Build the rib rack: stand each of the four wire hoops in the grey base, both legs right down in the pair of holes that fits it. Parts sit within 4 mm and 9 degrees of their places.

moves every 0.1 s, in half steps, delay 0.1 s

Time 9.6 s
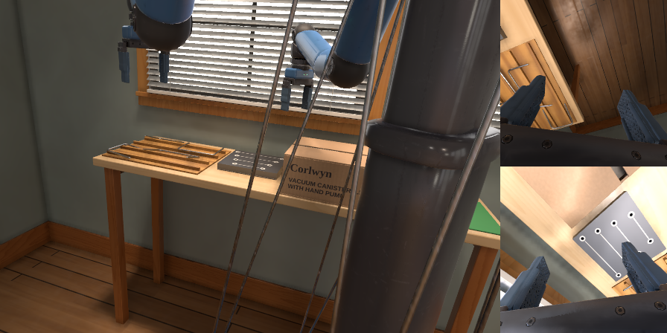C519 R539542528500600500424500435094e555503453 L429523472500600500424500435094e458489402

hold
B500501498
B500504494
B501507488
B502511481
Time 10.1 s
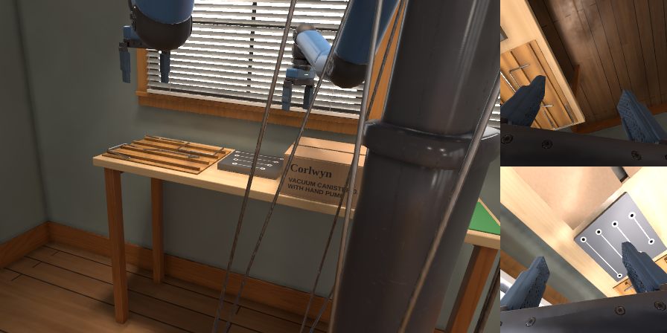C519 R540542528500600500423500436094e555503452 L430523473500600500423500436094e458489403

B502515475
B503518470
B504521464
B504524458
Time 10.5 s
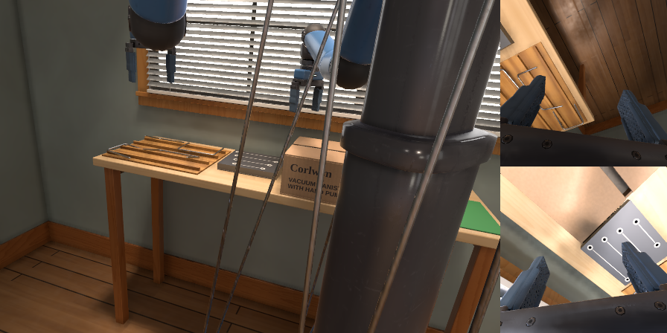C519 R547542523500600500418500443094e556503447 L433523478500600500418500443094e455489405

B504527453
B505530448
B506533443
B507535439
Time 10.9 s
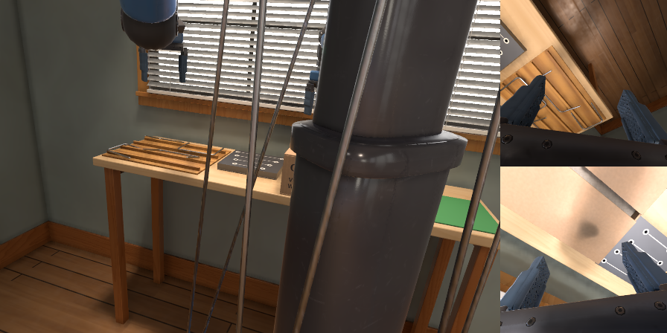C519 R561542512500600500409500458094e556503434 L441523487500600500409500458094e450489412

B507537435
B508540431
B508542428
B509543426
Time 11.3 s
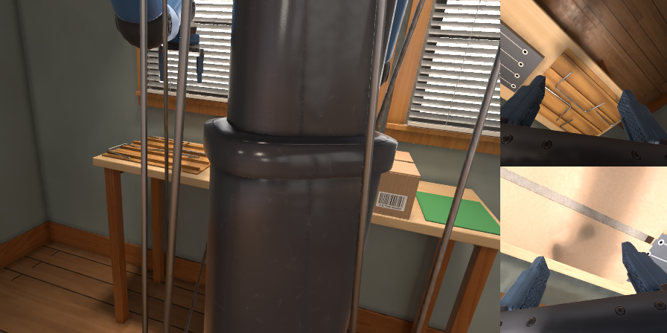C519 R573542497500600500403500476094e555503424 L450523495500600500403500475094e446489418

B509544423
B510546420
B510547418
B510547418
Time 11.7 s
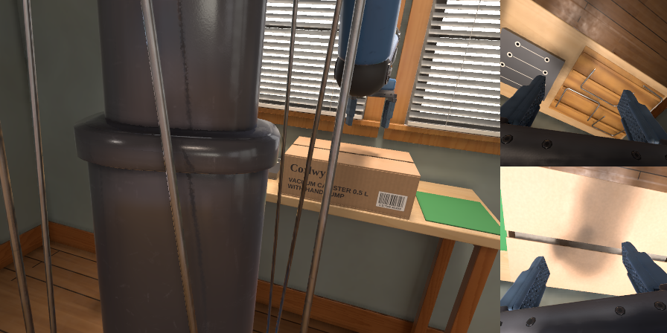C519 R584542475500600500400500500094e549503409 L464523503500600500400500499094e442489429

B510547418
B510548416
B510548416
B509547418
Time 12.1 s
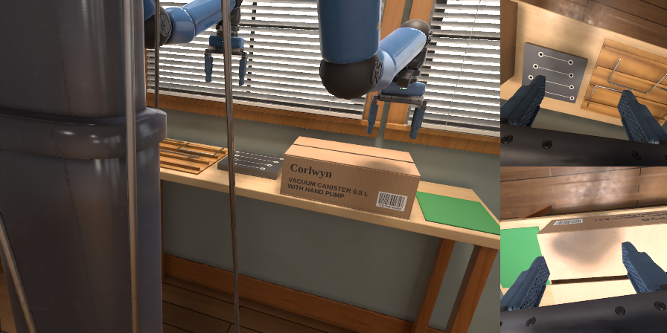C519 R590542446500600500404500528094e536503391 L484523507500600500404500528094e441489444

B509546419
B509545421
B509545423
B509544424
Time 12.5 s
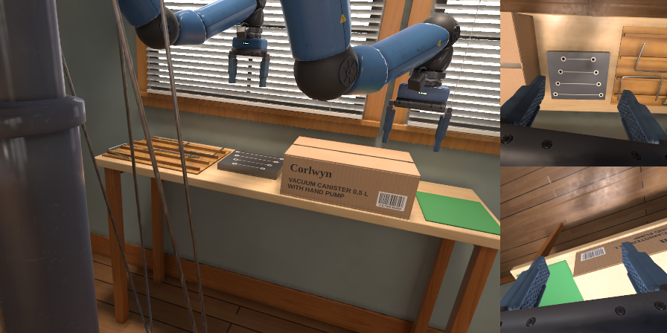C519 R589542424500600500413500548094e526503383 L498523507500600500412500548094e443489453

B509542427
B508539431
B507537435
B506535439
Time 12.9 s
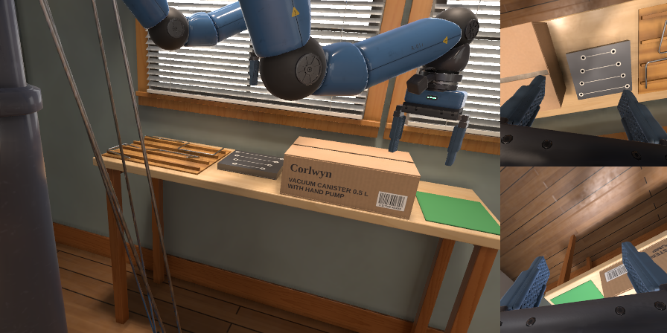C519 R584542402500600500425500567094e513503376 L513523503500600500425500566094e447489463

B506533443
B505530448
R500500500 L500500500 B505527453
B504524458
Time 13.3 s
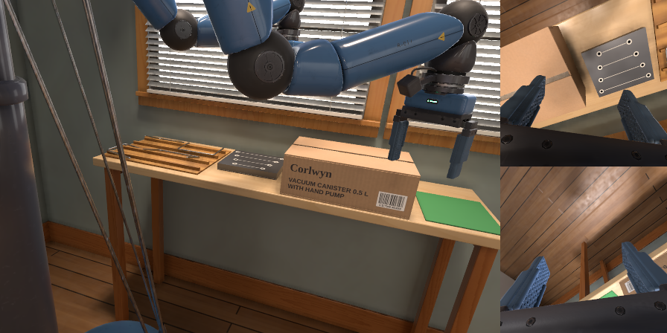C519 R576542387500600500438500578094e501503373 L524523498500600500438500578094e452489470

B503521463
B503518469
B502515475
B502511481
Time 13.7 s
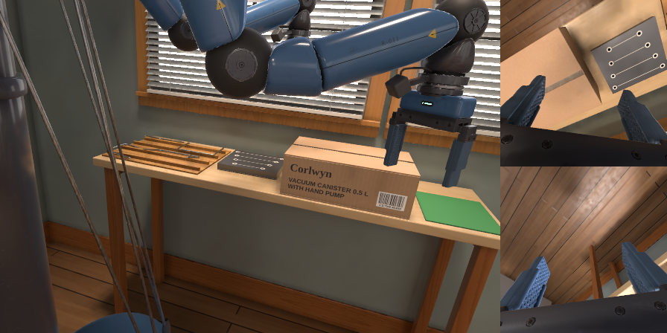C519 R569542377500600500447500585094e492503372 L530523493500600500447500585094e457489475

B501507487
B500504494
hold
hold
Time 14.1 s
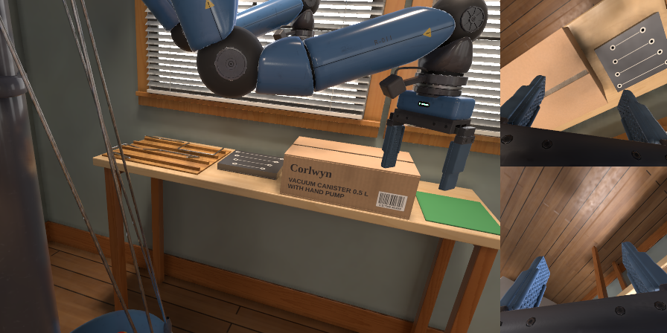C519 R568542375500600500450500586094e490503372 L531523493500600500449500586094e457489476

hold
hold
hold
hold
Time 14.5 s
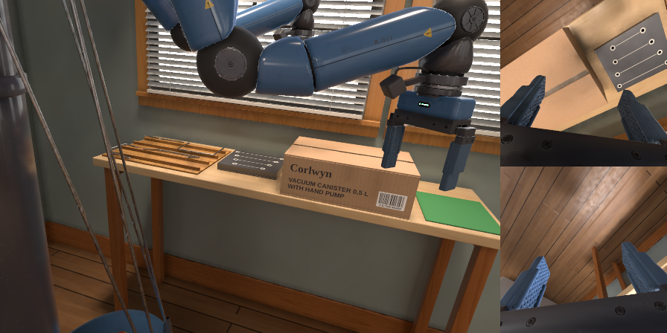C519 R568542375500600500450500586094e490503371 L531523492500600500449500586094e457489476

R500510500e500510500 L500510500e500510500
R500526500e500528500 L500526500e500526500
R498540500e500540500 L498540500e500540500
R500542500e500542500 L500542500e500542500
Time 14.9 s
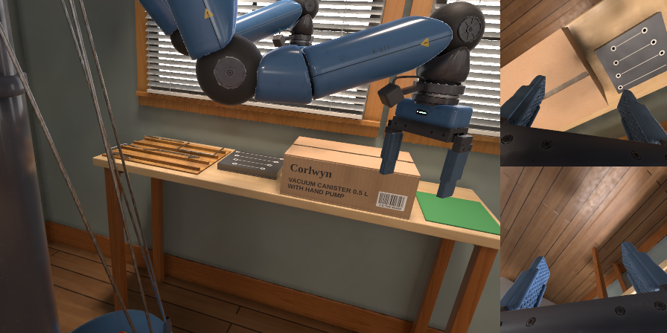C519 R568546375500600500450500586094e490506372 L531527492500600500449500586094e457492476

R500536500e500540500 L500536500e502540500
R500524500e502528500 L500524500e502528500
hold
hold
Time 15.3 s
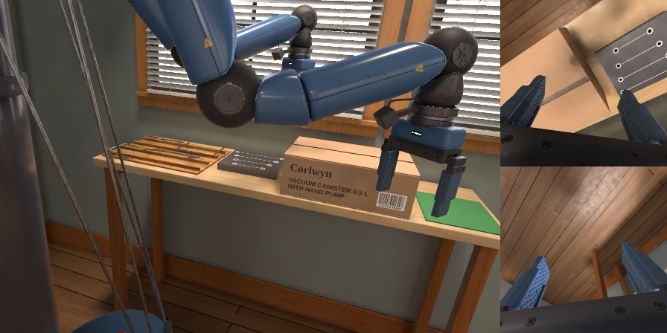C519 R568553375500600500449500586094e490514372 L531534493500600500449500586094e457500476

hold
hold
hold
L500500500 E505500
E523500
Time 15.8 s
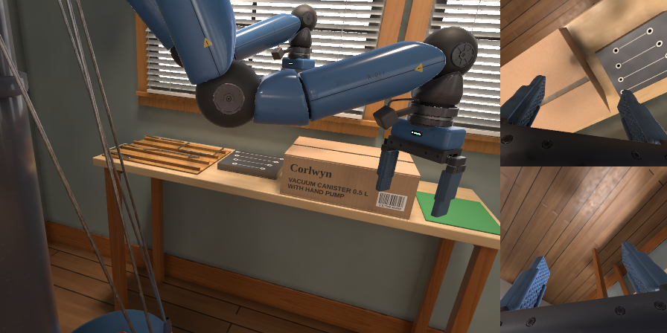C519 R568553375500600500450500586094e490514372 L531534492500600500449500586094e457500476

E552500
E585499
E614499
E633499
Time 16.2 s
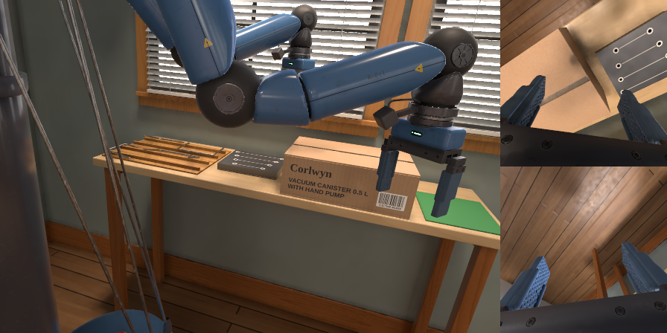C519 R568553375500600500450500586094e490514372 L531534492500600500449500586094e457500476

E642499
E637499
E621499
E593499
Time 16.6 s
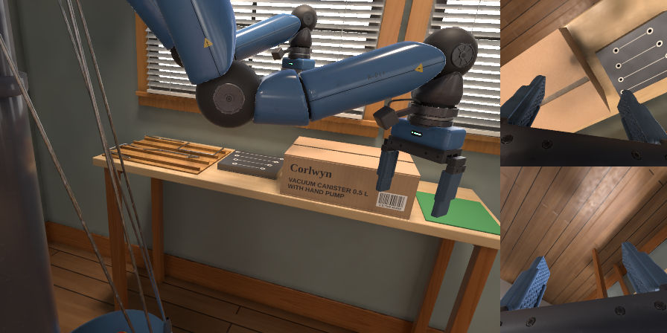C519 R568553375500600500450500586094e490514372 L531534492500600500449500586094e457500476

E558500
hold
hold
hold
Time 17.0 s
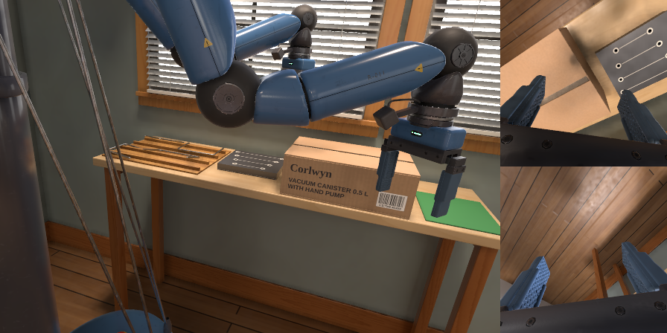C519 R568553375500600500450500586094e490514372 L531534492500600500449500586094e457500476

hold
hold
hold
L486512503500498500486
L471528507500494500472
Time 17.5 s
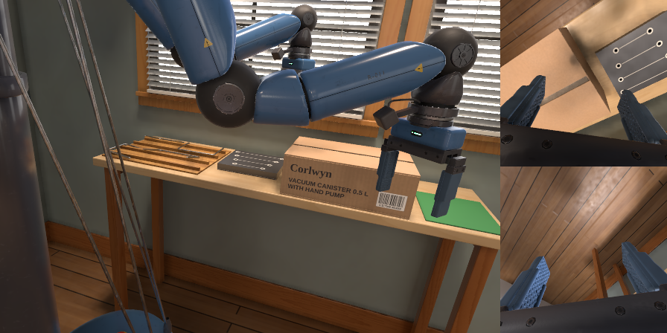C519 R568553375500600500450500586094e490514372 L530535493500600500449500586094e456501476

L451546513498486501500
L437554519498478501460
L425560523498472501460
L422560525498470501460
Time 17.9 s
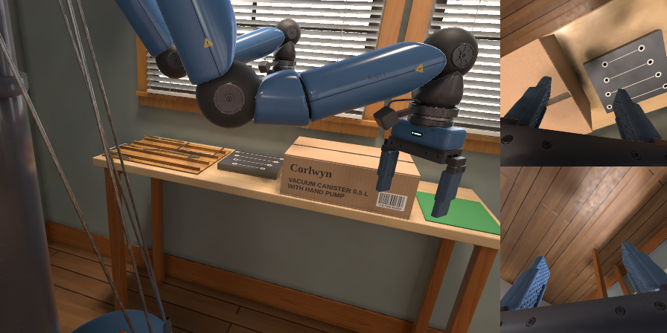C519 R568553375500600500449500586094e490514372 L520545496500600499438501579073e448507476

L419558528499472503472
L418556531499474503473
L416554532499474503500
L415550534499474503500
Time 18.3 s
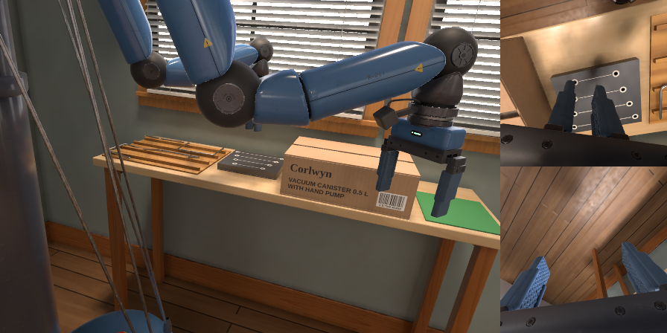C519 R568553375500600500450500586094e490514372 L501558502499600497423501564024e431515475

L415546536498476501500
L414544537500478500500
L414540539501480502500
L413536541499482503500
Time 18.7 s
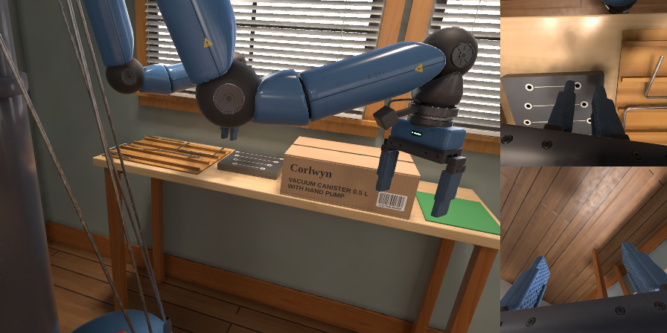C519 R568553375500600500449500586094e490514372 L482568510499600496413501549024e417519472

L411534542499482503500
L414530543501482502500
L421524540500486500500
L432518536500492500500
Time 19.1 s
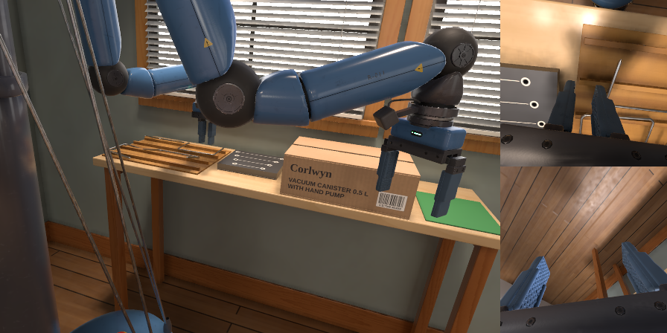C519 R568553375500600500450500586094e490514372 L463575520498600495407500536024e407520468

L450510526501496502500
L469504519
L487502510
L496502501
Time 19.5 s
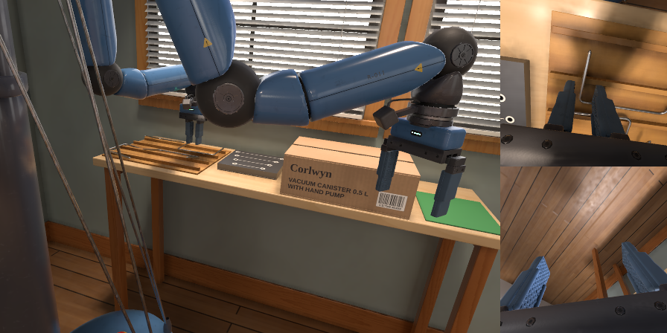C519 R568553375500600500450500586094e490514372 L453577525498600495406500534024e404521466

L500500500
hold
L500502500
L501520497
L501540497
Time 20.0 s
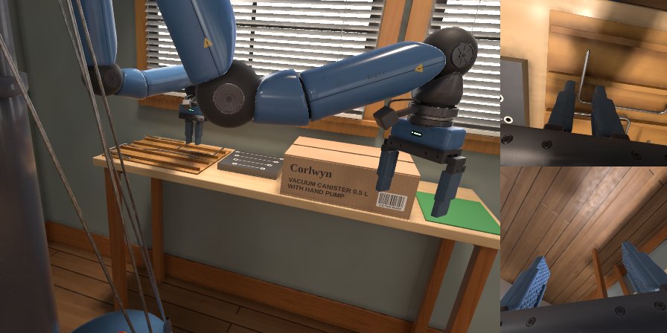C519 R568553375500600500449500586094e490514372 L453578525498600495406500534024e404521466

L501550497
L501548497
L499538498
L499526498
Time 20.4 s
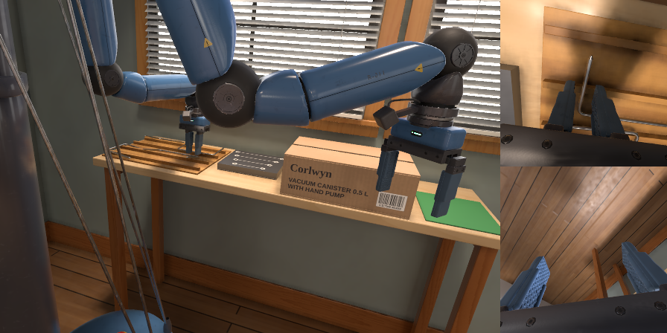C519 R568553375500600500450500586094e490514372 L454589525498600495406500534024e404521467

L499514498
hold
hold
L500498500500500500476
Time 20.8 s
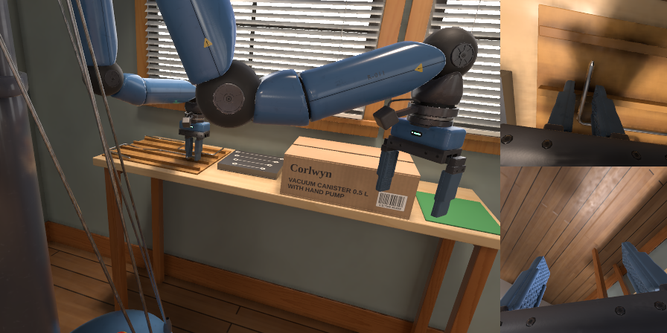C519 R568553375500600500450500586094e490514372 L454592524498600495406500534024e404521467

hold
hold
hold
L500500500
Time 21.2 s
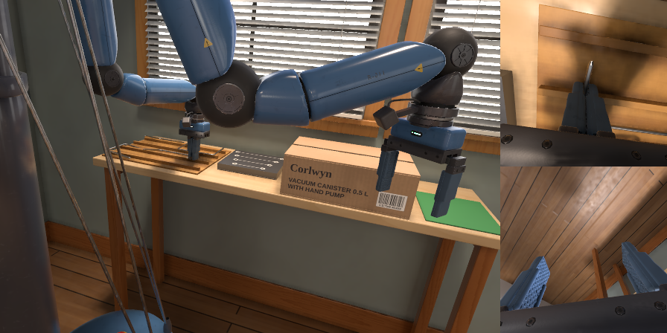C519 R568553375500600500450500586094e490514372 L454591524498600495406500534005e404521467

hold
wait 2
L500500500506500498500
L501500502513498495500
L501498502521498494500
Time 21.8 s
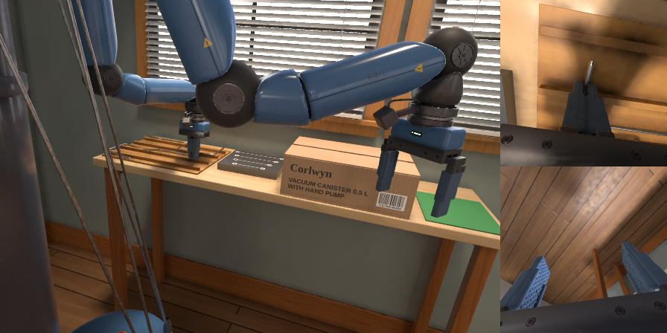C519 R568553375500600500450500586094e490514372 L454591524499600497406500534004e403521466

L500496500525498492500
L498496494521498494500
L496496491513500495500
L493498483506500498500
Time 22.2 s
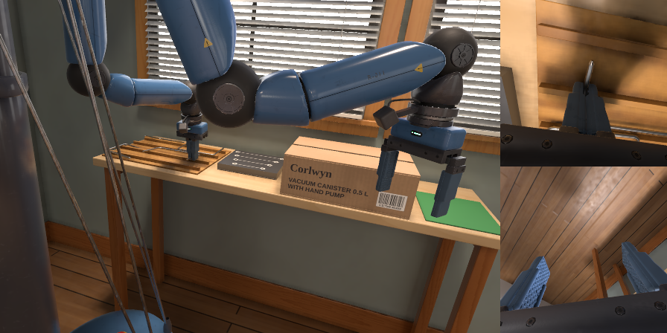C519 R567553375500600500450500586094e490514372 L454591524504599514405500532004e396520458

L492500475
L490500470
L491500471
L493502483504500499500
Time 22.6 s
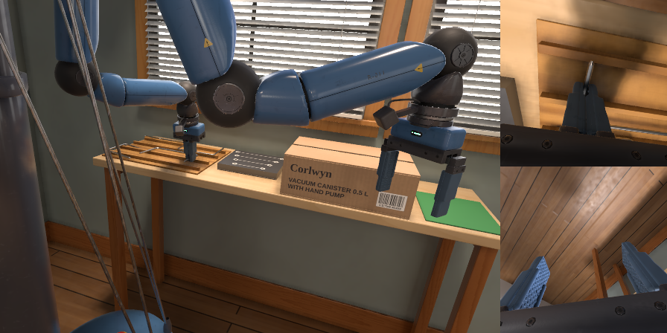C519 R568553375500600500450500586094e490514372 L452591519505599515405500532004e393520455

L498504494508500499500
L499504498
hold
hold
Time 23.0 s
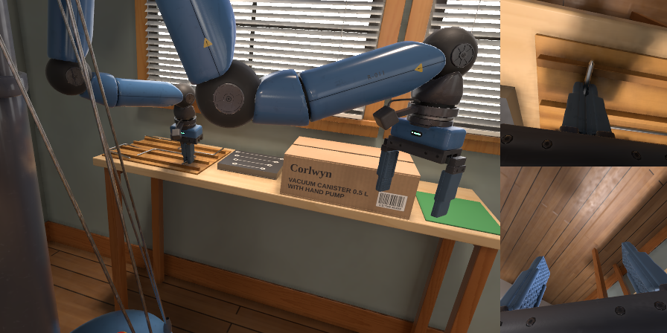C519 R567553375500600500450500586094e490514372 L451592517505598518405499532004e390520453

hold
L500500500500500500519
hold
hold
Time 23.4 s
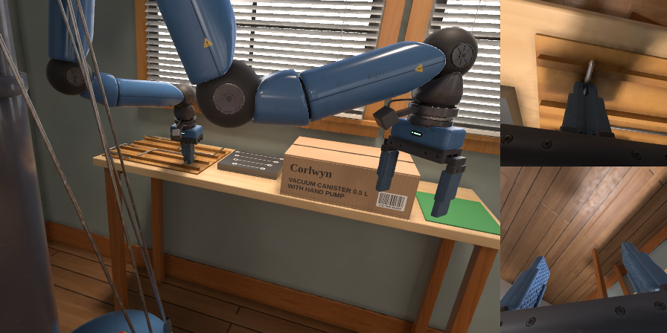C519 R568553375500600500450500586094e490514372 L451592517506598518405499532004e390520453

hold
hold
hold
L500496500500502500500
L497480499500506500500
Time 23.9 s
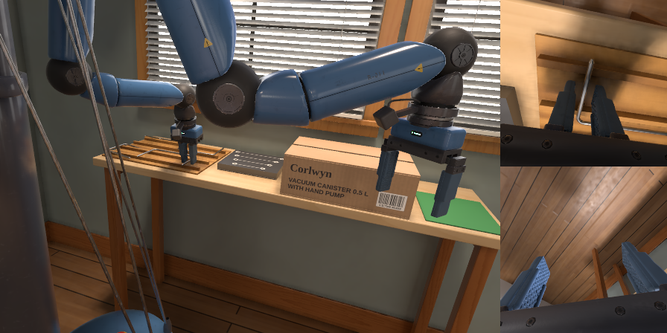C519 R568553375500600500450500586094e490514372 L451592517505598518405499532023e390520453

L495462498497512499500
L493446505494528500500
L489438515490544502500
L486446529488552503500
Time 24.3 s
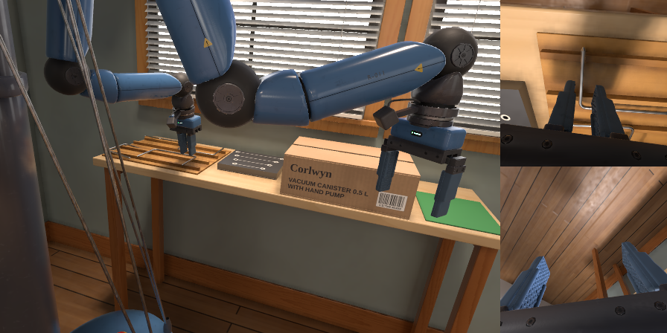C519 R567553375500600500450500586094e490514372 L450581518509599513414501552023e391519452

L486462540488556503500
L485480543489558504500
L484492541487558505500
L486498536486558503500
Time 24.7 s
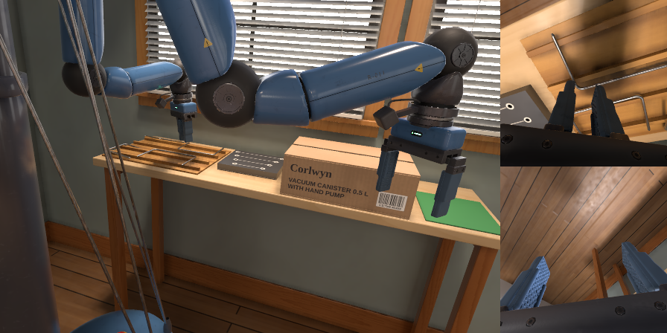C519 R568553375500600500450500586094e490514372 L446575527509600499444506583023e399521460

L487502531488558503500
L487506527488558503500
L486506525488558503500
L487508522488558503500
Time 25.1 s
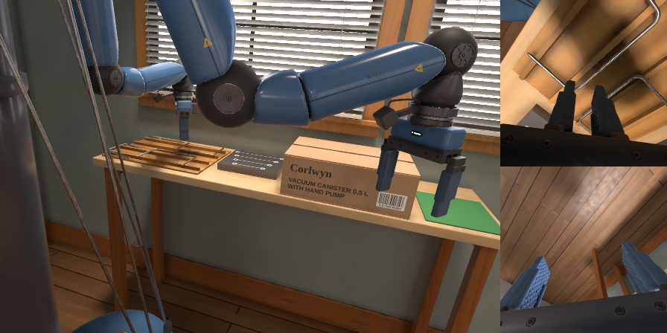C519 R568553375500600500450500586094e490514372 L444576533505599488479513597023e404521468

L489508520488556503500
L490508517491550504500
L491508514493544503500
L494506511494532500500
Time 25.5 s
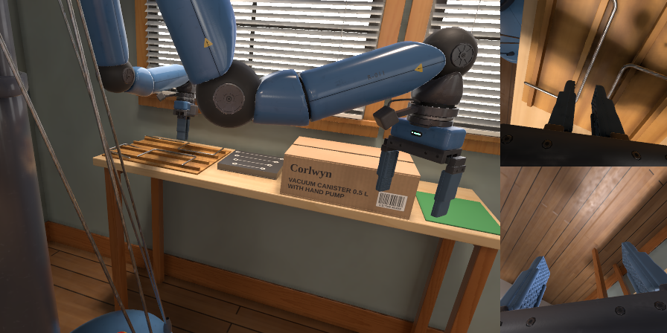C519 R568553375500600500449500586094e490514372 L441578537496598479519521596023e408519477

L495504509496520501500
L495502504
L499500503500502500500
hold
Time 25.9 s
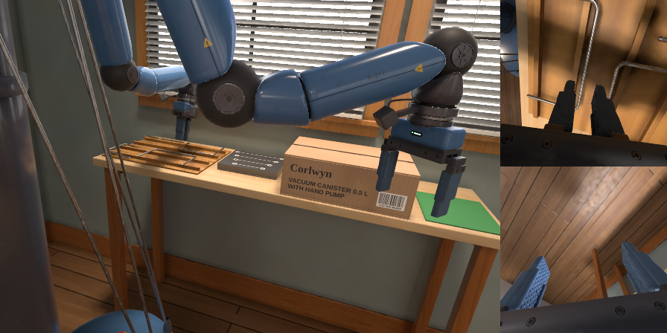C519 R568553375500600500449500586094e490514372 L440579539492597477531524592023e410519480

hold
L500520494
L497540488500498500500
L497548486
L497546488
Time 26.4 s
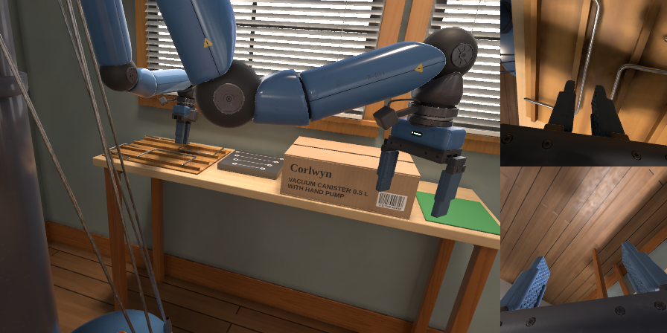C519 R568553375500600500450500586094e490514372 L440583538492597477531524592023e409519480

L496538491
L497526493
L499512496
hold
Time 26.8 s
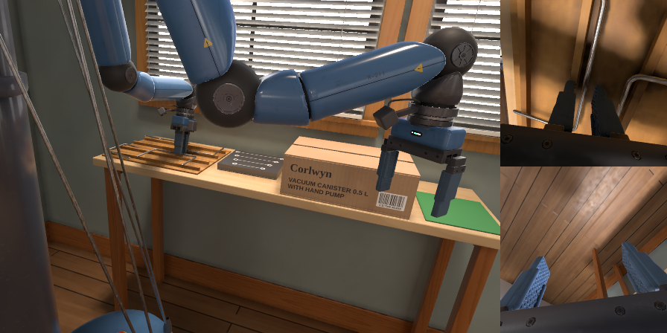C519 R568553375500600500450500586094e490514372 L439592535492597477530524592023e409519479

hold
L500500500500500500476
hold
hold
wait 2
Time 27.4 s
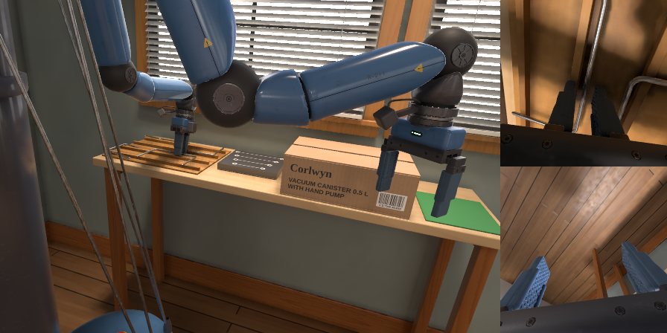C519 R568553375500600500450500586094e490514372 L439592535492597477530524592023e409519479

hold
hold
hold
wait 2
L500480494504500499500
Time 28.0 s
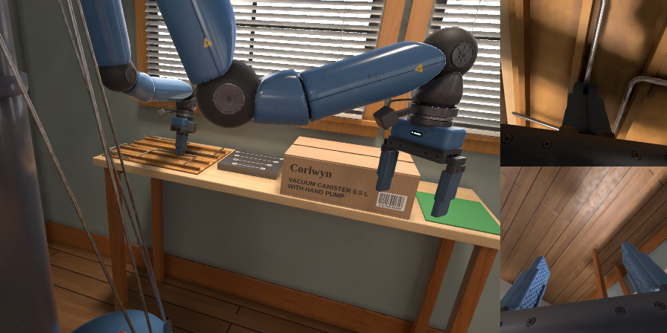C519 R568553375500600500450500586094e490514372 L439592535493597477531524592004e409519479

L503460486510500498500
L515442483519500494500
L528430484527500491500
L542428487532500489500
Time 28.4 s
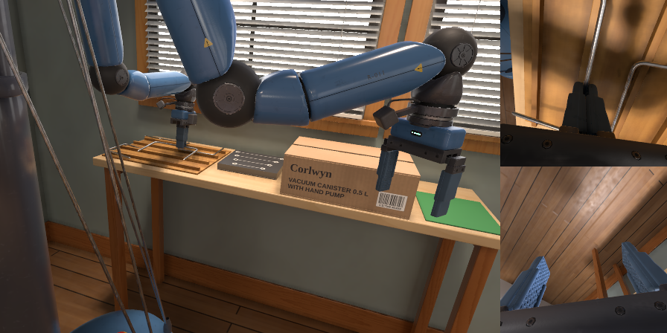C519 R568553375500600500449500586094e490514372 L442582533496599488531513594004e406520472

L553432492534500488500
L562436499534500488500
L568442503532500489500
L571448504532500487500
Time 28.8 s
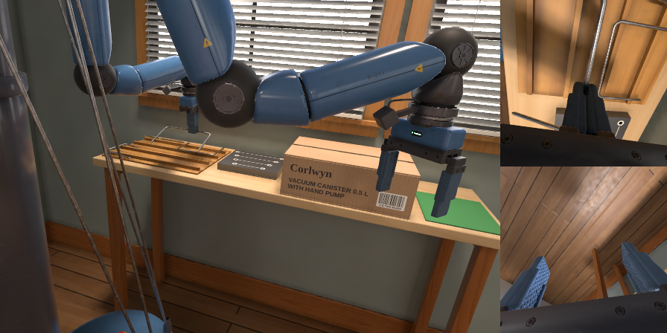C519 R568553375500600500450500586094e490514372 L454568531504599514531485594004e401521463

L572454508533500487500
L575460509534500488500
L575464511534500488500
L576470513534500488500
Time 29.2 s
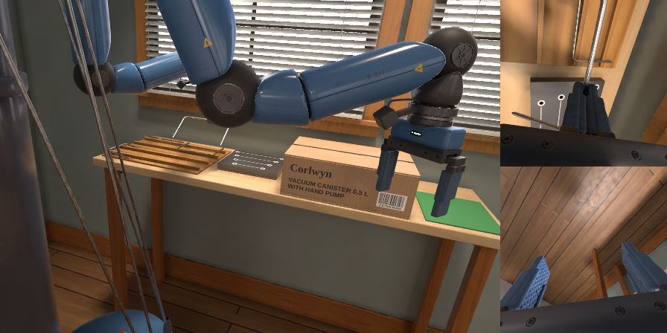C519 R568553375500600500450500586094e490514372 L473557533513590542528456585004e401521463

L577474514534500488500
L575478515536500488500
L576482517536500488500
L574488518534502488500
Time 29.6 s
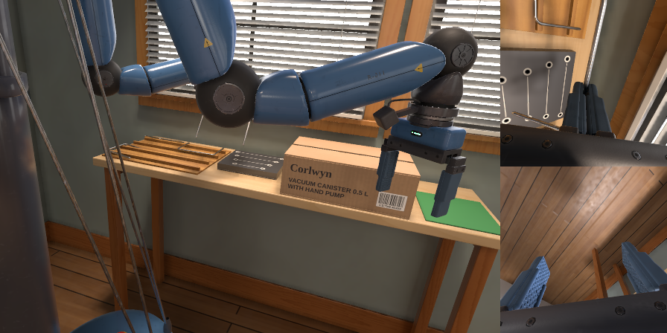C519 R568553375500600500449500586094e490514372 L490552537520573565523432570004e406521465

L571494517534502488500
L569500516534500488500
L568506518534500488500
L563514518534500488500
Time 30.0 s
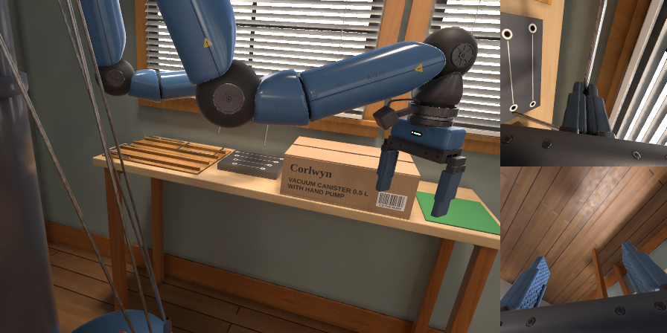C519 R568553375500600500450500586094e490514372 L504552540526555580517416552004e412520467

L559522517534500488500
L549530515530500490500
L535534512525500492500
L520532507519500494500
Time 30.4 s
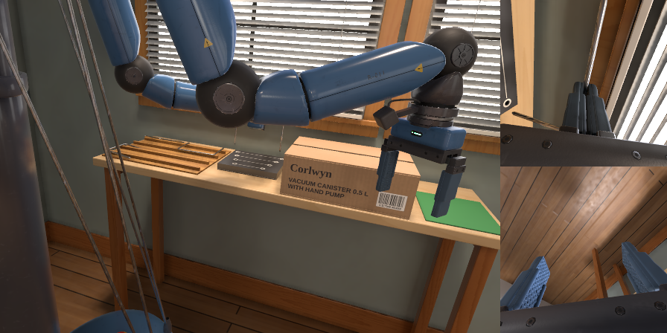C519 R568553375500600500450500586094e490514372 L516557544529531590510405530004e423518469

L508528503511500496500
L501516502
hold
hold
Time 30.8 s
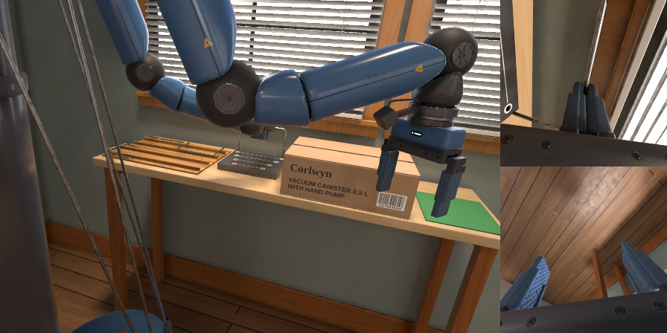C519 R568553375500600500449500586094e490514372 L518562544530524592507403523004e430516471

hold
hold
L497506503
L495514504501498502500
L497518503
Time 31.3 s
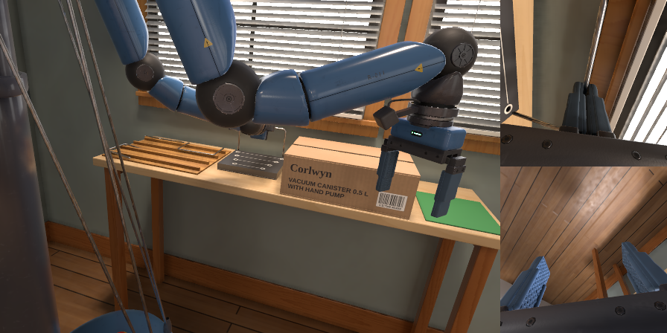C519 R568553375500600500450500586094e490514372 L518563545530524592507403523004e430516471

L498520501498500501500
L498524501
L498528501496500501500
L498532501494500500500
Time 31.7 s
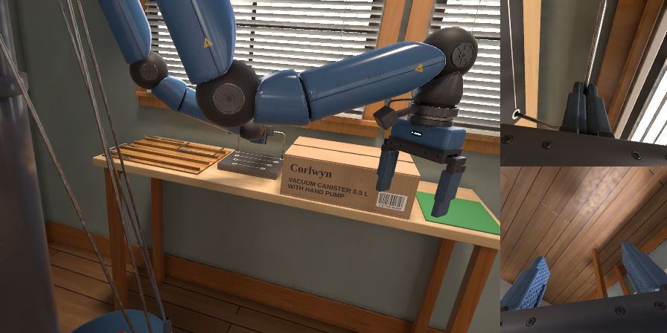C519 R568553375500600500450500586094e490514372 L518566545529524592507403523004e433515472

L498530501
L498520501
hold
hold
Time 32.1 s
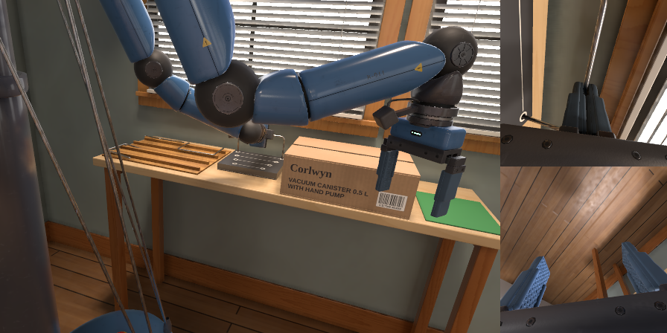C519 R567553375500600500449500586094e490514372 L518569545530524592507403523005e435514473

hold
L497510499496500501500
L497502499500500500519
L498500501
L498500501
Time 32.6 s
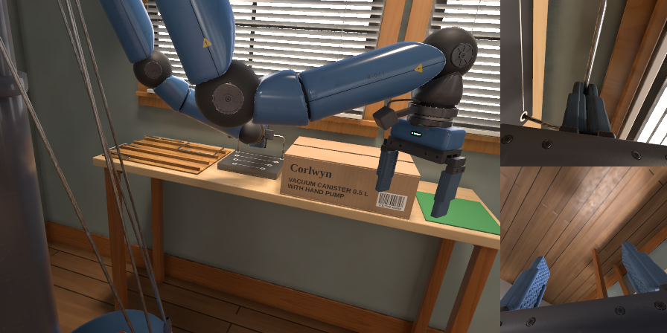C519 R567553375500600500450500586094e490514372 L518569545530524592507403523004e434514472

hold
hold
hold
L499500496500498500500
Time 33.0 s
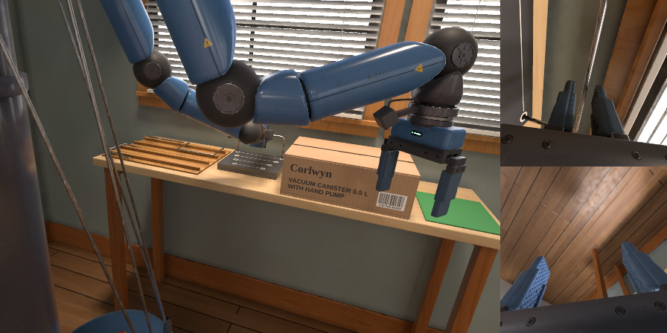C519 R568553375500600500450500586094e490514372 L518569545530524592507403523024e434514472

L492496486497490493500
L487492473495480483500
L481490463490470470500
L475486460488458460500
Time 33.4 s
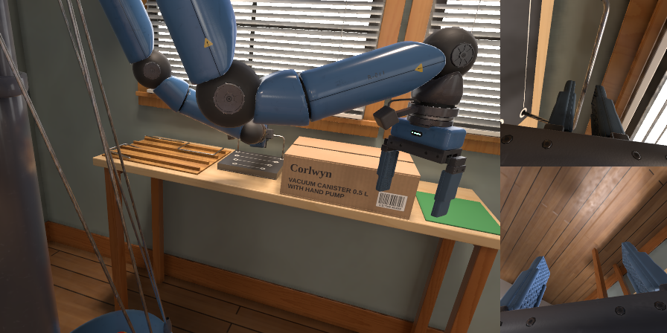C519 R568553375500600500449500586094e490514372 L516569542524525594499403526024e435514471

L470486458487452456500
L468488457485448452500
L464488458484448450500
L460488460484448450500
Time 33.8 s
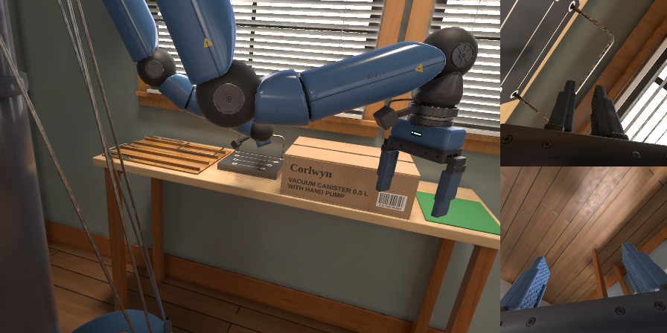C519 R568553375500600500450500586094e490514372 L509566531497532595453416527024e439512467

L451490464484446450500
L446492468484446450500
L442496478484446450500
L437498489485448452500
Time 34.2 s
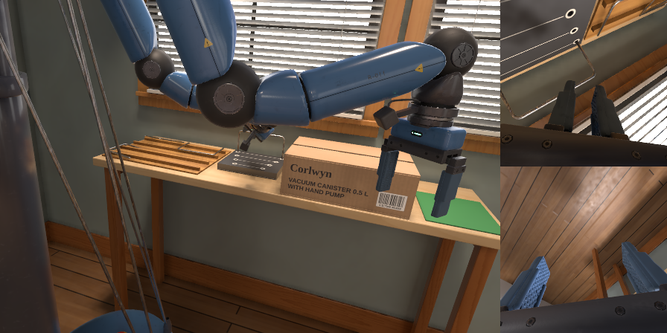C519 R568553375500600500449500586094e490514372 L500564524478546586421440512024e436514467

L434504496485448452500
L435508505484448450500
L437512510484446450500
L438516516485448452500
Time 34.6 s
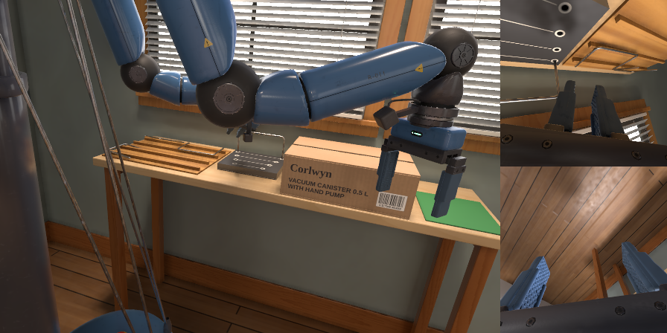C519 R568553375500600500449500586094e490514372 L486565523468566568405474482024e426517468

L439518520485448452500
L441520524485448452500
L440522528485448452500
L440524533485450452500
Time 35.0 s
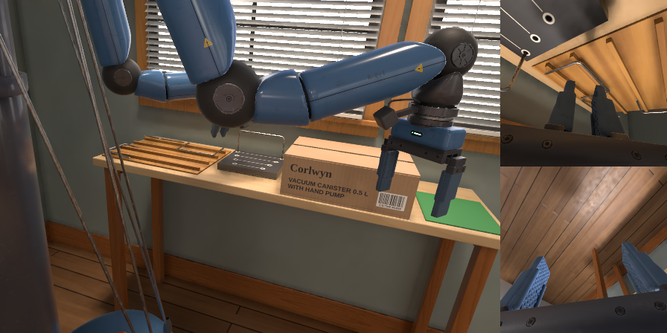C519 R568553375500600500450500586094e490514372 L472569527474585546416504446024e414520469

L440524537485450452500
L442526538485450452500
L447526539487454458500
L450524535490462465500
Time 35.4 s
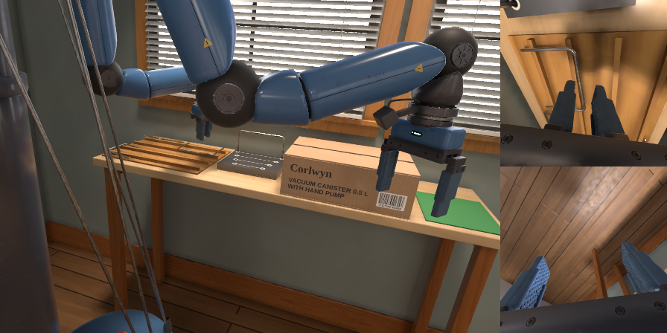C519 R568553375500600500449500586094e490514372 L459574535494596528449521417024e403521465

L464518528495476476500
L475512519497488488500
hold
L497502503
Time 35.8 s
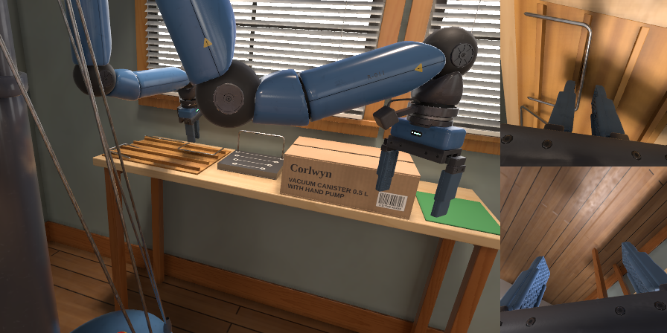C519 R567553375500600500450500586094e490514372 L451579542507597523472524407024e401521462

hold
hold
L501518504500498500500
L502540510500496500500
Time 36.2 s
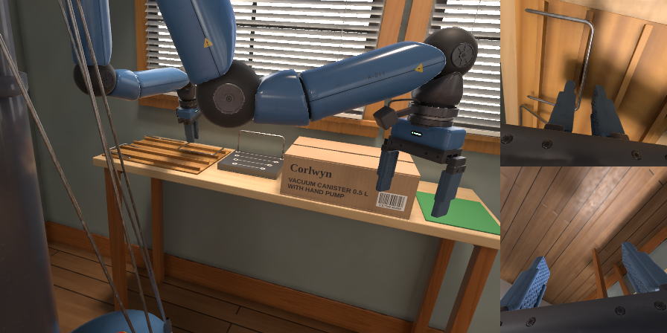C519 R568553375500600500450500586094e490514372 L450579542507597523472524407024e401521463

L503548514
L503546512
L501536508
L502524506
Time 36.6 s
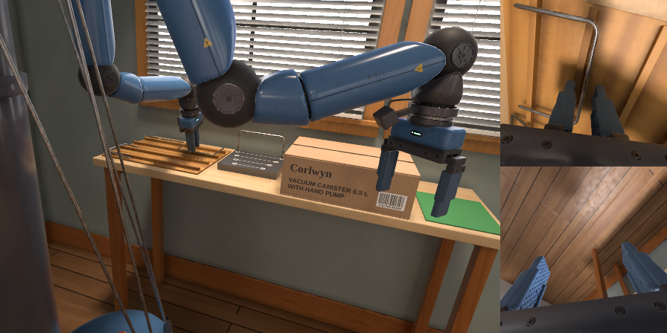C519 R568553375500600500450500586094e490514372 L451589545507597523473524407024e403521465

L501512502
hold
hold
L500500500500500500476
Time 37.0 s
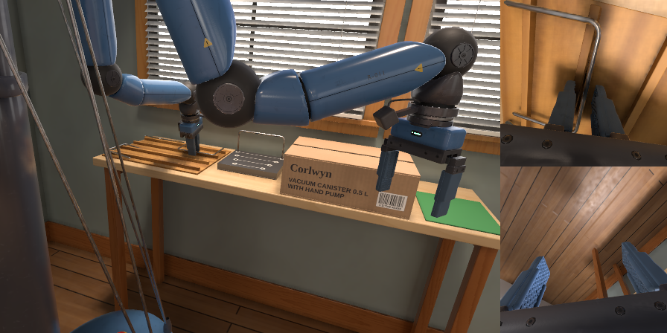C519 R568553375500600500450500586094e490514372 L451592545507597523473524407024e403521466

L500500500
hold
hold
hold
hold
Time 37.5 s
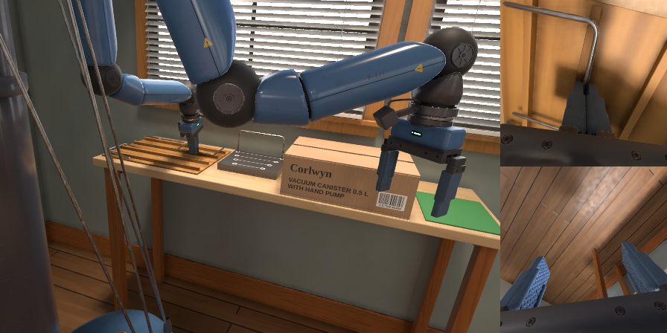C519 R568553375500600500449500586094e490514372 L451592546507597523473524407004e403521466

hold
hold
L496482491501502502500
L497460482502508506500
L503438480510526515500
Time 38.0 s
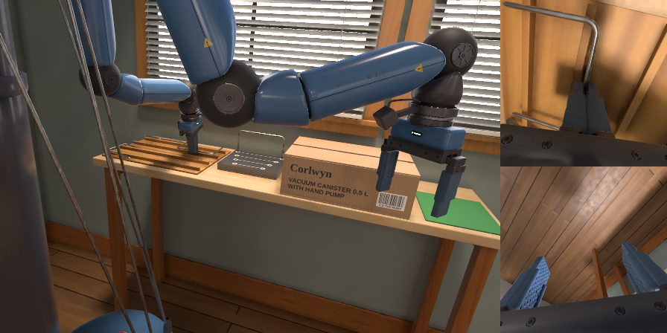C519 R568553375500600500449500586094e490514372 L451589544506597523472524407004e403521465

L508424477515544526500
L517422478518554534500
L526426483519560536500
L533432487517562538500
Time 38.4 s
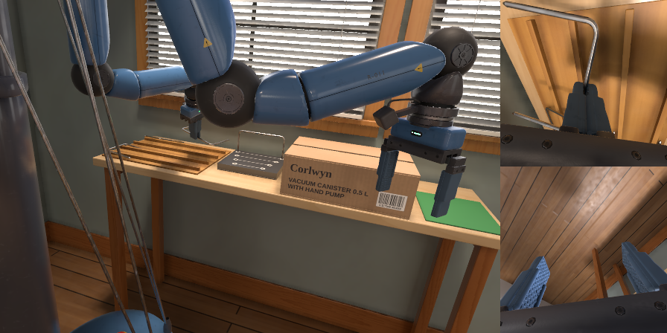C519 R567553375500600500450500586094e490514372 L453573539496594535437525426004e400521462

L541438490518560540500
L549442493520560539500
L554446495521560541500
L556452495519560542500
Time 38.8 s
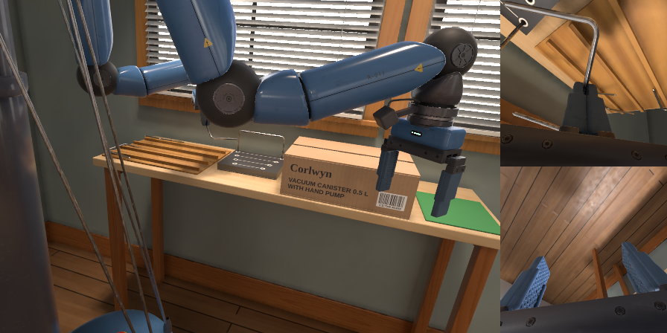C519 R568553375500600500449500586094e490514372 L463560537489585552406508467004e402521464

L559456496519558542500
L562460499520558544500
L565466500520558546500
L566472499520556546500
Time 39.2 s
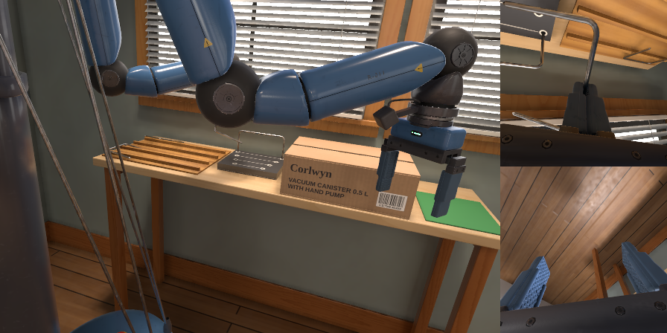C519 R568553375500600500450500586094e490514372 L478550536490570571405471515004e410520467

L568478498523554547500
L570486498525554546500
L570494498525552546500
L568504498528550547500
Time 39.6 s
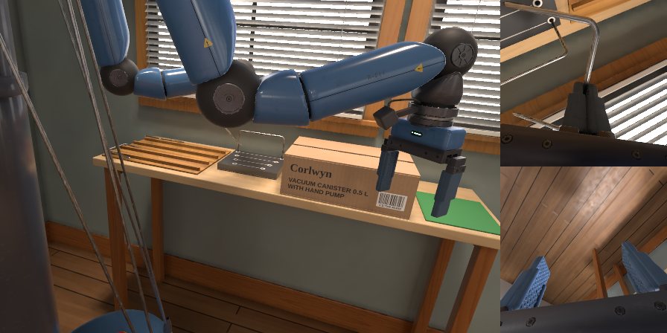C519 R568553375500600500449500586094e490514372 L492546536498555584430440538004e415520467

L565514495528550549500
L559526496530550548500
L549538498532546548500
L535546497531542544500
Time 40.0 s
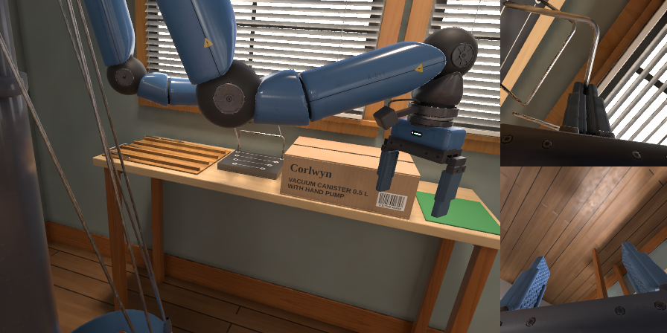C519 R568553375500600500450500586094e490514372 L506551535514537592474412539004e419519467

L523548497528536538500
L510544498521524526500
L504534500512514514500
L502516499
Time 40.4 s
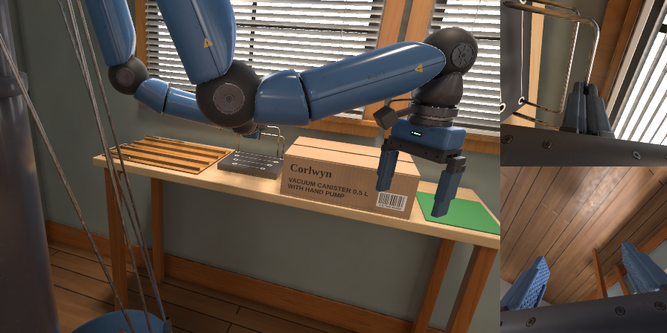C519 R568553375500600500450500586094e490514372 L511561535529524593506403523004e421519467

L500504500501502502500
hold
hold
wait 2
L497506499
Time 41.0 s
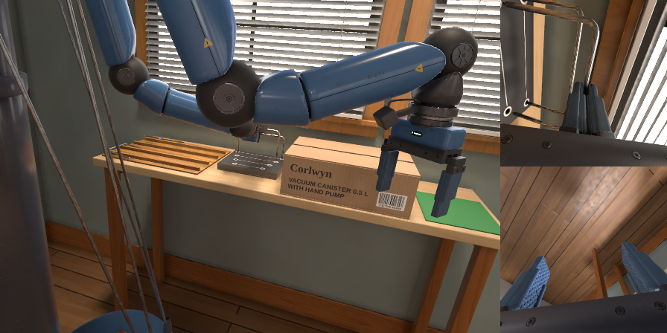C519 R568553375500600500450500586094e490514372 L511562535529524593508403522004e421519467

L497514499497498499500
L500520500
L500522500
L498524501498500501500
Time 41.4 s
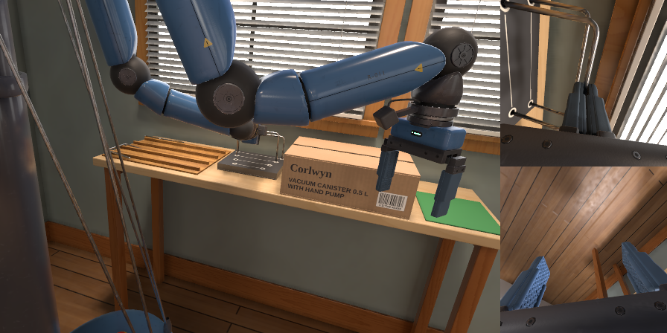C519 R568553375500600500450500586094e490514372 L511565535529525593507403524004e422518467

L498526501496500501500
L498528501
L498526501496500500500
L498518501
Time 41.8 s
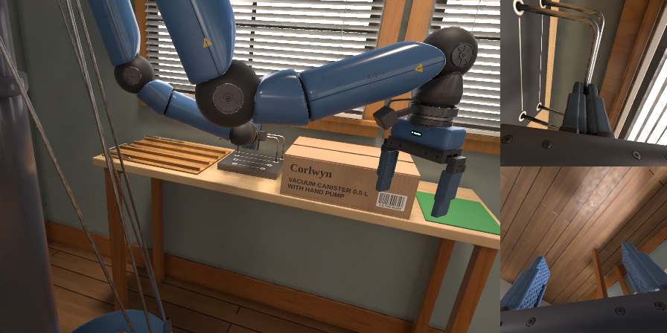C519 R567553375500600500450500586094e490514372 L511569535529525592507403524004e424518468

L498518501494500502500
hold
hold
L498510501496500501500
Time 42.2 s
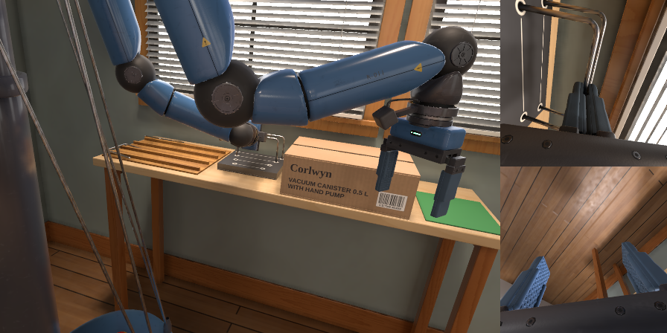C519 R567553375500600500449500586094e490514372 L511569535529525593507403524004e425517468

L497502499500500500519
L498500501
hold
hold
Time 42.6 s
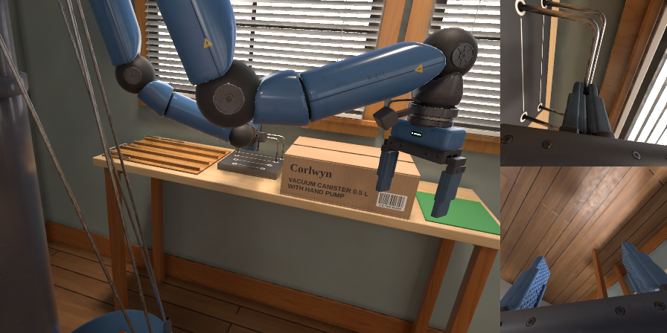C519 R568553375500600500450500586094e490514372 L511569535529524593507403523004e424518467

hold
hold
L499498496
L494496485495496498500
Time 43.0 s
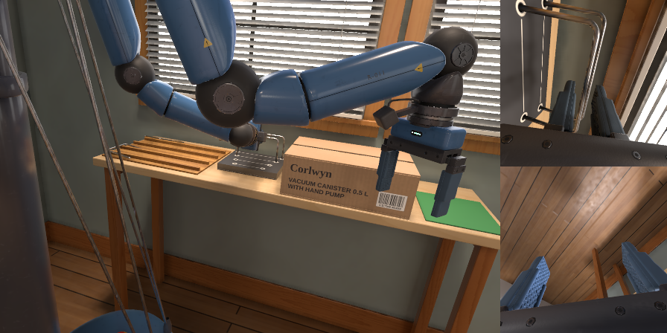C519 R568553375500600500450500586094e490514372 L511569535529525593507403524023e424518467

L486494471489488494500
L479494463482482492500
L471494460477476490500
L462496464473472487500
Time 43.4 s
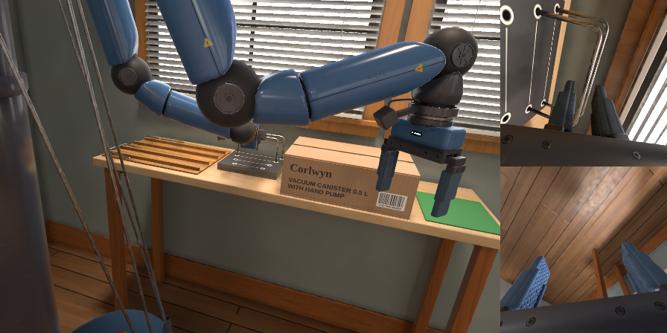C519 R568553375500600500450500586094e490514372 L508568530522531592501405532023e422518466

L455498473471472488500
L448500489471470488500
L442504502471470488500
L441506513471470488500
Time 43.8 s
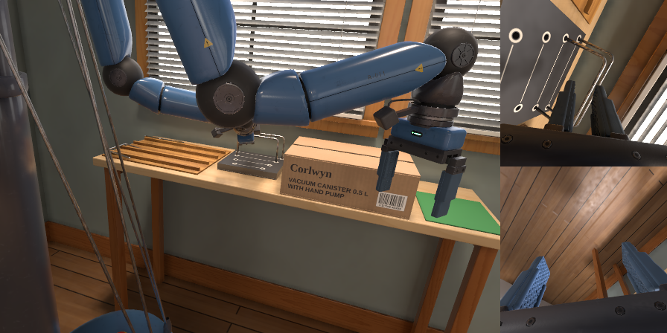C519 R568553375500600500450500586094e490514372 L498568523507549587483415550023e417519465

L442508521471470488500
L444508527471470488500
L443508529471470488500
L446508532473472487500
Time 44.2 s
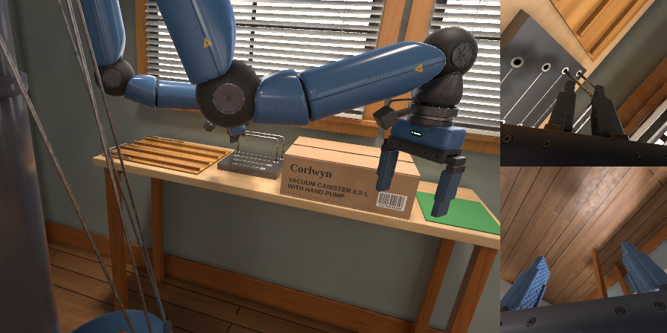C519 R568553375500600500449500586094e490514372 L485570528494568573463430561023e412520466

L445510535471472488500
L443510540471470488500
L442510543471470488500
L442510545471472488500
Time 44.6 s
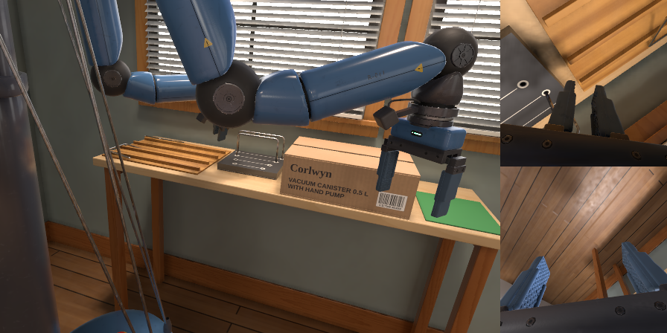C519 R568553375500600500450500586094e490514372 L473572536487583554443449564023e409520467

L441508547473472487500
L438508551473470487500
L438508555471470488500
L435510558471472488500
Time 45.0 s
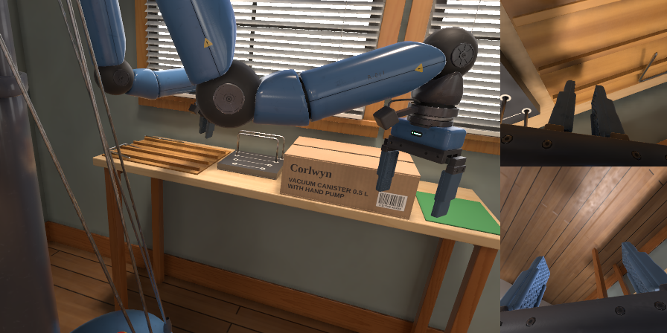C519 R568553375500600500449500586094e490514372 L458574548487595529423472557023e411520474

L432510562471472488500
L429508565472472490500
L430506567475474491500
L437506562479478491500
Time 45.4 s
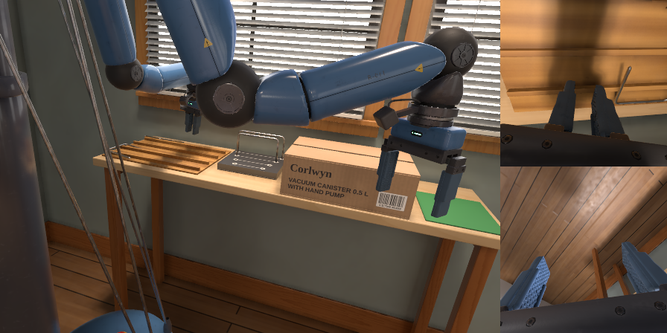C519 R568553375500600500450500586094e490514372 L445576560492599508411489545023e412518485

L446506554484482493500
L462504539490490496500
L476502525495496498500
L487500512500498500500
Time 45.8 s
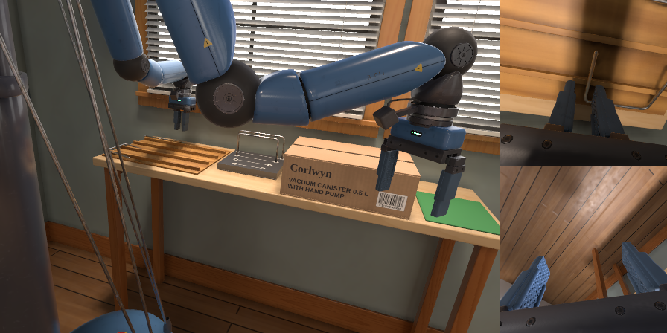C519 R567553375500600500449500586094e490514372 L433578572498600493406500533023e412513499

hold
hold
hold
L501520497498500501500
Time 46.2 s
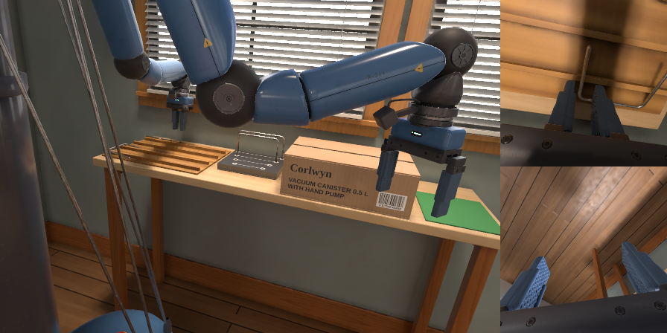C519 R568553375500600500449500586094e490514372 L431578573498600493405500532023e411512500

L500542496496498501500
L500548494496498501500
L500546494496500501500
L500538496
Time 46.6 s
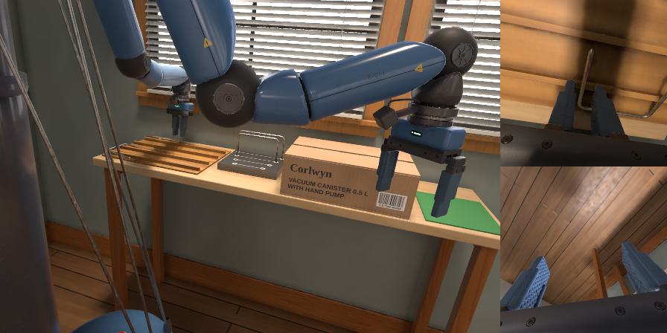C519 R568553375500600500449500586094e490514372 L431586572497599490405500532023e412511503

L499526498
L499512498
hold
hold
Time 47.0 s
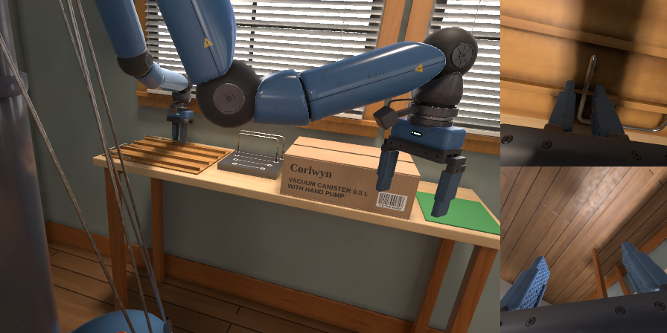C519 R568553375500600500449500586094e490514372 L431591572497599490405500532023e413510504

L499500498500500500476
hold
hold
hold
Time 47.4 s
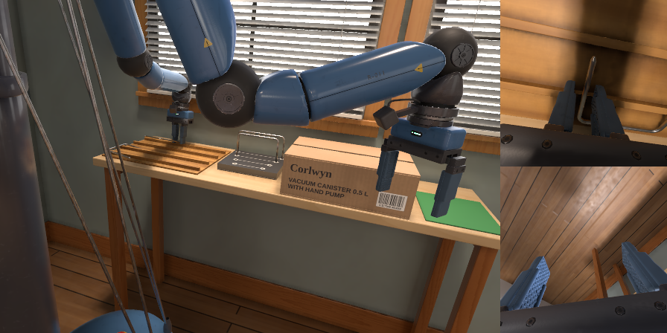C519 R568553375500600500450500586094e490514372 L431591572497599490405500532023e412511503

hold
hold
hold
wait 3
L500500500507500497500
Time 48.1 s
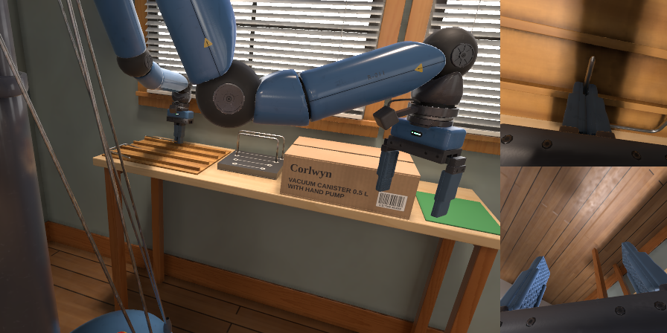C519 R568553375500600500450500586094e490514372 L431591572497599490405500532004e412511503

L498500501515500494500
L498498501521500494500
L500498500527500491500
L500496500525500492500
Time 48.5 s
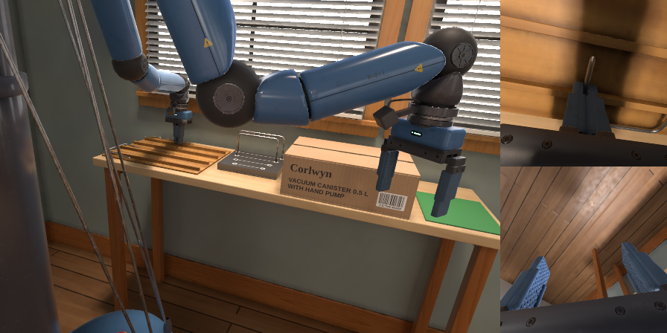C519 R568553375500600500449500586094e490514372 L431591572501600502405500532004e409515493

L499496498519500494500
L496498489511500496500
L491500478
L489500472
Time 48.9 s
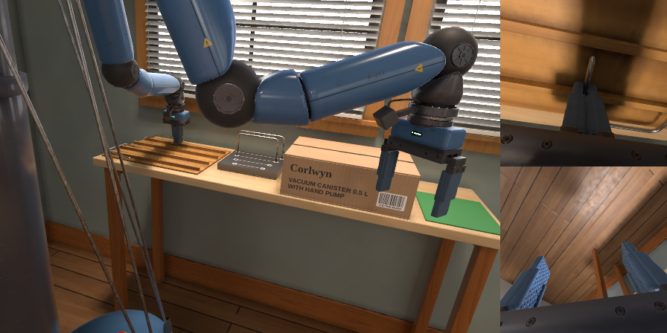C519 R568553375500600500450500586094e490514372 L431591571505599514405500532004e407518486

L491502471
L493504481504500500500
L498504494508500499500
hold
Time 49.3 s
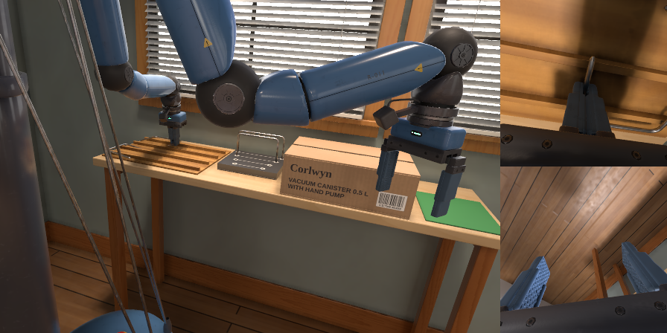C519 R568553375500600500450500586094e490514372 L429591565505599516405500532004e406519480

L501500502
hold
hold
L500498500500500500519
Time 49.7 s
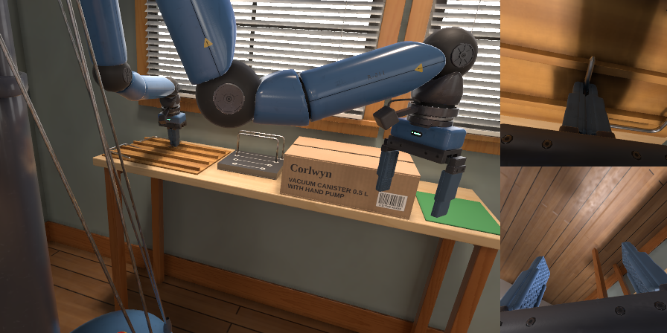C519 R568553375500600500450500586094e490514372 L429592565506598518405500532004e405519479

hold
hold
hold
hold
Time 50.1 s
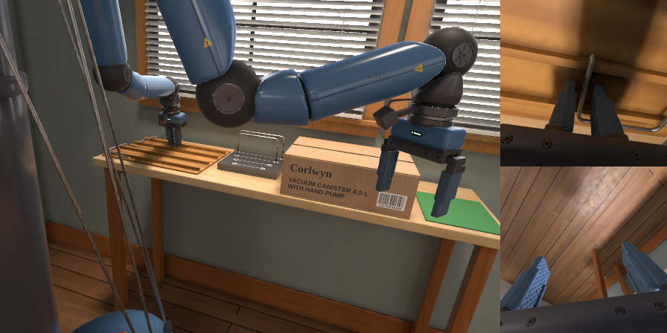C519 R568553375500600500450500586094e490514372 L429592565506598518405500532023e405519479

hold
L499498498500502500500
L498484494500508500500
L497468493499516503500
L498464490498534505500
L500466489496552506500
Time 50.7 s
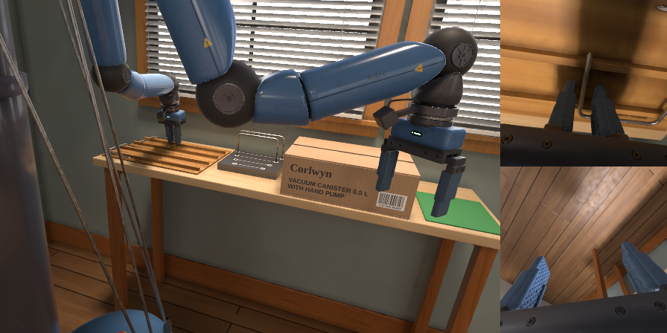C519 R568553375500600500449500586094e490514372 L429588565506598517408499538023e405520478

L499468492496562506500
L498468494497564508500
L496466495497564508500
L494466500495566509500
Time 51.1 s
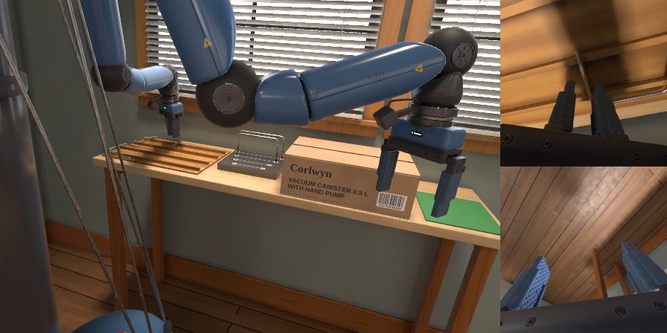C519 R568553375500600500450500586094e490514372 L428581563508599512433496574023e405519478

L487472516495566509500
L483480533497566508500
L481492544497566508500
L480504553495566509500
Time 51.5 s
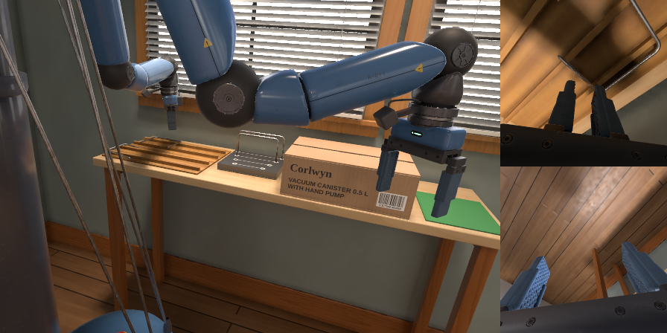C519 R568553375500600500450500586094e490514372 L426575566506600505478496597023e406518485

L479512556497560508500
L481514555499552507500
L483512543500536504500
L487508531499520503500
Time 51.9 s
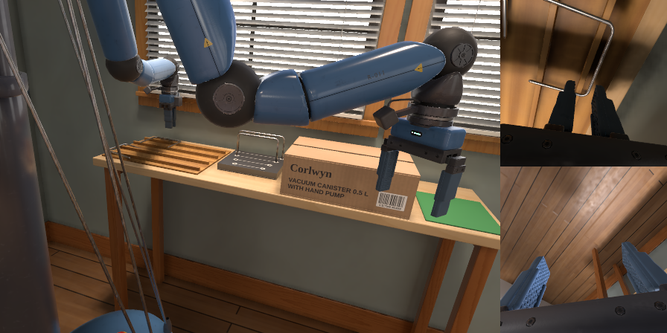C519 R568553375500600500449500586094e490514372 L422577578501600500523499597023e407513499

L493504516
L500500504500502500500
hold
hold
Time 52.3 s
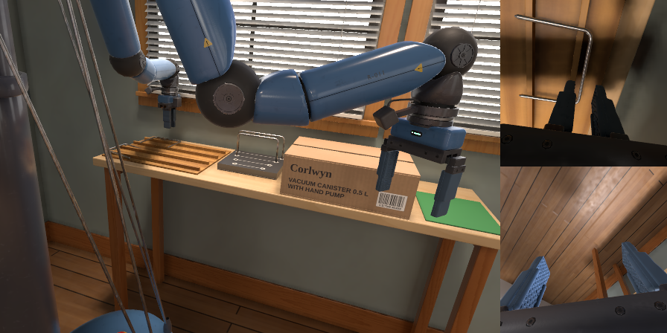C519 R568553375500600500450500586094e490514372 L420578582500600500532500595023e407511504

hold
L500522500496500501500
L500542500491500504500
L500548500491500504500
L500546500494500502500
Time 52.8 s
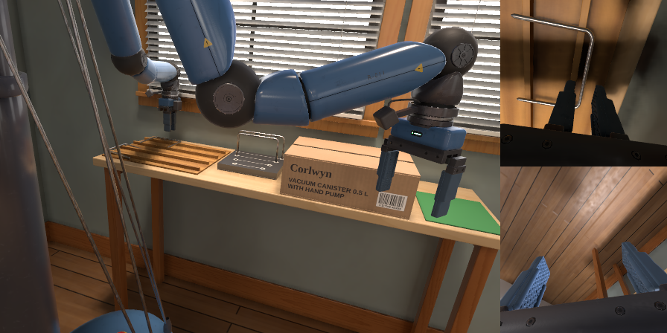C519 R568553375500600500450500586094e490514372 L420584582499600495532505595023e408508508

L499538498
L499526496
L499512498
hold
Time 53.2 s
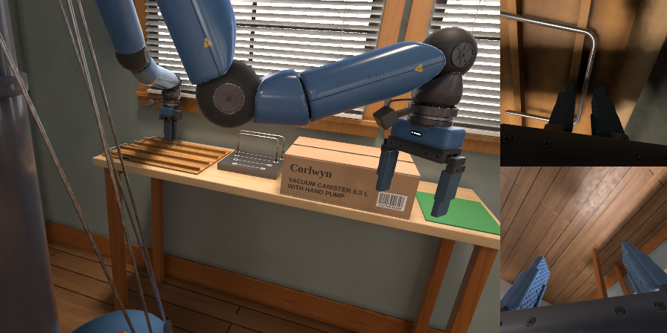C519 R568553375500600500449500586094e490514372 L420592582498600493532507594023e409507511

hold
L500500500500500500476
hold
hold
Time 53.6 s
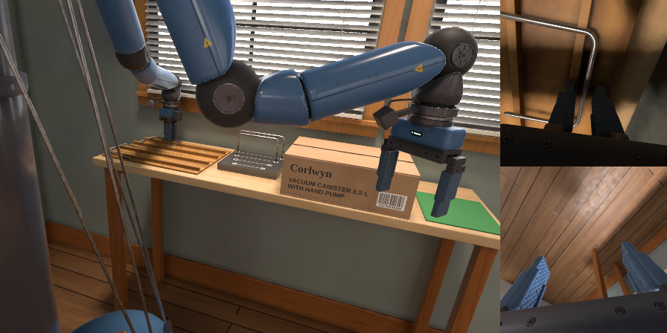C519 R568553375500600500449500586094e490514372 L420592582498600493532507594023e409507511

hold
hold
hold
hold
hold
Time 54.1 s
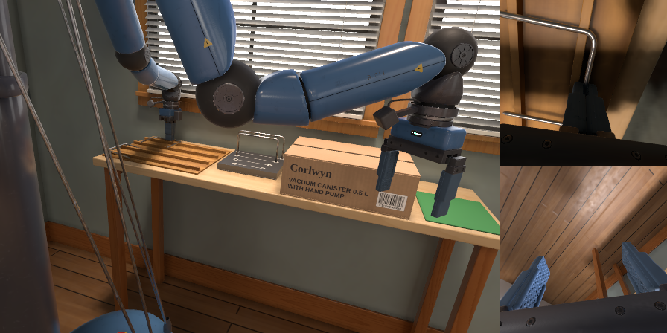C519 R568553375500600500450500586094e490514372 L420592582498600493532507594004e409507511

L501482491504500499500
L503464481508500499500
L511450470516500496500
L520438464521500494500
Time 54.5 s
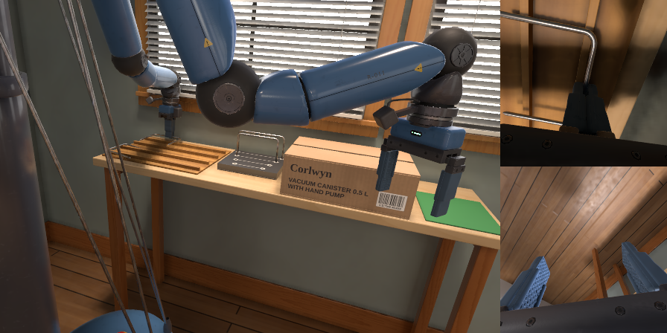C519 R568553375500600500450500586094e490514372 L421587579499600498532502595004e408510505

L532434457527500491500
L545434452532500487500
L555436448533500487500
L562438449534500488500
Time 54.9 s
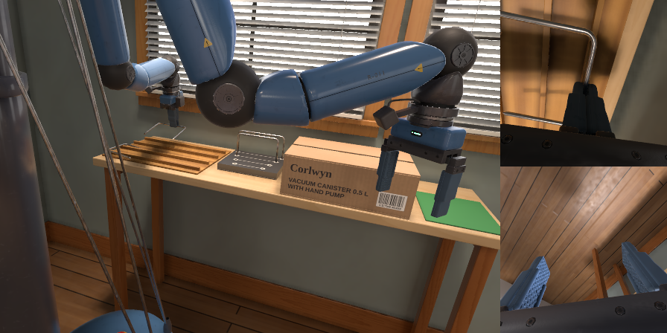C519 R568553375500600500450500586094e490514372 L429572569506598520531479593004e406518483

L568444449536500488500
L572450448536500488500
L574456449536500488500
L577460450535500486500
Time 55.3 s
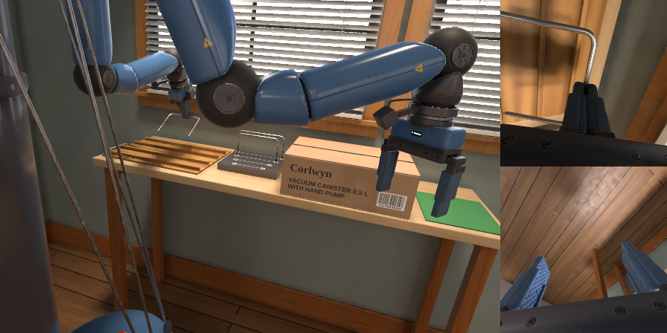C519 R568553375500600500450500586094e490514372 L444560558514588546528452583004e401521462

L578466452535500486500
L579472451536500488500
L582478452534500488500
L582484452534502488500
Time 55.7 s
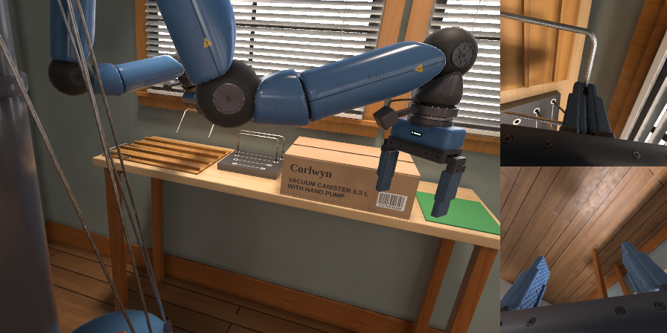C519 R568553375500600500449500586094e490514372 L461553547521570568522429567004e391520453

L583490454534502488500
L584494456536500488500
L584500458535500486500
L582508458533500487500
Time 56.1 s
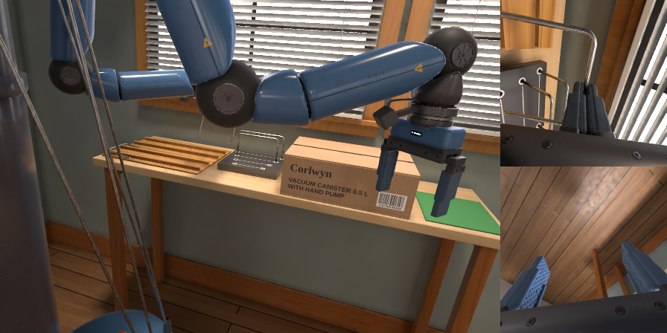C519 R567553375500600500449500586094e490514372 L480551537526547584515412545004e389520458

L581514461534500488500
L580520464536500488500
L575526466532500489500
L566530471527500491500
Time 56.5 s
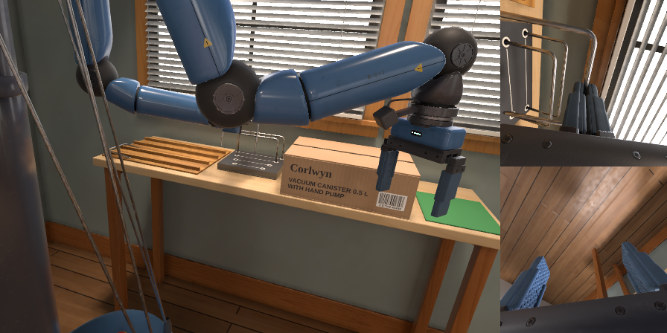C519 R568553375500600500450500586094e490514372 L498555528529520593506402519004e402521463

L549530478520500492500
L532526487511500496500
L515516494504502499500
L504506499
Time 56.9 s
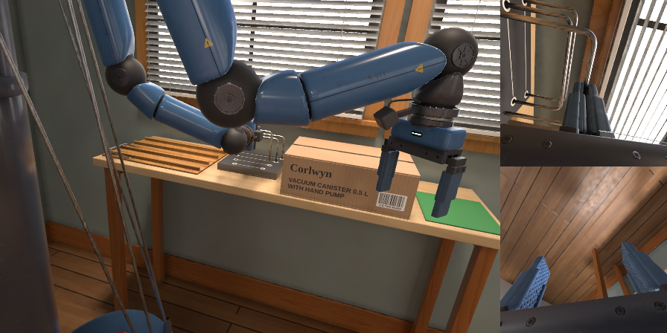C519 R568553375500600500450500586094e490514372 L508561524530506595502400506004e419519464

L498502501500500500500
L498500501
hold
L500504500
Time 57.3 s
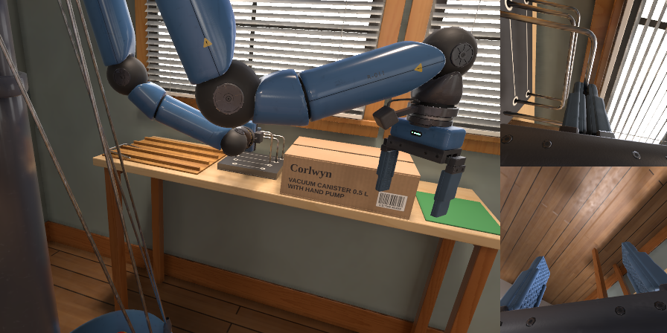C519 R567553375500600500449500586094e490514372 L508562524530506595501400506004e421519464

L498512501
L498518501501500502500
L498520501
L500522500498500501500
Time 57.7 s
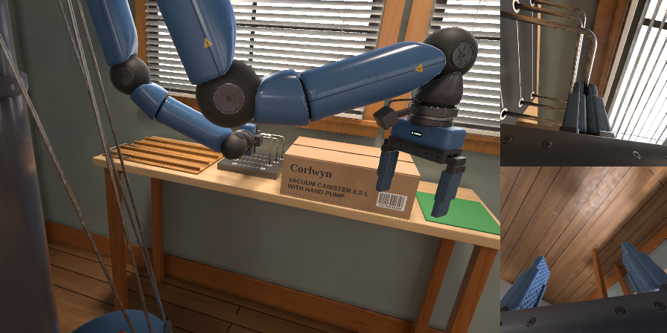C519 R568553375500600500450500586094e490514372 L508565524530506595502400505004e423518464

L498526501496498501500
L498528501494498502500
L498528501494500502500
L498522501
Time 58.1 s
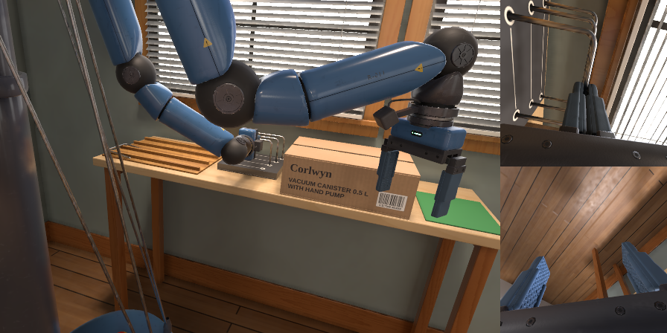C519 R568553375500600500449500586094e490514372 L508569524530507595502400506004e427517464

hold
hold
L497518503
R503500503
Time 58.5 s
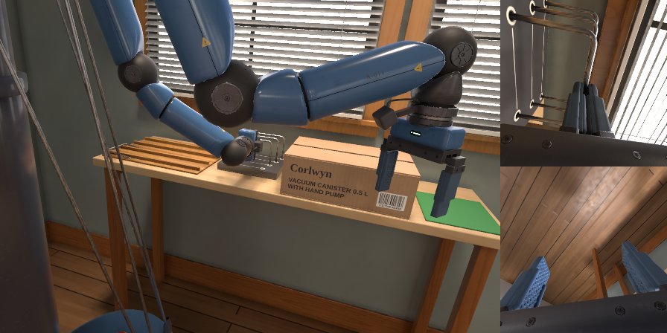C519 R567553375500600500449500586094e490514372 L508569524530506595502400506004e428517465

L496512501
L496504501499500503519
L498500501501500502500
L498500501
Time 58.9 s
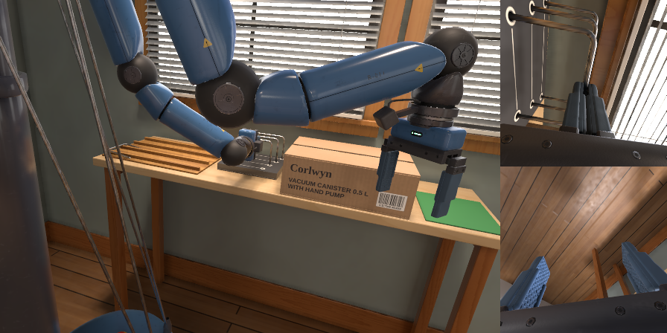C519 R568553375500600500450500586094e490514372 L508569524530506595502400506010e427517464

hold
L497498499
L495498487497498497500
L488500470491494495500
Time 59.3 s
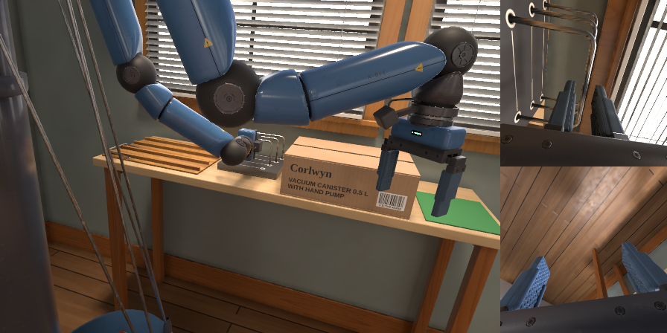C519 R568553375500600500449500586094e490514372 L507569523529507595502400506023e426517464

L478500457484490493500
L471498449479486491500
L462496453476482488500
L449498464473478487500
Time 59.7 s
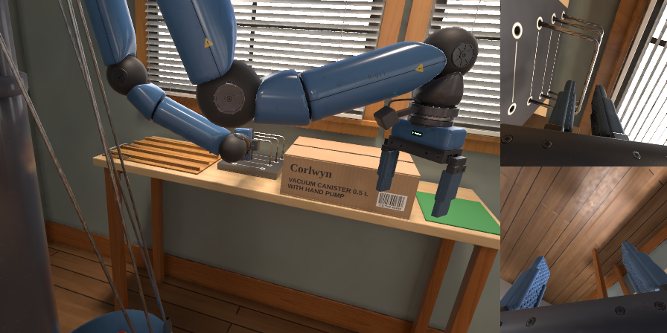C519 R568553375500600500450500586094e490514372 L502569514522518596495402519023e421519462

L442498484471478486500
L438498507471480486500
L439500525472480485500
L441502535472478485500
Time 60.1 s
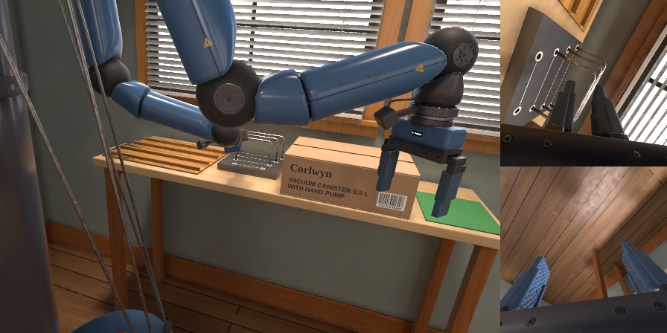C519 R568553375500600500449500586094e490514372 L489568512510537592480410538023e410520462

L442502538473478487500
L443502540473480487500
L441502541472480485500
L439504542473478487500
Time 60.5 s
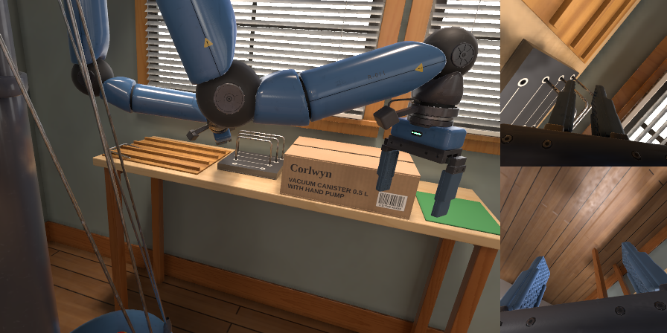C519 R568553375500600500449500586094e490514372 L477569521501556583464423552023e399521463

L439506542473478487500
L437506542473480487500
L435504541471480488500
L432504540471480486500
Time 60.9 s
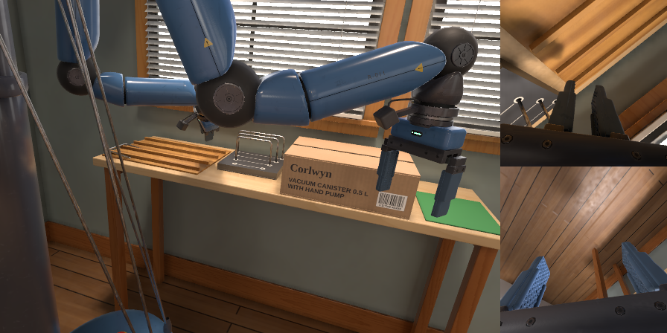C519 R568553375500600500449500586094e490514372 L461570531495575566445442561023e392520459

L429506537473480485500
L424508537473480487500
L421508534473478487500
L418508533473478487500
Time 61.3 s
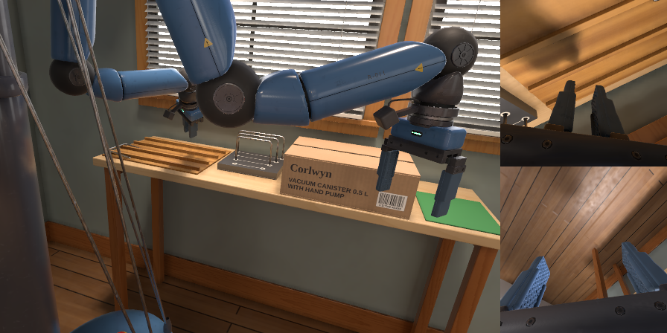C519 R568553375500600500450500586094e490514372 L446572538495586550432460562023e391520454

L413508531473480487500
L407508526471480488500
L404508524471478488500
L400510519471478488500
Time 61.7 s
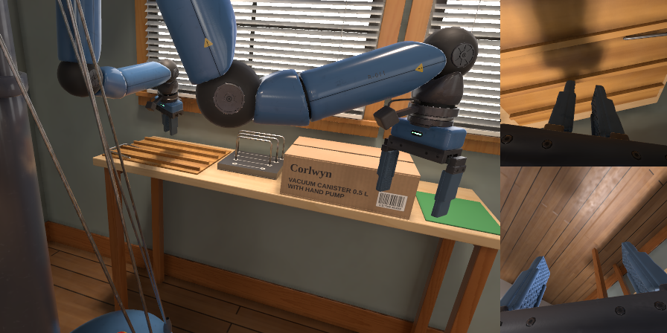C519 R568553375500600500450500586094e490514372 L427574545498596529420481557023e396520453

L395510512472480490500
L395510508474480489500
L395510501474480489500
L395510495475482491500
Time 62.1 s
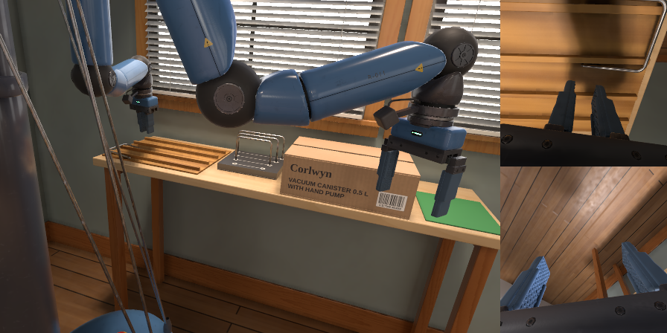C519 R568553375500600500449500586094e490514372 L401576547507600507410503544023e401521463

L399510489480486493500
L408510485485490495500
L429510485490492497500
L452506489
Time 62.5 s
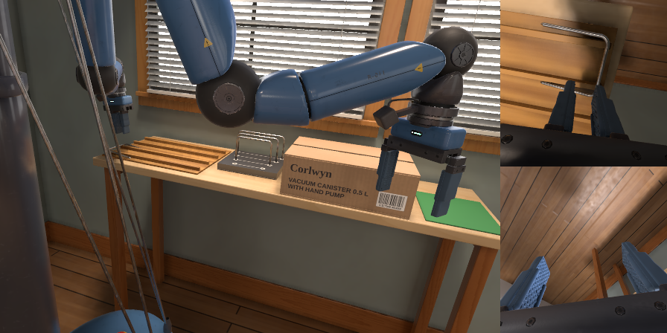C519 R568553375500600500449500586094e490514372 L383578545512599497408513536023e399521469

L474504493
L490502497499500503500
hold
hold
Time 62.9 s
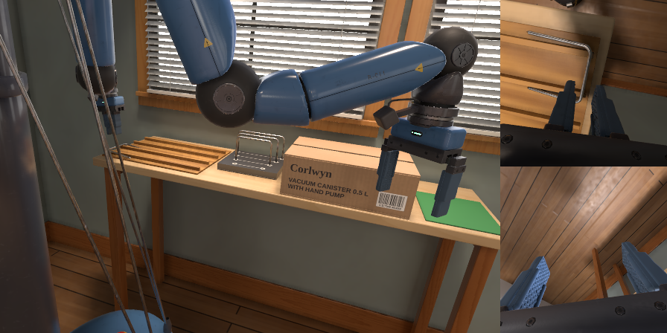C519 R568553375500600500450500586094e490514372 L378579543512599496407513535023e398520471

L500502500
L501520502
L503540501500502500500
L504548500
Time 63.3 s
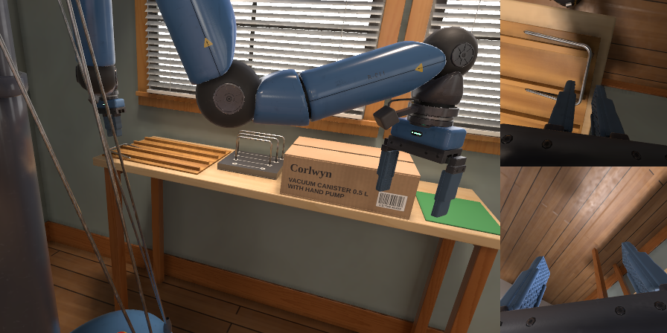C519 R568553375500600500449500586094e490514372 L378584544512599495407513535023e398520471

L506548498
L506538498
L504526499
L502512499
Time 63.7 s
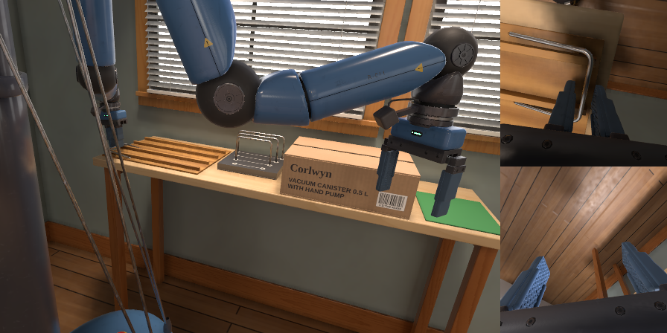C519 R568553375500600500450500586094e490514372 L380592544512599495407513536023e398520472

hold
L499500498
L499500498500500500476
hold
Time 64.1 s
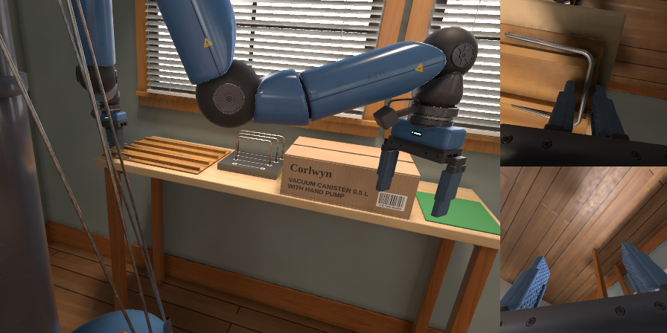C519 R568553375500600500450500586094e490514372 L380593543512599495407512536023e398520471

hold
hold
hold
hold
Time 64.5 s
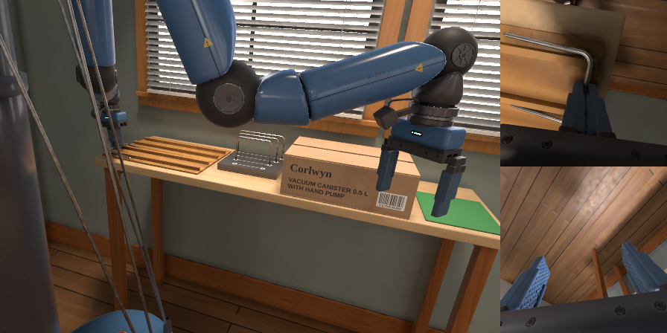C519 R568553375500600500450500586094e490514372 L380593543512599495407512536005e398520471

hold
hold
L507480501
L519458503
L533440508503504503500
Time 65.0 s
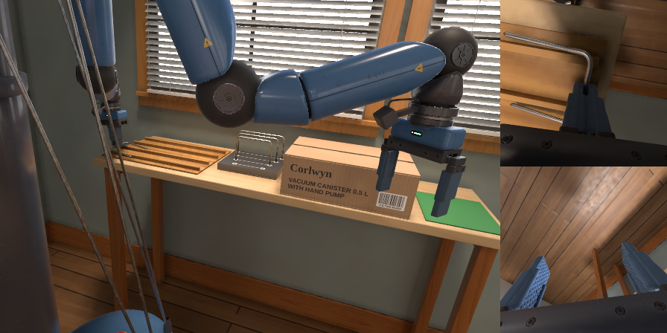C519 R568553375500600500450500586094e490514372 L381590544511599496407512535004e398520471

L548426511508508503500
L558418511513512506500
L564416513518516508500
L567418512521520509500
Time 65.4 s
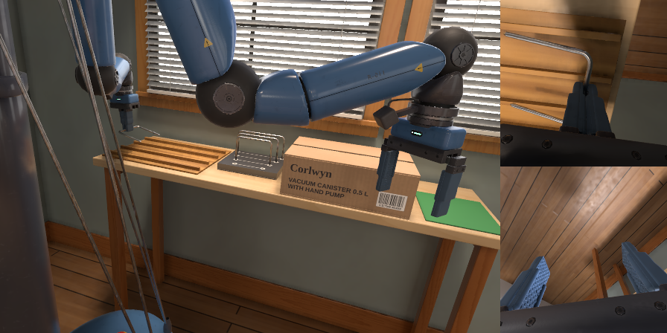C519 R568553375500600500450500586094e490514372 L394571546506600505410503544004e401521465

L569420511523520510500
L573424510526520511500
L576426506526522511500
L581428502526524511500
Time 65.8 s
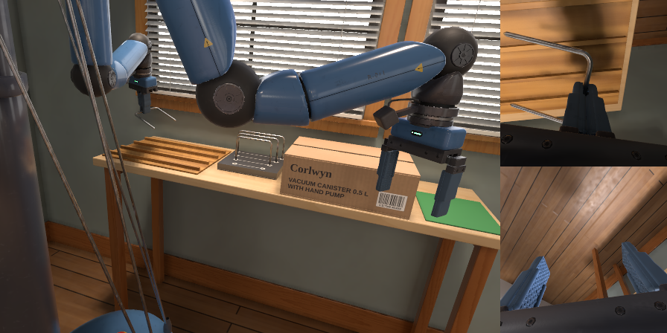C519 R568553375500600500450500586094e490514372 L408556548500598521418488556004e401521460

L584432499526522511500
L585438496526522511500
L588442493526524511500
L591446489526524511500
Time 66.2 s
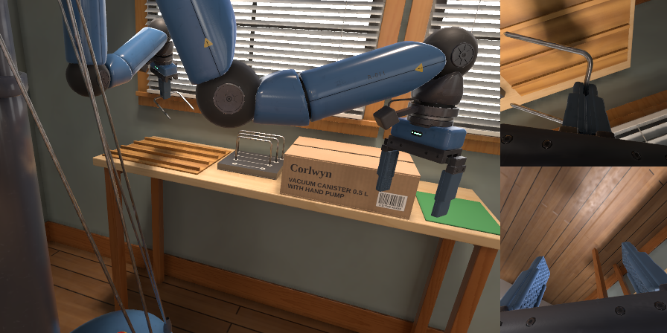C519 R568553375500600500450500586094e490514372 L427541548496591541431468565004e399521458

L593452484526522511500
L593458480526522511500
L595466475527524513500
L594476471527524513500
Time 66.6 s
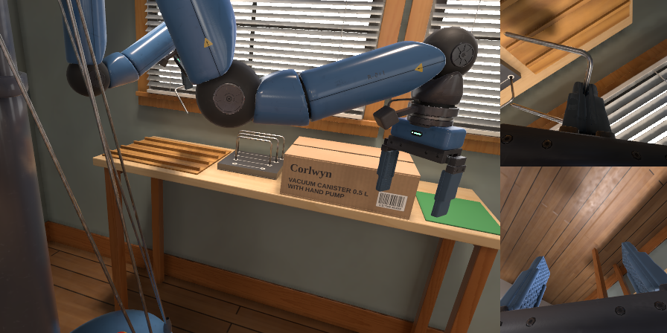C519 R568553375500600500449500586094e490514372 L450530543496579561448446567004e398521461

L594484466526524511500
L594492465524524512500
L590502462524524512500
L585512459526524511500
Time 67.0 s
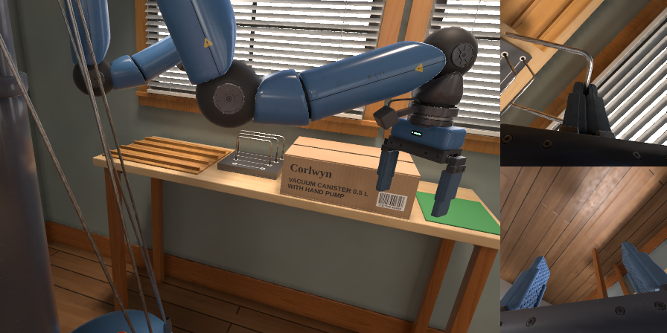C519 R568553375500600500450500586094e490514372 L471528535502565576466429562004e401521463

L582520456527522513500
L577530456527522513500
L571540456526524511500
L565550457526524511500
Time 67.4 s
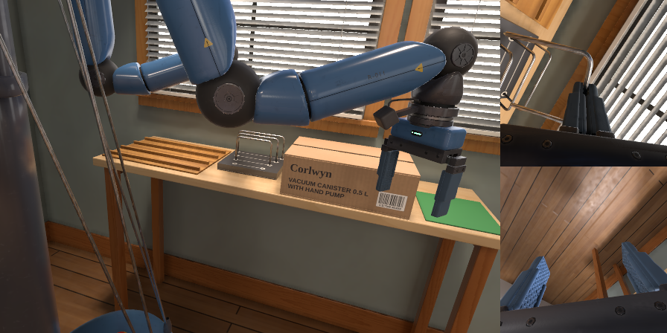C519 R568553375500600500450500586094e490514372 L488535525510548587484415549004e404521464

L557556460525524514500
L550564463525524514500
L541572468524522512500
L532574477522520511500
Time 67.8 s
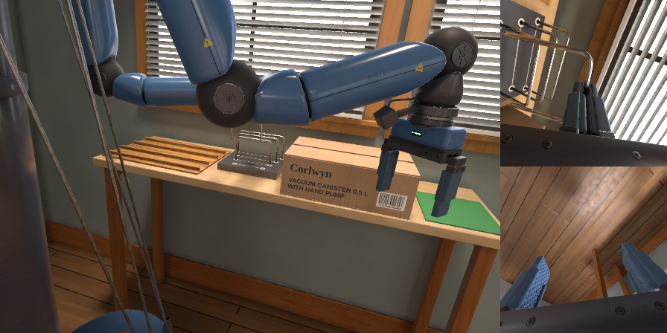C519 R568553375500600500450500586094e490514372 L499547518520533592498406535004e406521463

L521572483516516509500
L511558489511512506500
L503536497
L500516500501502502500
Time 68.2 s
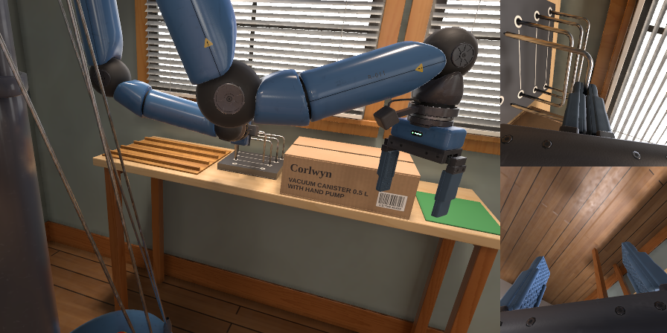C519 R568553375500600500450500586094e490514372 L503561514529524593507403523004e410520463

L498504501
hold
hold
L500508500
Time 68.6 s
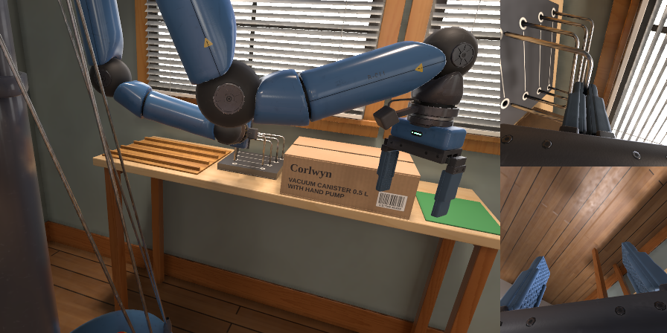C519 R568553375500600500450500586094e490514372 L503562514529524593508403523004e411520463

L502516499
L502518499
L500520500499500498500
L500524500497500499500
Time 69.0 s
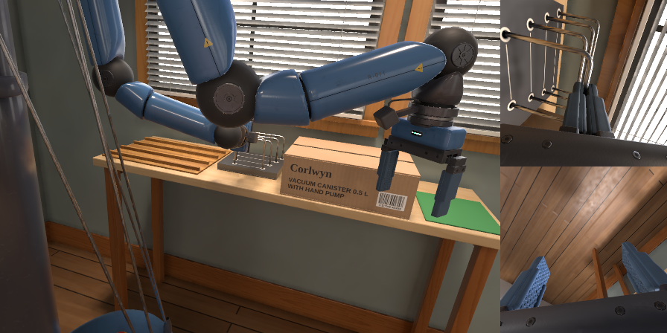C519 R568553375500600500449500586094e490514372 L503566514529523593507403522004e412520463

L500532500
L498538501494500502500
L499540503491500504500
hold
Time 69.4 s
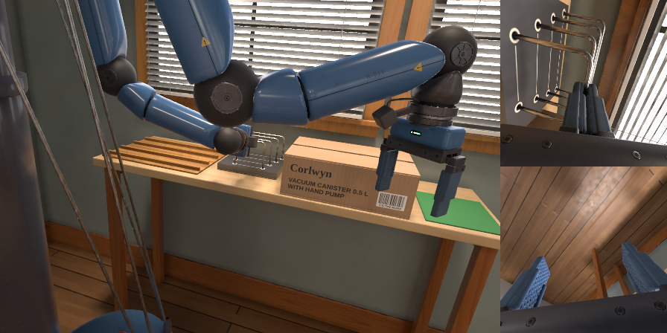C519 R567553374500600500449500586094e490514372 L503569514529523593507403522004e415520463

L499522503
hold
hold
L499512503496502501500
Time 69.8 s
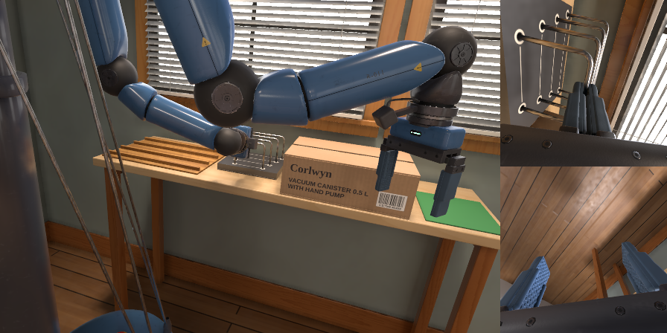C519 R567553375500600500449500586094e490514372 L503569514529524593507403523004e415520463

L498504501498502501519
L498502501
L498502501498500501500
hold
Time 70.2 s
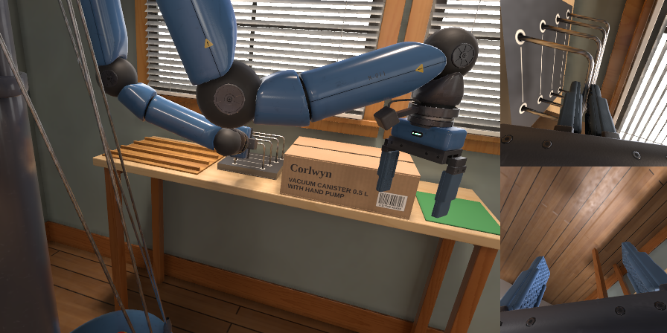C519 R568553375500600500450500586094e490514372 L503570514529524593507403523018e414520463

L499496496
L494492481
L488484464
L484466448
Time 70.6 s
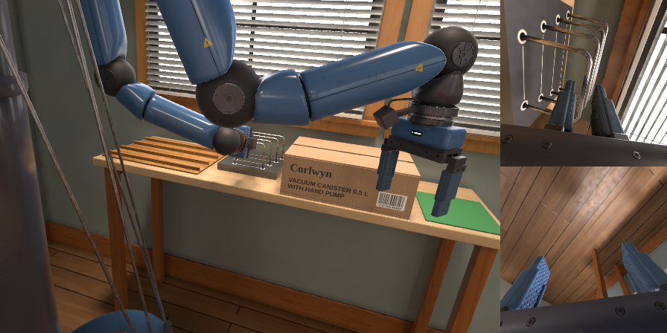C519 R568553375500600500450500586094e490514372 L502568510529524593507403523023e412520462

L480448439500500500536
L481436447
L486432460
L492448475
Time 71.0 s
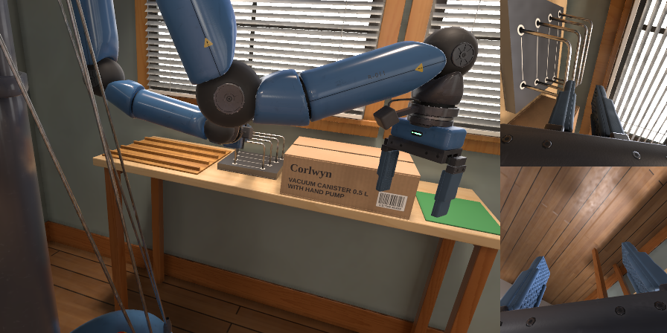C519 R568553375500600500450500586094e490514372 L498557500529525592507403523027e406521462

L497466488
L499482496
hold
hold
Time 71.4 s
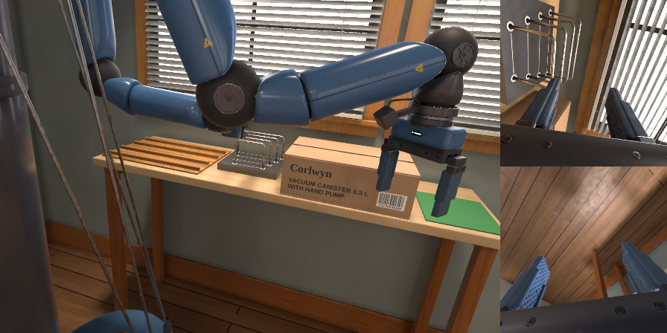C519 R568553375500600500449500586094e490514372 L497550497529524593507403523059e404521462

hold
hold
hold
hold
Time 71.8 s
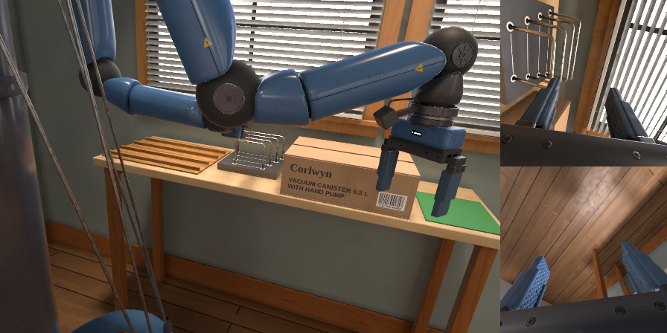C519 R568553375500600500450500586094e490514372 L497550497529524593507403523059e404521462

hold
hold
hold
hold
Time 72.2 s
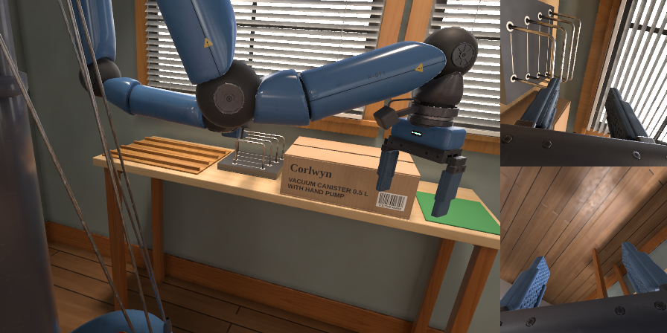C519 R568553375500600500450500586094e490514372 L497550497529524593507403523059e404521462

done
